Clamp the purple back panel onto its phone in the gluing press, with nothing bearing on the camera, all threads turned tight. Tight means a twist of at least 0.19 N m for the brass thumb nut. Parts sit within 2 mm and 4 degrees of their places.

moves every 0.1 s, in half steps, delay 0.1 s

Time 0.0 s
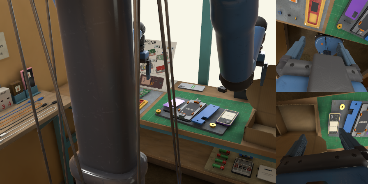C525 R610614509500600500409500541094e573579442 L496623554500600500591500460094e466583482

hold
B501502500
B505506500
B511511500
B516517500
B521522500
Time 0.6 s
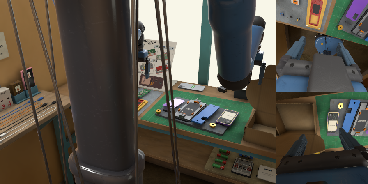C525 R607614515500600500409500540094e570579448 L493622560500600500591500459094e464583488

B525527500
B528530500
B529532500
B530533501
B531534501
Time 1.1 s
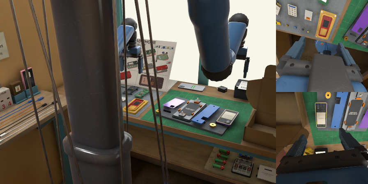C525 R599614535500600500409500540094e561579469 L484623581500600500591500460094e454583509

B531533500
B530531500
B527529500
B524526500
B520522500
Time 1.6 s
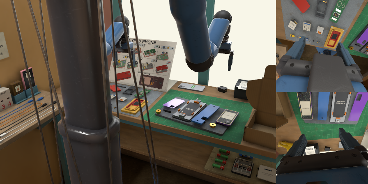C525 R589615559500600500408500540094e552579490 L474623604500600500591500460094e445583530

B516517500
B511512500
B505506500
hold
R502498495 L502496495
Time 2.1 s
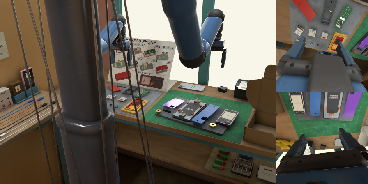C525 R586614564500600500408500540094e549579497 L472623609500600500591500460094e442583537

hold
hold
hold
hold
R502518493500500500480
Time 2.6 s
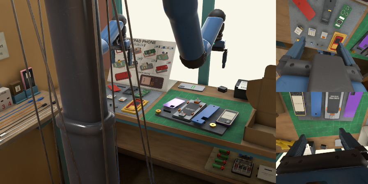C525 R586615564500600500408500540094e549579497 L472623609500600500592500460094e442583537

R505538481
R511562468
R516576458500502500500
R519578443500506500500
R522570434500510500500
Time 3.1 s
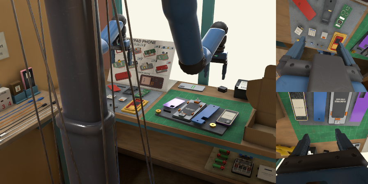C525 R590633552499600500410500543074e547584488 L472623608500600500591500460094e442583537

R524562424499512498500
R527556419501514497500
R527554419502514499500
R526556423500514500500
R522560440499510498500
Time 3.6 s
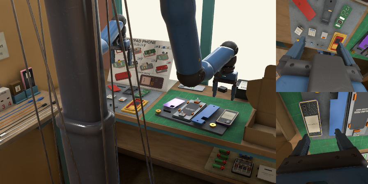C525 R597648533500600500415500553074e543590474 L472623608500600500591500460094e442583537

R515564460499506498500
R507556480500504500500
R503542492
R501522497
hold
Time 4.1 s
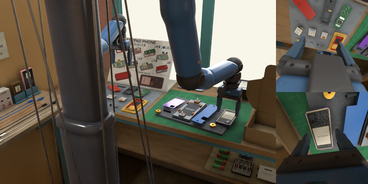C525 R599661527500600500417500556074e543590471 L472623609500600500591500460094e442583537

hold
hold
hold
R500512500498500501500
R499524498
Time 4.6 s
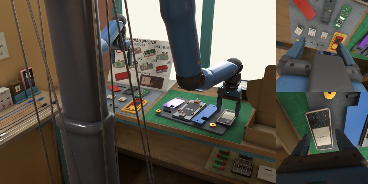C525 R599663527500600499417500556074e543590471 L472623608500600500591500460094e442583537

R499526498
R501520497
R499512498
R500504500
hold
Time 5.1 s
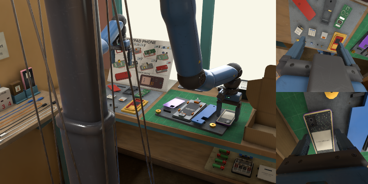C525 R599666526500600499417500556074e544590472 L472623608500600500591500460094e442583537

R500498500
hold
hold
hold
R499498498
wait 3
R500500500500502500486
hold
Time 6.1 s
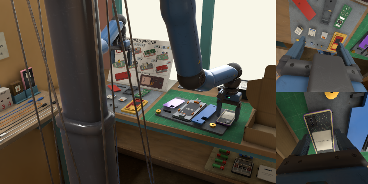C525 R599666526500600499417500556074e543590472 L472623608500600500591500460094e442583537

R500500500500500500500
hold
hold
hold
R500488500
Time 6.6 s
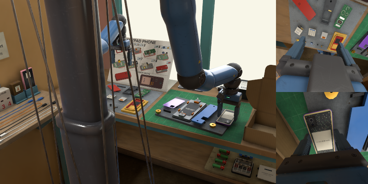C525 R599666526500600499418500557066e544590472 L472623608500600500591500460094e442583537

R500466500
R487454509500492500500
R463458525500480500500
R446470538500470500500
R437486543500466500500
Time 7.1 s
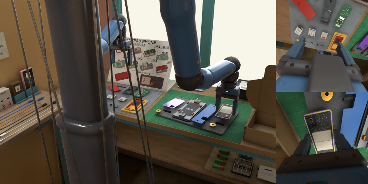C525 R592657531500600499411500545066e540591471 L472623608500600500591500460094e442583537

R434496545500464500500
R434500545501464502500
R436500546501464502500
R436498546500464500500
R434498545500464500500
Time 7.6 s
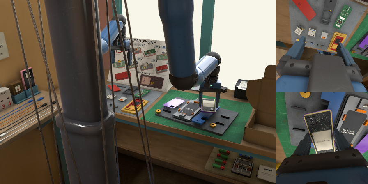C525 R574657544500600499401501512066e536591474 L472623609500600500591500460094e442583537

R436498544501464502500
R444498539501470502500
R458498529502478499500
R474500516500462500500
R491502505501428502500
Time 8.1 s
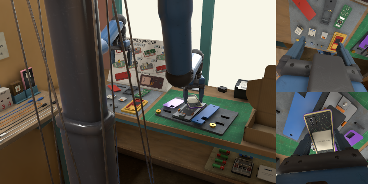C525 R561657553501600499401501485066e534590478 L472623609500600500591500460094e442583537

R500502500501406502500
R502502499500398500500
R500502500500396500500
R498502501500396500500
R500502500500398500500
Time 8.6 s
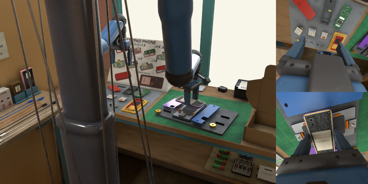C525 R561658553500600499460500409066e534590479 L472623609500600500591500460094e442583537

R500502500500398500500
R500502500500396500500
R499504498500396500500
R499504498500396500500
R499502498500396500500
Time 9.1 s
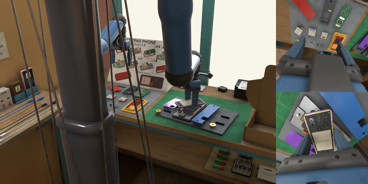C525 R561659553501600500554499416066e534590478 L472623609500600500591500460094e442583537

R500506500501420502500
R500514500501462502500
R500512500
R500506500
R500500500
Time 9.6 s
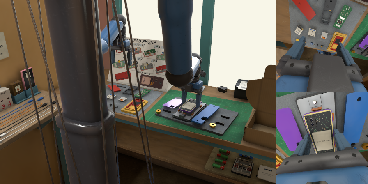C525 R561662553500600500581500441066e534590479 L472623609500600500591500460094e442583537

hold
hold
R499504498
R499510498
R500512500
R500510500
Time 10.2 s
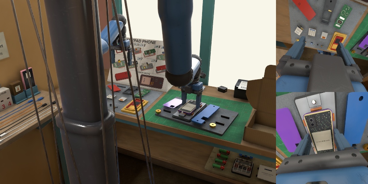C525 R561664553500600500581500441066e534590479 L472623609500600500591500460094e442583537

R500510500
R500510500
R500506500
hold
hold
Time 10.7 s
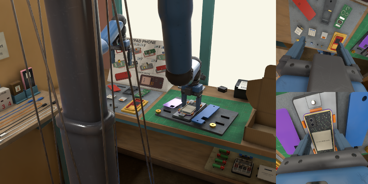C525 R561666553500600500581500441066e534589480 L472623608500600500591500460094e442583537

R499502498500500500510
R499502498500498500508
hold
hold
R500496500
R500480500
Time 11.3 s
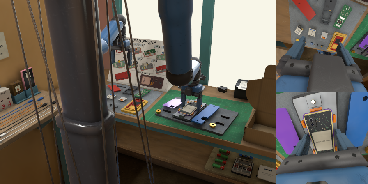C525 R561665553500600500581500442074e534590479 L472623609500600500591500460094e442583537

R497464503
R481456518496500501500
R464458535493500505500
R448474554491500505500
R437494565490500506500
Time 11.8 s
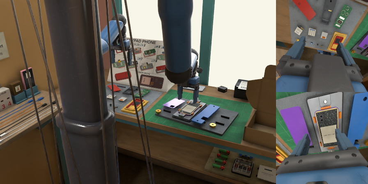C525 R554657560497600496581500441074e534587486 L472622608500600500591500460094e442583537

R439510564490500508500
R448520554492500507500
R467528532495500504500
R487530509
R499520498501500502500
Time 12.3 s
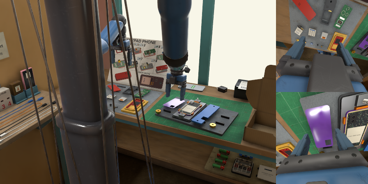C525 R542663572493599489581499442074e533579503 L472623609500600500591500460094e442583537

R501506497
hold
R500500500
R500502500
R500510500
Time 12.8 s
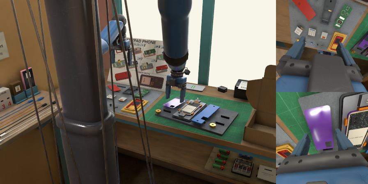C525 R542664571492599490581500442074e534579503 L472623609500600500591500460094e442583537

R498518501
R497520499
R499516496
R499510498
hold
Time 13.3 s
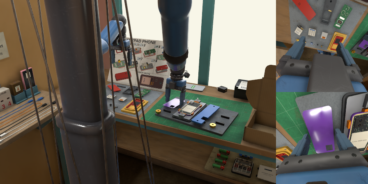C525 R542668571492599490581500442074e534577505 L472623609500600500591500460094e442583537

hold
hold
R499498498500500500487
hold
R500500500
hold
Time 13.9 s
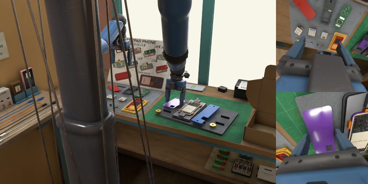C525 R542668571492599490581500442067e534577505 L472623608500600500591500460094e442583537

hold
hold
R500490500
R500472500
R506458493502506499500
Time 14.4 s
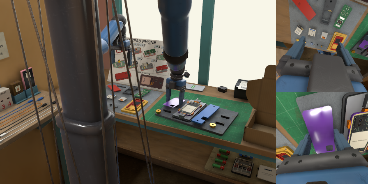C525 R542664571492599490581500441065e534578504 L472623609500600500591500460094e442583537

R516450481503514497500
R526458467503520497500
R535480459505526496500
R540496454504532494500
R540500454504532494500
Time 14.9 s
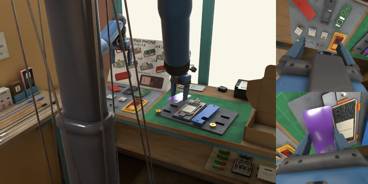C525 R550657563494600495567500426065e534586489 L472623608500600500591500460094e442583537

R538500455504530494500
R539500457503530492500
R535500463503526492500
R523500472502518495500
R513502484501534497500
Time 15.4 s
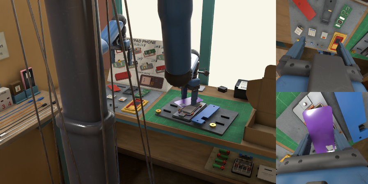C525 R559657552500600500547500412065e533590477 L472623608500600500591500460094e442583537

R506504493500568500500
R502504499500590500500
R500504500500598500500
R498502501500600500500
R500502500500600500500
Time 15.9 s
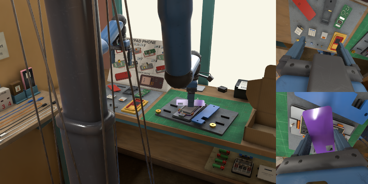C525 R560658552500600500468500405065e533590476 L472623609500600500591500460094e442583537

R500504500500600500500
R500504500500598500500
R500502500500598500500
R500502500500600500500
R500504500500600500500
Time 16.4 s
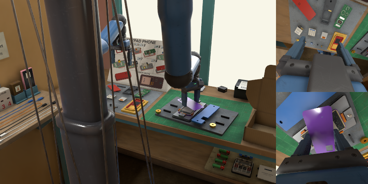C525 R560659552500600500404500470065e533590477 L472623609500600500591500460094e442583537

R500504500502600499500
R500502500502600499500
R499502498501600502500
R500506500501576502500
R500512500500536500500
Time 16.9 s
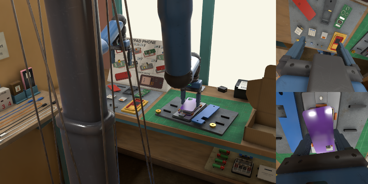C525 R560661552500600501418500557065e533590477 L472623608500600500591500460094e442583537

R500512500
hold
R500500500500500500500
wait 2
R500504500
R500510500
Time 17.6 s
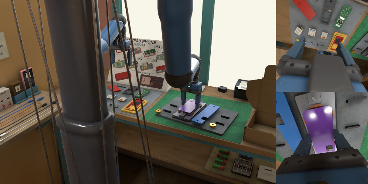C525 R560663552500600500419500558065e533590477 L472623608500600500591500460094e442583537

R500512500
R500510500
hold
hold
R501502497500500500510
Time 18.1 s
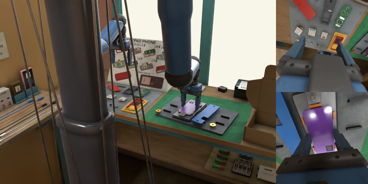C525 R560665552500600501419500558065e533590478 L472623608500600500591500460094e442583537

R501502497500500500506
R500502500
hold
hold
hold
R500494500
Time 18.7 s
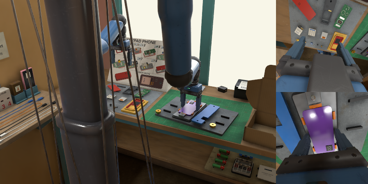C525 R560665552500600500419500558071e533590478 L472623609500600500591500460094e442583537

R499478498
R504462494500502500500
R527460475500504500500
R552468450500506500500
R565484434500506500500
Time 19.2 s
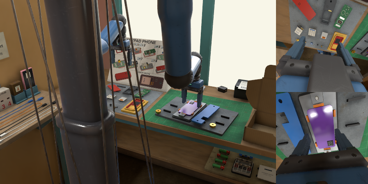C525 R566657546500600501420500561071e533591473 L472623609500600500591500460094e442583537

R565500436500506500500
R547516454498504501500
R525526475
R508520493499502498500
hold
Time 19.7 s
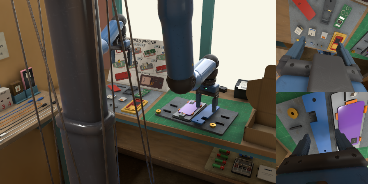C525 R576660536500600500423500563071e534592468 L472623608500600500591500460094e442583537

R500500500
hold
hold
hold
R500512500500500500490
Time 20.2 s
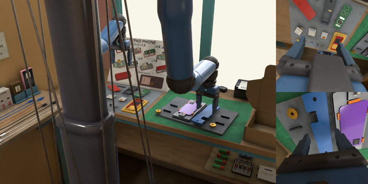C525 R576661536500600500423500564071e534592468 L472623608500600500591500460094e442583537

R500524500
R500526500
R500520500
R500510500
hold
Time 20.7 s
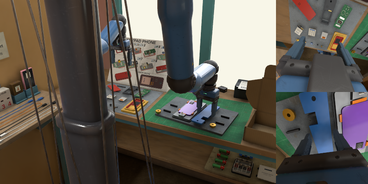C525 R576666536500600500423500564061e534592469 L472623609500600500591500460094e442583537

R500500500
hold
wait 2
R500498500500498500480
hold
hold
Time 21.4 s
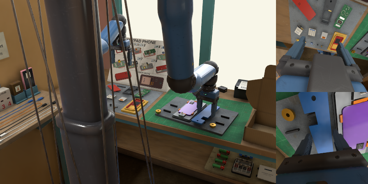C525 R576666536500600500422500563055e534592469 L472623609500600500591500460094e442583537

hold
hold
hold
R500490500
R500470500
R490456508500494500500
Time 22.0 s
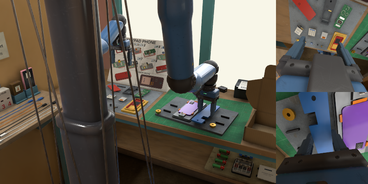C525 R576662536501600500422500562053e534592469 L472623609500600500591500460094e442583537

R474452523500482500500
R462464536500472500500
R456482542500468500500
R455496545500466500500
R455498545501466502500
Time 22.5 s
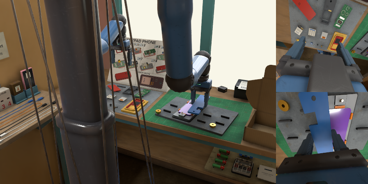C525 R565656547501600500408500538053e533591473 L472623609500600500591500460094e442583537

R461498537501470502500
R471498526500478500500
R482498515500464500500
R492500507500430500500
R498502501501406502500
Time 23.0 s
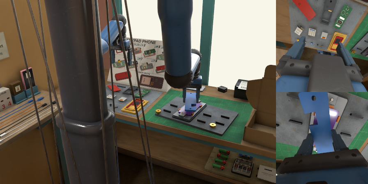C525 R560656552500600500400500502053e533590477 L472623609500600500591500460094e442583537

R502500499501398502500
R502500499502398499500
R500500500502398499500
R499502498500396500500
R499502498500396500500
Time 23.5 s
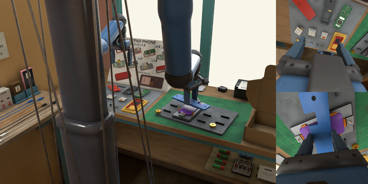C525 R560657552499600500451500413053e533590477 L472623609500600500591500460094e442583537

R500500500500396500500
R500500500500398500500
R500502500502398499500
R499502498502396499500
R499500498500396500500
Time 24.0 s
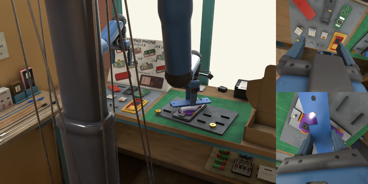C525 R560658552499600500546500411053e533590477 L472623609500600500591500460094e442583537

R500500500500396500500
R500500500500420500500
R500500500500462500500
hold
hold
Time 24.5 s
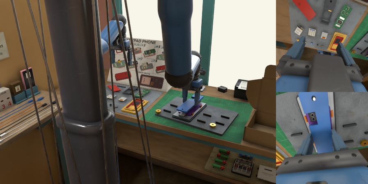C525 R560659552500600499581500441053e533590477 L472623609500600500591500460094e442583537

hold
R499502498
R497506499502500499500
R497508499
R500508500
R500504500
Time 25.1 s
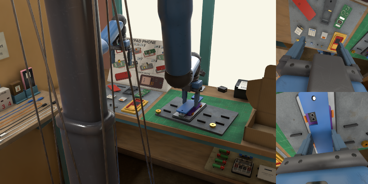C525 R560661552500600500581500441053e533590477 L472623609500600500591500460094e442583537

hold
hold
R500504500
R500510500
R500512500
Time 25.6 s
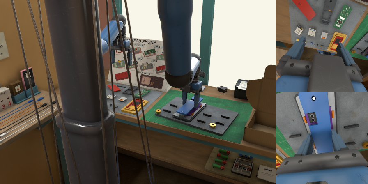C525 R560662552500600500581500441053e533590477 L472623609500600500591500460094e442583537

R499510498
hold
R500500500
hold
hold
R499502498500500500510
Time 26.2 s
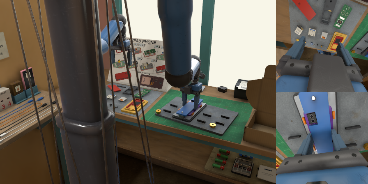C525 R560664552500600500581500441053e533590478 L472623608500600500591500460094e442583537

R499502498500500500505
hold
hold
R500496500
R500480500
R494464500
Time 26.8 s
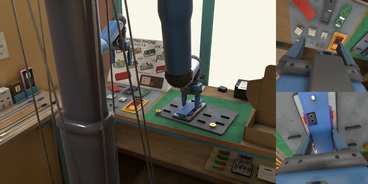C525 R560663552500600500581500441058e533590477 L472623609500600500591500460094e442583537

R464464497
R434470495
R414484493500502500500
R405494492
R403500492500502500500
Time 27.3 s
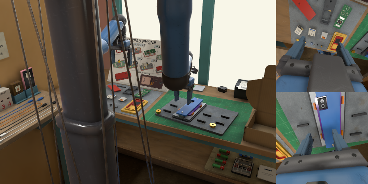C525 R544656550500600500581500441058e528592471 L472623608500600500591500460094e442583537

R404502494
R407508493
R419516495499502503500
R449528496
R480532497
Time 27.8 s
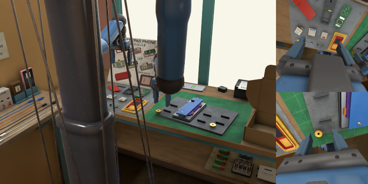C525 R520659549500600500580500440058e524592469 L472623608500600500591500460094e442583537

R496520500
R500506500
hold
hold
R500512500502498499477
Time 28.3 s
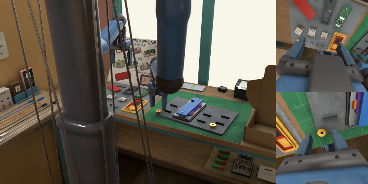C525 R519662548500600500580500440058e524592470 L472623609500600500591500460094e442583537

R501526502
R500528500
R500522500
R500512500
hold
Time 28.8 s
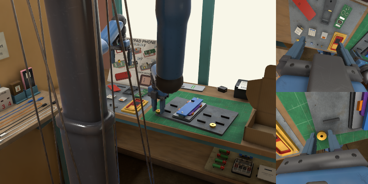C525 R519668549500600500580500440035e524592470 L472623609500600500591500460094e442583537

hold
hold
R500500500500500500484
R500500500
hold
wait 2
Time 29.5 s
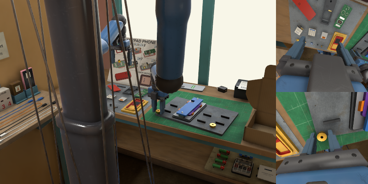C525 R519668549500600501580500440026e524592470 L472623609500600500591500460094e442583537

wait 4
R500500500
hold
hold
R500478500
R502454499
R514436492500496500500
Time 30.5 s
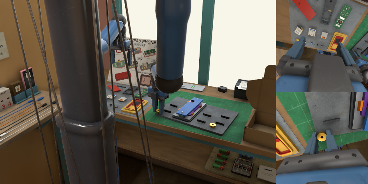C525 R519665549500600501580501440026e524592469 L472623609500600500591500460094e442583537

R531430481499494498500
R560454466497490499500
R585484454498486501500
R596500448500486500500
R593504451499486498500
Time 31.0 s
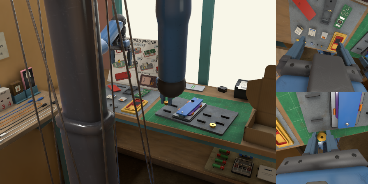C525 R534654541499600500585501448026e526594460 L472623608500600500591500460094e442583537

R568514465499488498500
R537524479
R515518490
hold
R500500500
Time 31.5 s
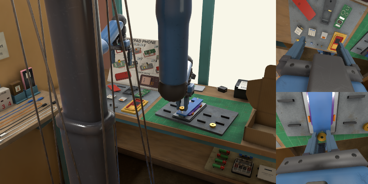C525 R547657534500600500588500453026e526594457 L472623609500600500591500460094e442583537

hold
R500500500
R500504500
R500508500500506500500
R500508500500544500500
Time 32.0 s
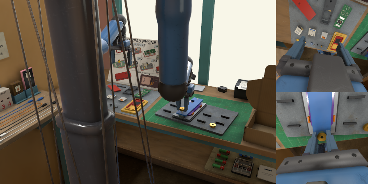C525 R547659534500600500585500448026e526594457 L472623608500600500591500460094e442583537

R500504500500586500500
R500500500500606500500
R500500500502608499500
R500502500502608499500
R499502498500600500500
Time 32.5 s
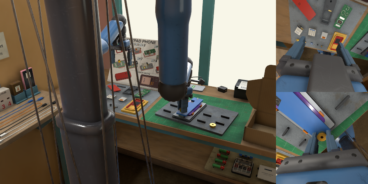C525 R547659534500600501504501400026e526594457 L472623608500600500591500460094e442583537

R499500498500562500500
R500500500500522500500
hold
hold
R500498500500542500500
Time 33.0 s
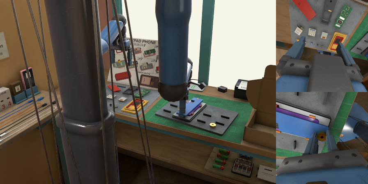C525 R547660534500600500485500401026e526594457 L472623609500600500591500460094e442583537

R500498500500586500500
R500500500500600500500
R500500500500602500500
R500500500500602500500
R500500500500602500500
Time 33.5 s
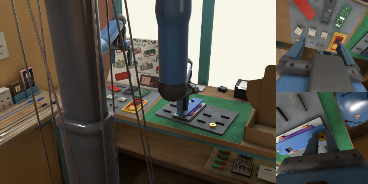C525 R547660534501600500413500450026e526594457 L472623608500600500591500460094e442583537

R500500500500602500500
R500500500500602500500
R500500500500602500500
R500500500500602500500
R500500500502602499500
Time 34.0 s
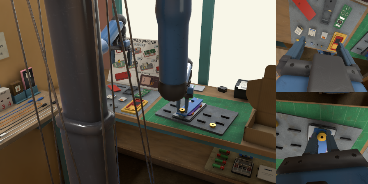C525 R547660534500600499414500551026e526594458 L472623608500600500591500460094e442583537

R500500500502602499500
R500500500500602500500
R500500500500602500500
R500500500500602500500
R500500500500602500500
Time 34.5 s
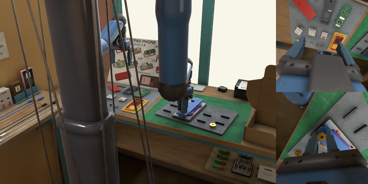C525 R547660534500600499484501599026e526594458 L472623608500600500591500460094e442583537

R500500500500602500500
R500500500500602500500
R500500500502602499500
R500500500502602499500
R500500500500602500500
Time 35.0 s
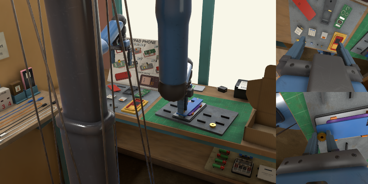C525 R547660534500600500573500569026e526594457 L472623608500600500591500460094e442583537

R500500500500602500500
R500500500502602499500
R500500500500594500500
R500500500500558500500
hold
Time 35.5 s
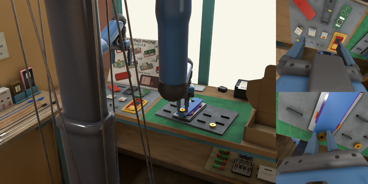C525 R547660534500600500600500492026e526594457 L472623608500600500591500460094e442583537

R500500500500504500500
hold
hold
R500500500500498500510
R500500500500494500508
R500500500500486500500
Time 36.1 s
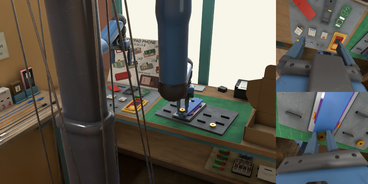C525 R547660534500600500600500492026e526594457 L472623608500600500591500460094e442583537

R500500500500474500500
R500500500500442500500
R500500500500408500500
R500500500500394500500
R500498500500392500500
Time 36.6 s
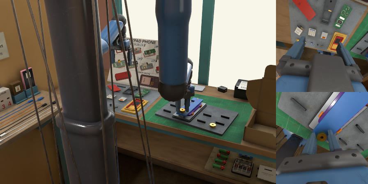C525 R547660534500600500584500554034e526594457 L472623609500600500591500460094e442583537

R500498500500390500500
R500500500500390500500
R500500500500392500500
R500500500500392500500
R500498500500390500500
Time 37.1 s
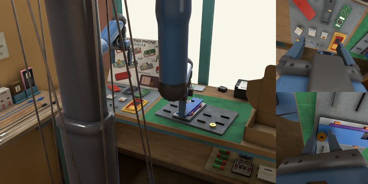C525 R547660534500600500496500600034e526594457 L472623609500600500591500460094e442583537

R500498500500390500500
R499500498500392500500
R499500498500392500500
R500500500500390500500
R500500500500390500500
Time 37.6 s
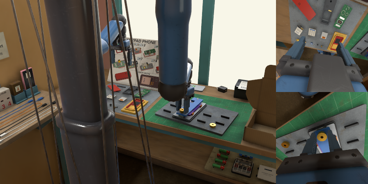C525 R547660534500600500417500556034e526594457 L472623608500600500591500460094e442583537

R500500500500392500500
R500498500500392500500
R500498500500390500500
R500500500500390500500
R499500498500392500500
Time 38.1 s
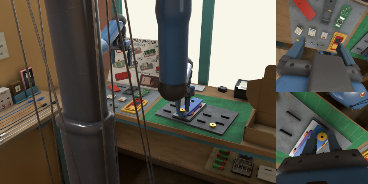C525 R547660534500600500414500448034e526594457 L472623608500600500591500460094e442583537

R499500498500392500500
R500500500500390500500
R500500500500390500500
R500498500500392500500
R500498500500392500500
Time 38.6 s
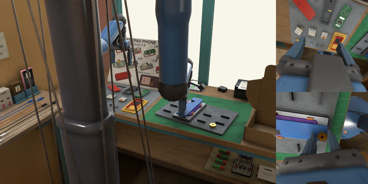C525 R547660534500600500490500400034e526594457 L472623608500600500591500460094e442583537

R500500500502390499500
R500500500502390499500
R499500498500392500500
R500500500500398500500
R500500500500436500500
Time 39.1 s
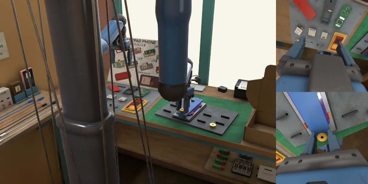C525 R547660534500600500580500440034e526594457 L472623608500600500591500460094e442583537

hold
hold
hold
R500498500500502500485
R500498500500504500500
R500500500500512500500
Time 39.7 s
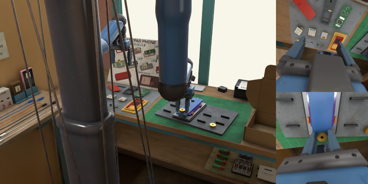C525 R547660534500600500590500455032e526594457 L472623608500600500591500460094e442583537

R500500500500528500500
R500500500500560500500
R500500500500592500500
R500500500500606500500
R500500500500608500500
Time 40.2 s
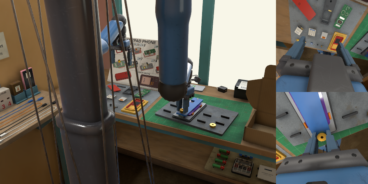C525 R547660534500600500545500410026e526594457 L472623608500600500591500460094e442583537

R500500500500610500500
R500500500500610500500
R498500501500608500500
R498500501500608500500
R500500500500610500500
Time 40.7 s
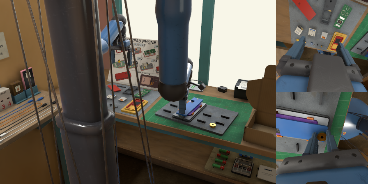C525 R547660534500600500446500416026e526594457 L472623608500600500591500460094e442583537

R500500500500610500500
R500500500500610500500
R500500500500610500500
R500500500500610500500
R500500500500608500500
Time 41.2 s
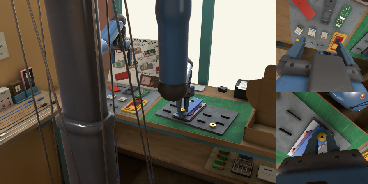C525 R547660534500600500400500505026e526594457 L472623608500600500591500460094e442583537

R500500500500608500500
R500500500500608500500
R500500500500610500500
R500500500500610500500
R500500500500610500500
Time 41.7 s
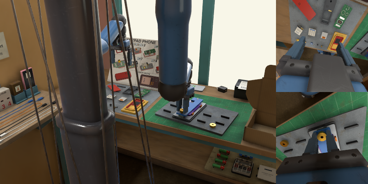C525 R547660534500600500453500588026e526594457 L472623608500600500591500460094e442583537

R500500500500608500500
R500500500500608500500
R500500500500610500500
R500500500500610500500
R500500500500610500500
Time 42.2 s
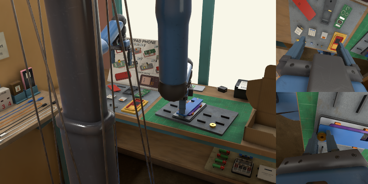C525 R547660534500600500552500585026e526594457 L472623608500600500591500460094e442583537

R500500500500610500500
R500500500499608498500
R500500500499608498500
R500500500500602500500
R500500500502564499500
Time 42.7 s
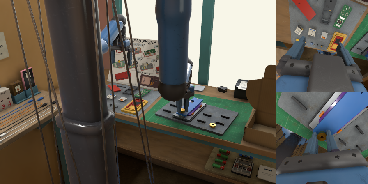C525 R547660534500600500600500510026e526594457 L472623608500600500591500460094e442583537

hold
R500500500500504500500
hold
hold
R500500500500498500510
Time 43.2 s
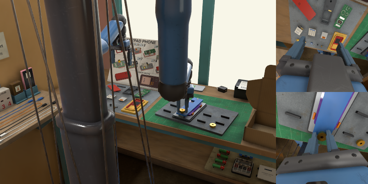C525 R547660534500600500600500491026e526594457 L472623608500600500591500460094e442583537

R500500500500494500508
R500500500500486500500
R500500500500472500500
R500500500500440500500
R500500500500408500500
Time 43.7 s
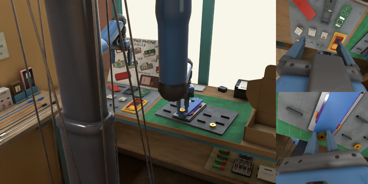C525 R547660534500600500597500526034e526594457 L472623608500600500591500460094e442583537

R500500500500394500500
R500500500500392500500
R500500500500392500500
R499500498500390500500
R499498498500390500500
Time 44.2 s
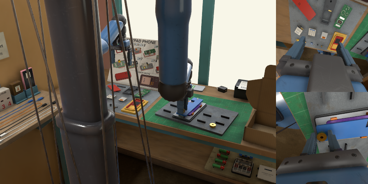C525 R547660534500600500537500593034e526594457 L472623609500600500591500460094e442583537

R500498500500390500500
R500500500500390500500
R500500500500392500500
R500500500500392500500
R500500500499390498500
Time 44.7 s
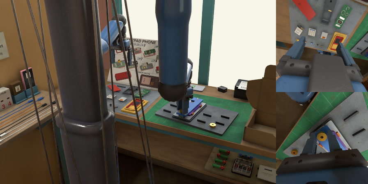C525 R547660534500600500431500572034e526594457 L472623609500600500591500460094e442583537

R500500500499390498500
R500498500498390501500
R500498500498392501500
R500500500500392500500
R499500498500390500500
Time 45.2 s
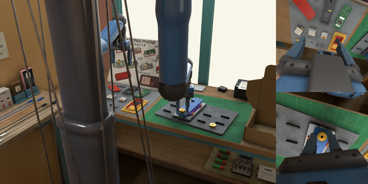C525 R547660534500600500403500477034e526594457 L472623609500600500591500460094e442583537

R499500498500390500500
R500500500500390500500
R500500500500392500500
R500498500500392500500
R500498500500390500500
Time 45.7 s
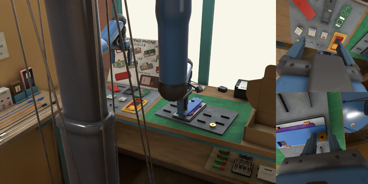C525 R547660534500600500461500408034e526594457 L472623608500600500591500460094e442583537

R500500500500390500500
R500500500500392500500
R500500500500392500500
R500500500500390500500
R500500500500390500500
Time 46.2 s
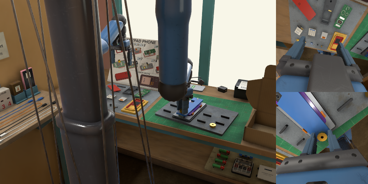C525 R547660534500600500559500420034e526594457 L472623608500600500591500460094e442583537

R500498500500398500500
R499498498500436500500
hold
R500500500
hold
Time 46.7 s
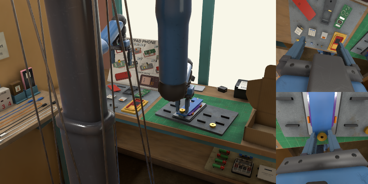C525 R547660534500600500590500457034e526594457 L472623608500600500591500460094e442583537

R500500500500500500485
R500500500500502500500
R500500500500504500500
R500498500500512500500
R499498498500528500500
R500500500500560500500
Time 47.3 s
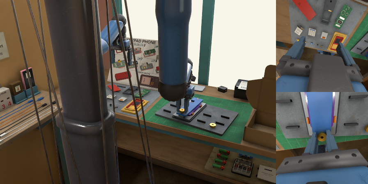C525 R547660534500600500585500447026e526594457 L472623609500600500591500460094e442583537

R500500500500592500500
R500500500500606500500
R500500500500608500500
R498500501500610500500
R498500501500610500500
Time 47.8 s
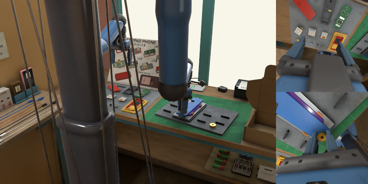C525 R547660534500600500505500400026e526594458 L472623608500600500591500460094e442583537

R498500501500610500500
R498500501500608500500
R500500500500608500500
R500500500500610500500
R500500500500610500500
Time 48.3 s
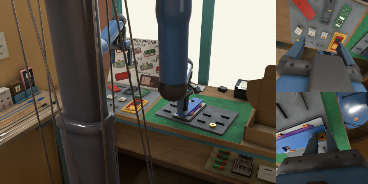C525 R547660534500600500417500445026e526594457 L472623608500600500591500460094e442583537

R501500502500610500500
R501500502500610500500
R501500502500610500500
R501500502500608500500
R501500502499608498500
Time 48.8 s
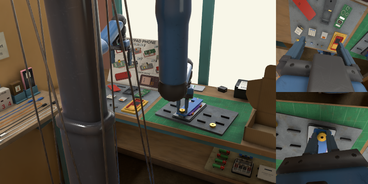C525 R547660534500600500415500553026e526594457 L472623608500600500591500460094e442583537

R501500502499610498500
R501500502500610500500
R501500502502610499500
R501500502500610500500
R502500499500608500500
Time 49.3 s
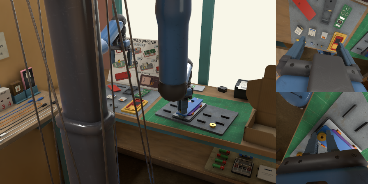C525 R547660534500600500492500600026e526594457 L472623608500600500591500460094e442583537

R502500499500608500500
R502500499500610500500
R502500499499610498500
R500500500499610498500
R500500500500610500500
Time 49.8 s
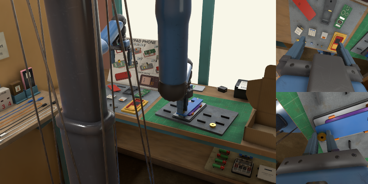C525 R547660534500600500582500557026e526594458 L472623609500600500591500460094e442583537

R500500500500608500500
R500500500500600500500
R500500500500564500500
hold
hold
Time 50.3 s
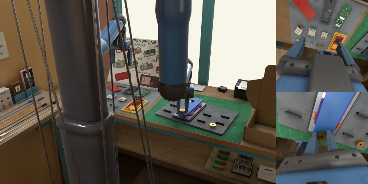C525 R547660534500600500600500491026e526594458 L472623608500600500591500460094e442583537

R499500498500500500500
hold
R499500498500500500510
R500500500500498500508
R500500500500494500500
R500500500500488500500
R500498500500474500500
R500498500500440500500
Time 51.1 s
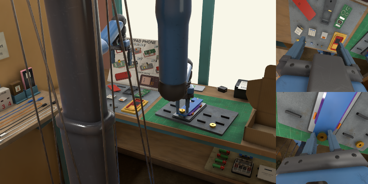C525 R547660534500600500600500502034e526594458 L472623608500600500591500460094e442583537

R500500500500408500500
R500500500500394500500
R500500500500392500500
R500498500500392500500
R500500500500390500500
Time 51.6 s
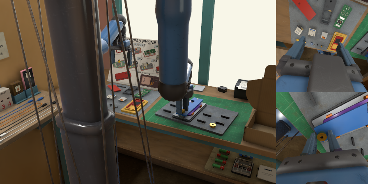C525 R547660534500600500556500583034e526594458 L472623608500600500591500460094e442583537

R499500498500390500500
R499500498500390500500
R500498500500390500500
R500500500500392500500
R500500500500392500500
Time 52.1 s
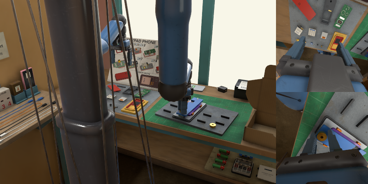C525 R547660534500600500466500594034e526594457 L472623608500600500591500460094e442583537

R500500500498390501500
R500500500498390501500
R500500500500392500500
R500498500500392500500
R499498498500390500500
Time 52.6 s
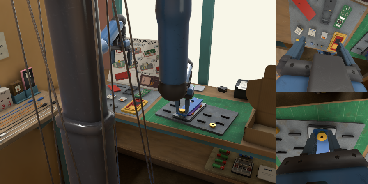C525 R547660534500600500402500519034e526594458 L472623609500600500591500460094e442583537

R500500500500390500500
R500500500500392500500
R500500500500392500500
R500500500500390500500
R500500500500390500500
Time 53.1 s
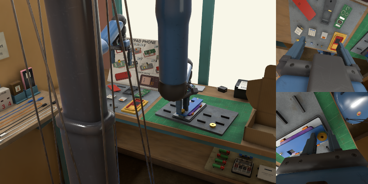C525 R547660534500600500442500418034e526594458 L472623609500600500591500460094e442583537

R500498500500392500500
R499498498500392500500
R500498500500390500500
R500500500500390500500
R500500500500392500500
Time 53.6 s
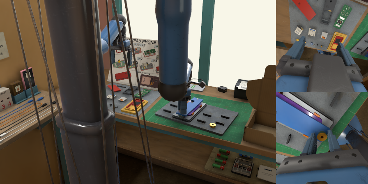C525 R547660534500600500541500409034e526594458 L472623608500600500591500460094e442583537

R499500498500392500500
R499500498500398500500
R500500500500436500500
R500500500500478500500
hold
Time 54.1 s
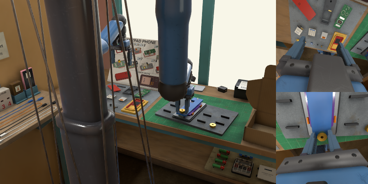C525 R547660534500600500590500457034e526594457 L472623608500600500591500460094e442583537

hold
R500498500500502500485
R500498500500506500500
R500500500500514500500
R500500500500526500500
R500500500500558500500
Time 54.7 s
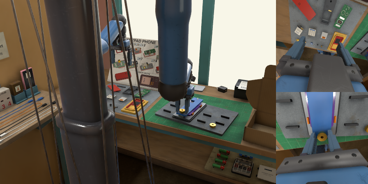C525 R547660534500600500585500447026e526594458 L472623608500600500591500460094e442583537

R500500500500588500500
R500500500500602500500
R500500500500606500500
R500500500500606500500
R500500500500606500500
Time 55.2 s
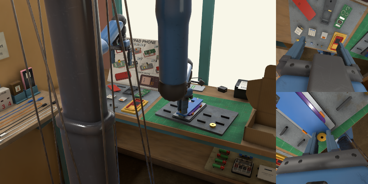C525 R547660534500600500508500400026e526594458 L472623608500600500591500460094e442583537

R500500500500606500500
R500500500500606500500
R500500500500606500500
R500500500500606500500
R500500500500606500500
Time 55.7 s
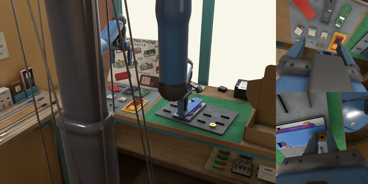C525 R547660534500600500420500440026e526594457 L472623608500600500591500460094e442583537

R500500500500604500500
R500500500500606500500
R500500500500606500500
R500500500500606500500
R500500500500606500500
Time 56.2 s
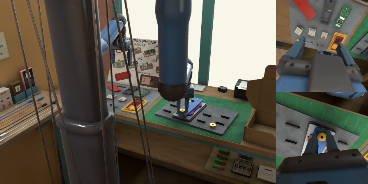C525 R547661534500600500406500535026e526594457 L472623608500600500591500460094e442583537

R500500500500606500500
R500500500500606500500
R500500500500606500500
R500500500500604500500
R500500500500604500500
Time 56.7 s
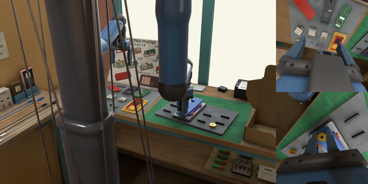C525 R547661534500600500479500598026e526594457 L472623608500600500591500460094e442583537

R500500500500598500500
R500500500500562500500
R500500500500522500500
hold
hold
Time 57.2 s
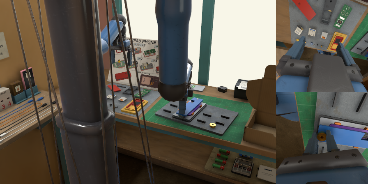C525 R547661534500600500527500596026e526594457 L472623608500600500591500460094e442583537

R500500500500536500500
R500500500500570500500
R500500500500582500500
R500500500500584500500
R500500500500584500500
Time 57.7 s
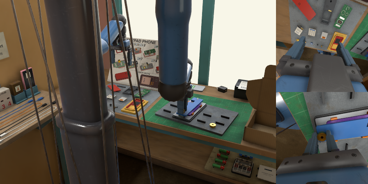C525 R547661534500600500570500572026e526594457 L472623608500600500591500460094e442583537

R500500500500584500500
R500500500500584500500
R500500500500578500500
R500500500500550500500
hold
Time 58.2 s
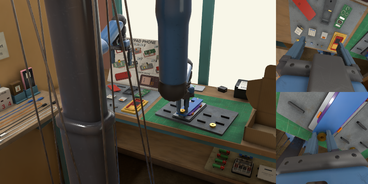C525 R547661534500600500600500506027e526594457 L472623609500600500591500460094e442583537

hold
hold
R499498498500502500510
R499498498500502500508
hold
hold
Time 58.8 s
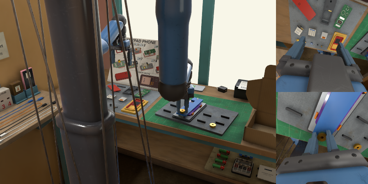C525 R547661534500600500600500502031e526594457 L472623609500600500591500460094e442583537

hold
R500500500
R502490499
R502470499
R518460487500494500500
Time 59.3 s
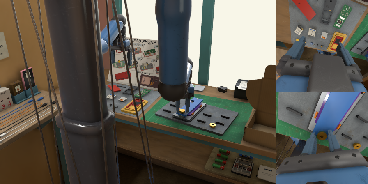C525 R547658534500600500600500502034e526594457 L472623609500600500591500460094e442583537

R547466467500486500500
R569480452500482500500
R581492443500480500500
R584498440500478500500
R587500441499478498500
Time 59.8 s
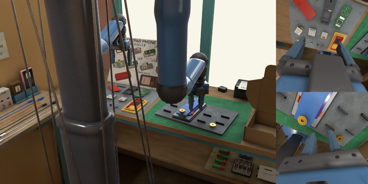C525 R565653521499600501598501519034e524594453 L472623608500600500591500460094e442583537

R576512447499480498500
R558530461499484498500
R536542476499490498500
R515544490
R504532499
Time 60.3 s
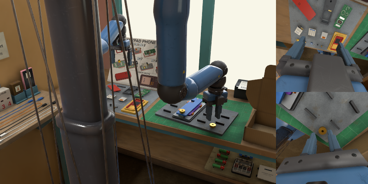C525 R579661512500600500595500530034e525594454 L472623608500600500591500460094e442583537

hold
R500502500
hold
hold
R499512498
R500524500
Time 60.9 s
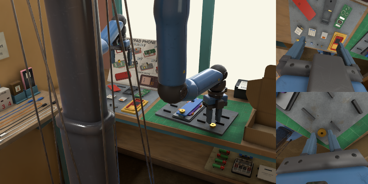C525 R579664512500600500595500530034e525594454 L472623608500600500591500460094e442583537

R500528500
R500522500
R500512500
hold
hold
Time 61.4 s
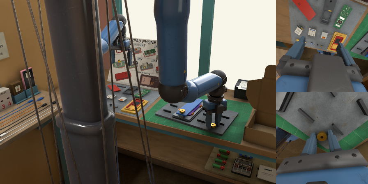C525 R579668512500600500595500530034e525594454 L472623608500600500591500460094e442583537

hold
R500500500500500500484
hold
hold
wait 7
R499480498
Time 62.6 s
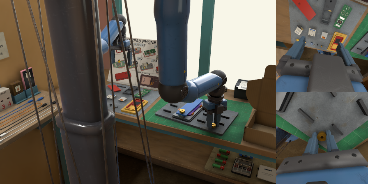C525 R579668512500600500595500530026e526594454 L472623608500600500591500460094e442583537

R498458501
R498440507500496500500
R497432520498490501500
R494452545498480501500
R492480567500472500500
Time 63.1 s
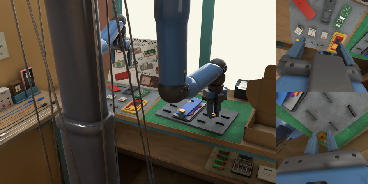C525 R578655517500600500592500538026e527594456 L472622608500600500591500460094e442583537

R493496578501468502500
R492500580501466502500
R492498578500466500500
R491498576502466499500
R491498576503466501500
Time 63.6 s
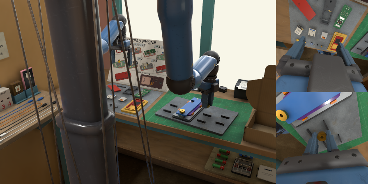C525 R576654539500600500576500565026e535592470 L472623609500600500591500460094e442583537

R492498578501466502500
R492498578500466500500
R491500576500466500500
R493500576502466499500
R493498571502468499500
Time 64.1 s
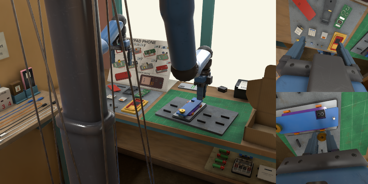C525 R573654562500600500548500588026e540585488 L472623609500600500591500460094e442583537

R494496556500476500500
R495498538500476500500
R498500518503448501500
R500502504503414501500
R499502498500400500500
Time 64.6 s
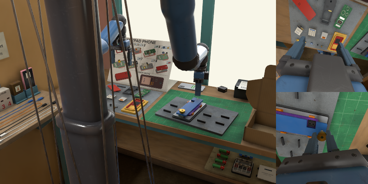C525 R572655569500600500496500600026e543581496 L472623609500600500591500460094e442583537

R499502498500398500500
R500502500500396500500
R500504500500396500500
R500504500500396500500
R499504498500396500500
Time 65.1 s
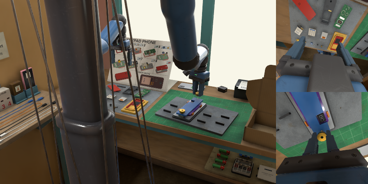C525 R572656569499600500420500560026e543581497 L472623609500600500591500460094e442583537

R499502498500396500500
R500502500500396500500
R500502500502396499500
R500504500502404499500
R500502500500440500500
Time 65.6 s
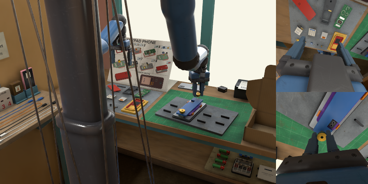C525 R572657569500600500407500464026e543581497 L472623609500600500591500460094e442583537

hold
hold
R499500498500500500500
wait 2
R499506498
R499514498500508500500
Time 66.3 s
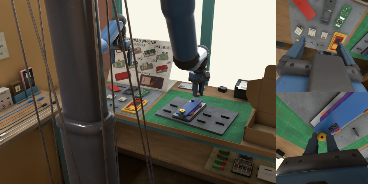C525 R572657569500600500408500460026e543581497 L472623609500600500591500460094e442583537

R500510500500546500500
R501504502500586500500
R500502500500604500500
R500500500500608500500
R500500500500608500500
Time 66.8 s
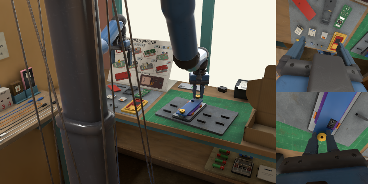C525 R572659569500600500406500534026e543580498 L472623609500600500591500460094e442583537

R500502500500600500500
R500500500500562500500
R500498500500522500500
hold
hold
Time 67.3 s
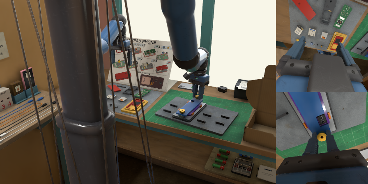C525 R572660569500600500432500574026e543580498 L472623609500600500591500460094e442583537

R500498500500540500500
R500498500500580500500
R499500498500594500500
R499500498500594500500
R499500498500594500500
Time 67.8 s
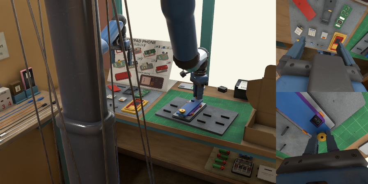C525 R572660569500600500482500598026e543580498 L472623609500600500591500460094e442583537

R499500498500596500500
R499500498500596500500
R499500498500594500500
R499500498500594500500
R499500498500596500500
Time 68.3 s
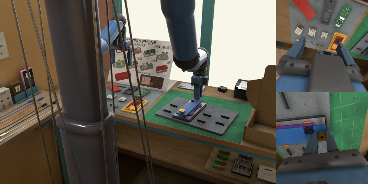C525 R572660569500600500566500575026e543580497 L472623609500600500591500460094e442583537

R497500499500594500500
R497500499500594500500
R498500501500594500500
R498500501500588500500
R499500498500556500500
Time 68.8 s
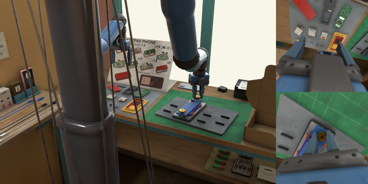C525 R572660569500600500600500495026e543580498 L472623608500600500591500460094e442583537

hold
hold
hold
R498500501500498500510
R498500501500496500508
R498500501500488500500
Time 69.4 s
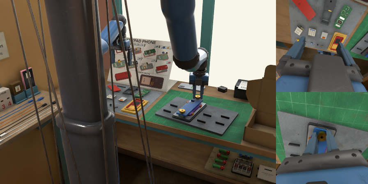C525 R572660569500600500598500480026e543580498 L472623608500600500591500460094e442583537

R497500499500472500500
R500500500500440500500
R502498499500408500500
R502498499500394500500
R500498500500392500500
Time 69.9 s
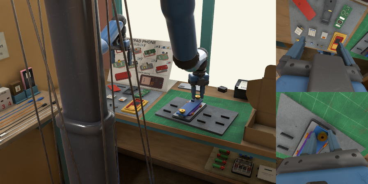C525 R572660569500600500590500543034e543580498 L472623609500600500592500460094e442583537

R500498500500392500500
R500498500500390500500
R500500500500390500500
R500500500500392500500
R500500500500392500500
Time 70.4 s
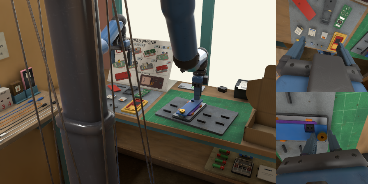C525 R572660569500600500519500598034e543580497 L472623609500600500591500460094e442583537

R500498500500390500500
R500498500500390500500
R500498500500390500500
R500500500500392500500
R500500500500392500500
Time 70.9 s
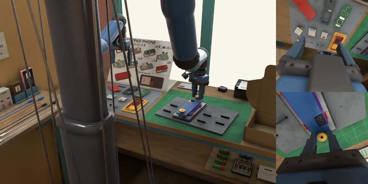C525 R572660569500600500419500558034e543580498 L472623609500600500591500460094e442583537

R499500498500390500500
R499498498500390500500
R500498500499390498500
R500500500499392498500
R500500500500392500500
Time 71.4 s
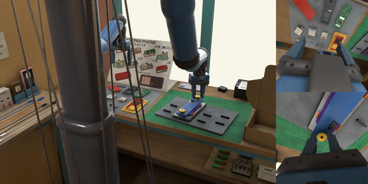C525 R572660569500600500409500460034e543580498 L472623608500600500591500460094e442583537

R500500500500390500500
R500498500500390500500
R500498500500392500500
R500500500500392500500
R499500498500390500500
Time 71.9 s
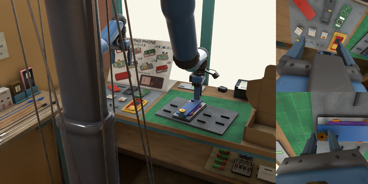C525 R572660569500600500478500402034e543580498 L472623609500600500591500460094e442583537

R500500500500390500500
R500500500500390500500
R500498500500392500500
R499498498500398500500
R499500498500436500500
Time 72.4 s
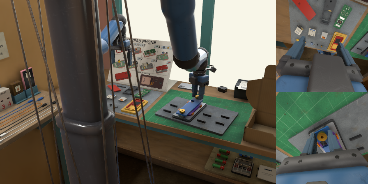C525 R572660569500600500572500431034e543580498 L472623609500600500591500460094e442583537

R500500500
hold
hold
R500500500500502500485
R500500500500504500500
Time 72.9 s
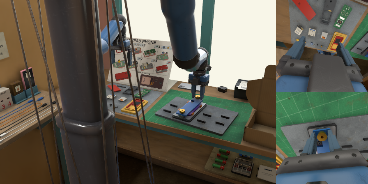C525 R572660569500600500584500445034e543580498 L472623609500600500591500460094e442583537

R500498500500512500500
R499498498500526500500
R499498498500560500500
R499498498500592500500
R498498501500606500500
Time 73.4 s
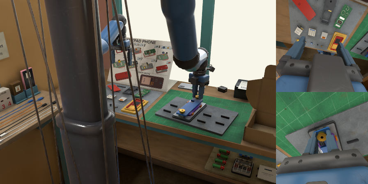C525 R572660569500600500543500410026e543580498 L472623609500600500591500460094e442583537

R498498501500610500500
R498498501500610500500
R500498500500608500500
R500498500500608500500
R500498500500610500500
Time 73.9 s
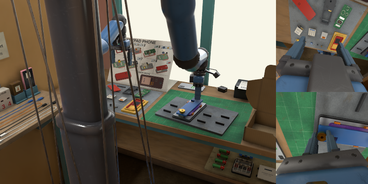C525 R572660569500600500444500417026e543580498 L472623609500600500591500460094e442583537

R500498500500610500500
R500498500500608500500
R500498500500608500500
R500498500500610500500
R500498500500610500500
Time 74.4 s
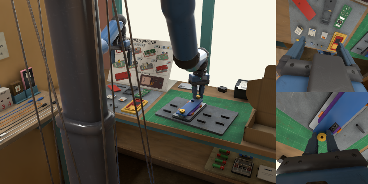C525 R572660569500600500400500506026e543580498 L472623609500600500592500460094e442583537

R500498500500610500500
R500498500500608500500
R500498500500608500500
R500498500500610500500
R500498500500610500500
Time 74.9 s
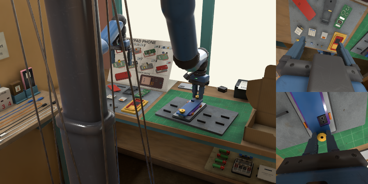C525 R572660569500600500454500589026e543580498 L472623609500600500591500460094e442583537

R500498500500610500500
R500498500500610500500
R500498500500608500500
R500498500500608500500
R500498500500610500500
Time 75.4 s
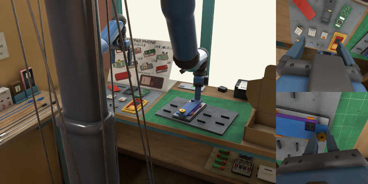C525 R572660569500600500544500590026e543580498 L472623609500600500591500460094e442583537

R500498500500610500500
R499498498500608500500
R499498498500610500500
R499498498500610500500
R499498498500602500500
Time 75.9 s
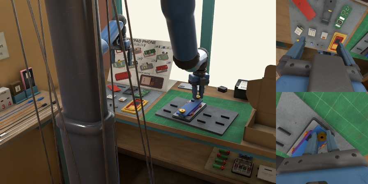C525 R572660569500600500600500498026e543580497 L472623609500600500591500460094e442583537

R499498498500562500500
R499498498500522500500
hold
hold
R499498498498498501510
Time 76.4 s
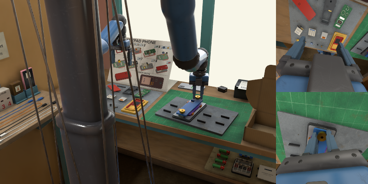C525 R572660569500600500598500479026e543580497 L472623609500600500591500460094e442583537

R499498498498494501508
R499498498500486500500
R499498498500474500500
R499498498500440500500
R500498500500408500500
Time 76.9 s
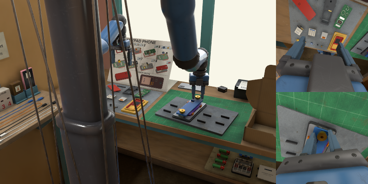C525 R572660569500600500599500514034e543580498 L472623608500600500591500460094e442583537

R500500500500394500500
R501500502500392500500
R500500500500390500500
R500500500500390500500
R499500498500390500500
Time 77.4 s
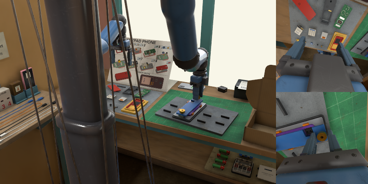C525 R572660569500600500538500592034e543580498 L472623609500600500591500460094e442583537

R500498500500392500500
R500498500500392500500
R500500500500390500500
R500500500500390500500
R500500500500392500500
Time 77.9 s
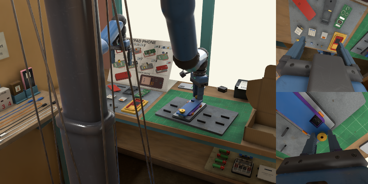C525 R572660569500600500448500586034e543580498 L472623609500600500591500460094e442583537

R500498500500392500500
R499498498500390500500
R499498498500390500500
R500500500500392500500
R500500500500392500500
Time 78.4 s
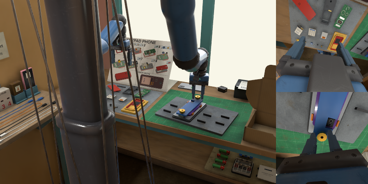C525 R572660569500600500401500489034e543580498 L472623608500600500591500460094e442583537

R500500500500390500500
R500500500499390498500
R500498500499392498500
R500498500500392500500
R500500500500390500500
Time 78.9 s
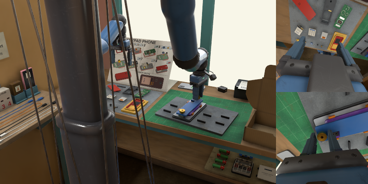C525 R572660569500600500450500414034e543580498 L472623609500600500591500460094e442583537

R499500498500390500500
R497500499500390500500
R500500500500392500500
R500498500500392500500
R500498500500390500500
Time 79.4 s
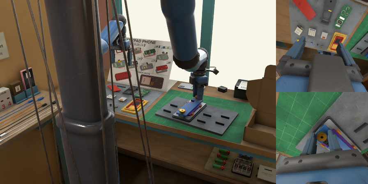C525 R572660569500600500558500418034e543580498 L472623609500600500591500460094e442583537

R500500500500398500500
R500500500500436500500
hold
hold
hold
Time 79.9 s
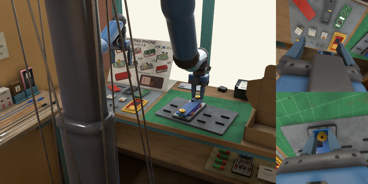C525 R572660569500600500584500446034e543580498 L472623609500600500591500460094e442583537

R500500500501502502484
R500500500501504502500
R500498500500514500500
R499498498500528500500
R500498500500560500500
R500498500500592500500
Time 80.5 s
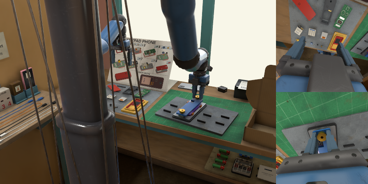C525 R572660569499600500568500426027e543580498 L472623609500600500591500460094e442583537

R500498500500606500500
R500498500500608500500
R500498500500608500500
R500498500500610500500
R500498500498610501500
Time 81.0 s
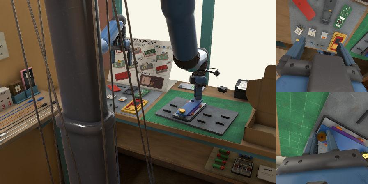C525 R572660569500600501472500404027e543580498 L472623609500600500591500460094e442583537

R500498500498608501500
R500498500500610500500
R500498500500610500500
R500498500500610500500
R500498500500608500500
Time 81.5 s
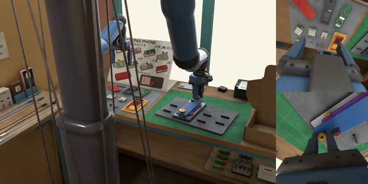C525 R572660569500600500403500475027e543580498 L472623609500600500591500460094e442583537

R500498500500608500500
R500498500500610500500
R500498500500610500500
R500498500500608500500
R500498500500608500500
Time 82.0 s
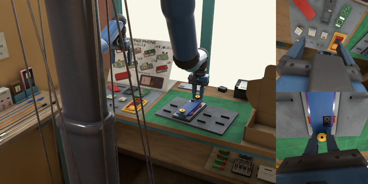C525 R572660569500600500429500570027e543580498 L472623609500600500591500460094e442583537

R500498500501610502500
R500498500501610502500
R500498500500610500500
R500498500500610500500
R500498500500610500500
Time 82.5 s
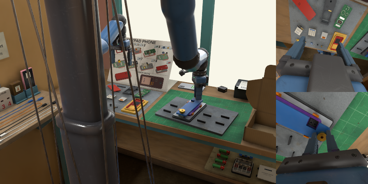C525 R572660569500600500525500597027e543580498 L472623609500600500591500460094e442583537

R500498500500608500500
R500498500500608500500
R500498500500610500500
R499498498500610500500
R499498498500610500500
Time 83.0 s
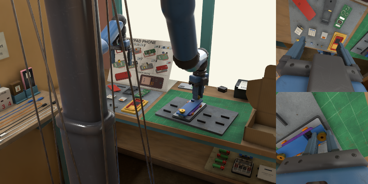C525 R572660569500600500596500528027e543580498 L472623609500600500591500460094e442583537

R499498498500602500500
R499498498500562500500
R499498498500522500500
hold
hold
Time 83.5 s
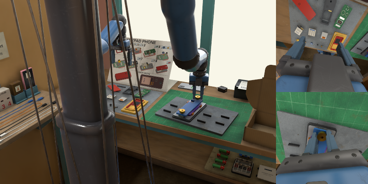C525 R572660569500600500598500479027e543580498 L472623609500600500591500460094e442583537

R499498498500498500510
R499498498500494500508
R499498498500486500500
R500498500500474500500
R500500500500440500500
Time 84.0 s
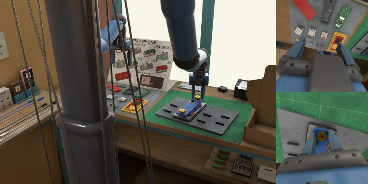C525 R572660569500600500599500490037e543580498 L472623608500600500591500460094e442583537

R500500500500408500500
R500500500500394500500
R500500500500390500500
R500500500500390500500
R500498500500392500500
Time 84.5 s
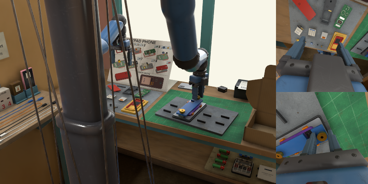C525 R572660569500600500565500576035e543580498 L472623609500600500591500460094e442583537

R500498500500392500500
R500500500500390500500
R500500500500390500500
R500498500500392500500
R499498498500390500500
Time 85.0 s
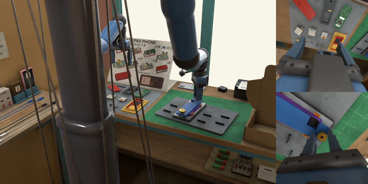C525 R572660569500600500458500591035e543580498 L472623609500600500591500460094e442583537

R499500498500390500500
R500500500500392500500
R500498500500392500500
R500498500500390500500
R500500500500390500500
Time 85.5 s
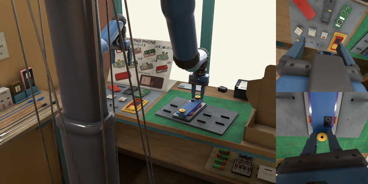C525 R572660569500600500402499520035e543580498 L472623609500600500591500460094e442583537

R500500500500392500500
R500500500500392500500
R500498500502390499500
R500498500502390499500
R499500498500390500500
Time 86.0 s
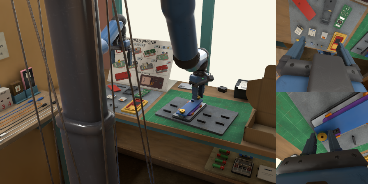C525 R572660569500600500433500426035e543580498 L472623609500600500591500460094e442583537

R499500498500392500500
R500500500500392500500
R500500500502390499500
R500498500502390499500
R499498498500390500500
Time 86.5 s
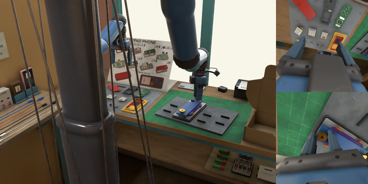C525 R572660569499600500540500408035e543580498 L472623609500600500591500460094e442583537

R500500500500392500500
R500500500500400500500
R500500500502436499500
hold
hold
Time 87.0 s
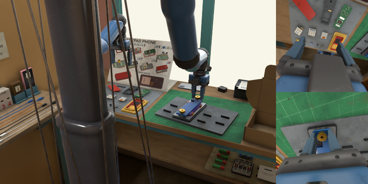C525 R572660569500600501584501446035e543580498 L472623609500600500591500460094e442583537

R500498500500500500500
hold
R500500500500500500484
R499500498500502500500
R499498498500506500500
R500498500500514500500
R500500500500526500500
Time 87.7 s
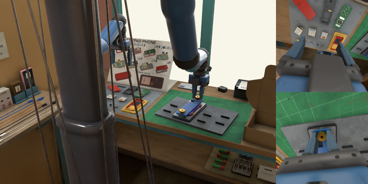C525 R572660569500600501580501440027e543580498 L472623609500600500591500460094e442583537

R500500500500560500500
R500500500500592500500
R500500500500606500500
R500500500500608500500
R500500500500610500500
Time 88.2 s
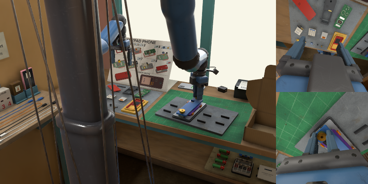C525 R572660569500600501514501401027e543580497 L472623609500600500591500460094e442583537

R500500500500610500500
R500500500500610500500
R500500500500608500500
R500500500500608500500
R500500500500610500500
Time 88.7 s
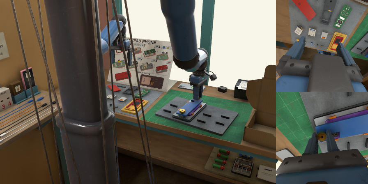C525 R572660569501600500416501446027e543580498 L472623609500600500591500460094e442583537

R500500500500610500500
R499500498500610500500
R499500498500610500500
R499500498500608500500
R499500498500608500500
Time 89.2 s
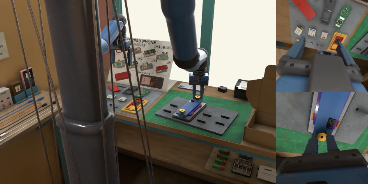C525 R572660569501600500407501536027e543580498 L472623609500600500591500460094e442583537

R499500498500610500500
R499500498500610500500
R499500498500610500500
R499500498500610500500
R498500501500610500500
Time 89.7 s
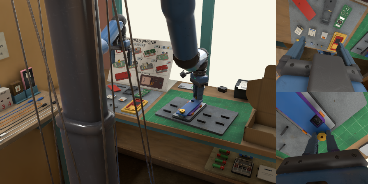C525 R573660569500600499494501600027e543580498 L472623609500600500591500460094e442583537

R498500501500610500500
R498500501500608500500
R500500500500608500500
R500500500500610500500
R500500500500610500500
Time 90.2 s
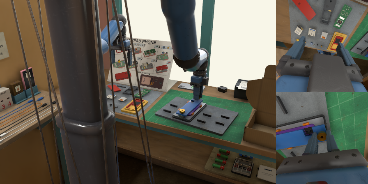C525 R572661569500600500577501564027e543580498 L472623608500600500591500460094e442583537

R498500501500610500500
R498500501500610500500
R500500500500600500500
R500500500500562500500
R500500500500522500500
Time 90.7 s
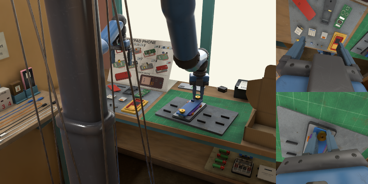C525 R572661569499600500598501479027e543580498 L472623608500600500591500460094e442583537

R500500500500504500500
hold
R500500500500500500510
R500500500500498500508
R500500500500494500500
R500500500500486500500
R500500500500474500500
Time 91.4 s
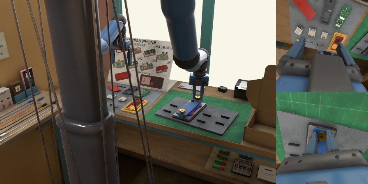C525 R572661569499600500599501484035e543580498 L472623609500600500591500460094e442583537

R500498500500442500500
R500498500500410500500
R500498500500396500500
R500500500500394500500
R500500500502392499500
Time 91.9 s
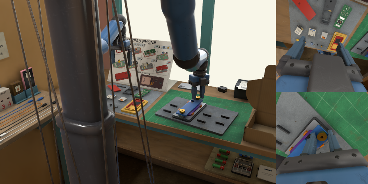C525 R572660569500600500586501551035e543580498 L472623609500600500591500460094e442583537

R500500500502392499500
R499500498500394500500
R500498500500394500500
R500498500500392500500
R500500500500392500500
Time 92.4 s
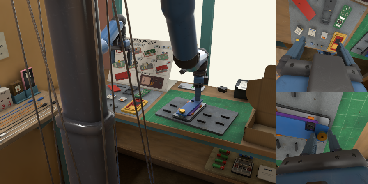C525 R572660569500600500491500600035e543580498 L472623608500600500591500460094e442583537

R499500498500394500500
R500498500500394500500
R500500500500392500500
R500500500500392500500
R499500498500394500500
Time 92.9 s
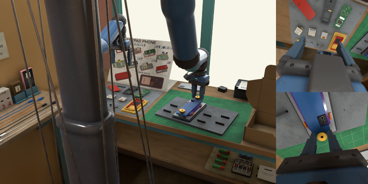C525 R572661569500600500411500545035e543580498 L472623609500600500591500460094e442583537

R500498500500400500500
R500498500500438500500
hold
R499500498500498500500
hold
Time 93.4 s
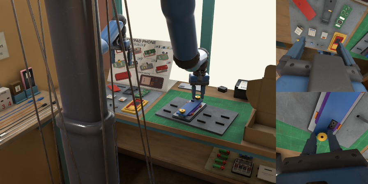C525 R572660569500600500400500499035e543580498 L472623609500600500591500460094e442583537

R500500500500500500484
R500500500500502500500
R500500500500504500500
R500498500500512500500
R500498500500526500500
R500498500499552498500
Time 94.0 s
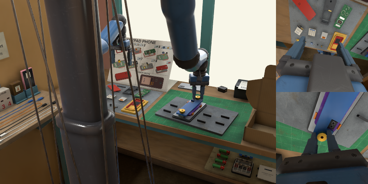C525 R572661569500600500400500509026e543580498 L472623609500600500591500460094e442583537

R500498500499578498500
R500498500500588500500
R500498500500590500500
R500498500500590500500
R500498500502590499500
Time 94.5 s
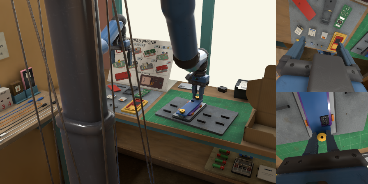C525 R572661569500600500431500572026e543580498 L472623609500600500591500460094e442583537

R500498500502592499500
R500498500500584500500
R500498500500552500500
hold
R500498500500504500500
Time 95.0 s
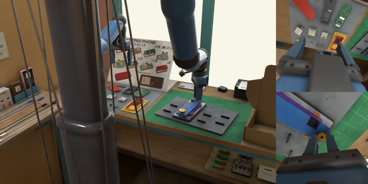C525 R572661569500600500489500599026e543580498 L472623609500600500591500460094e442583537

hold
R499498498500510500500
R499498498500546500500
R499500498500586500500
R500500500500604500500
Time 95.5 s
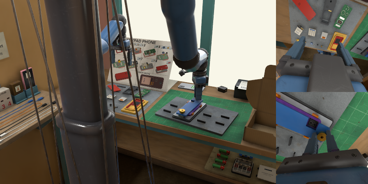C525 R572661569500600500513500599027e543580498 L472623609500600500591500460094e442583537

R499500498500598500500
R499500498500560500500
R499500498500524500500
hold
hold
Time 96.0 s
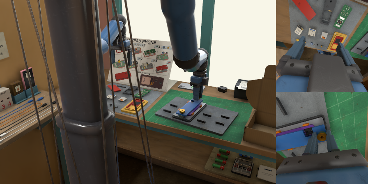C525 R572661569500600500565500576027e543580498 L472623609500600500591500460094e442583537

hold
hold
R499500498500500500523
hold
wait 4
R501498502
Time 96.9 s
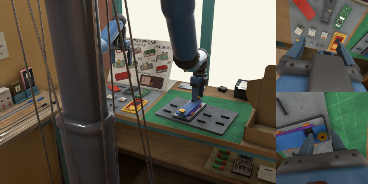C525 R572661569500600500565500576050e543580498 L472623608500600500591500460094e442583537

hold
R500490500
R500478500
R500460500
R499442498
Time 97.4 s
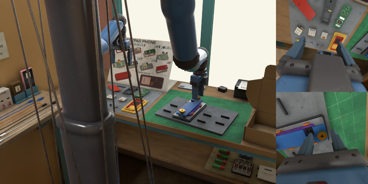C525 R572657569500600500565500576050e543581497 L472623609500600500591500460094e442583537

R499432498
R500430500
R500440500
R500456500
R500474500
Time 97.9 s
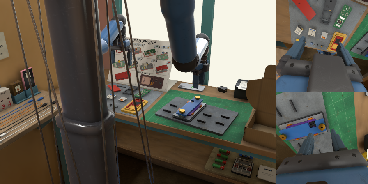C525 R572639569500600500565500576050e542582495 L472623608500600500591500460094e442583537

hold
hold
hold
hold
hold
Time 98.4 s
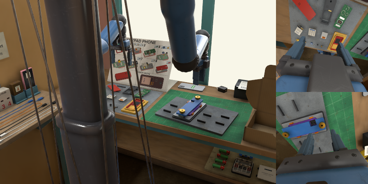C525 R572638569500600500565500576050e542582495 L472623609500600500591500460094e442583537

hold
hold
hold
hold
hold
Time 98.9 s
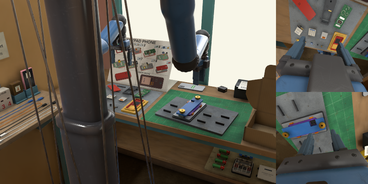C525 R572638569500600500565500576050e542582495 L472623609500600500591500460094e442583537

done
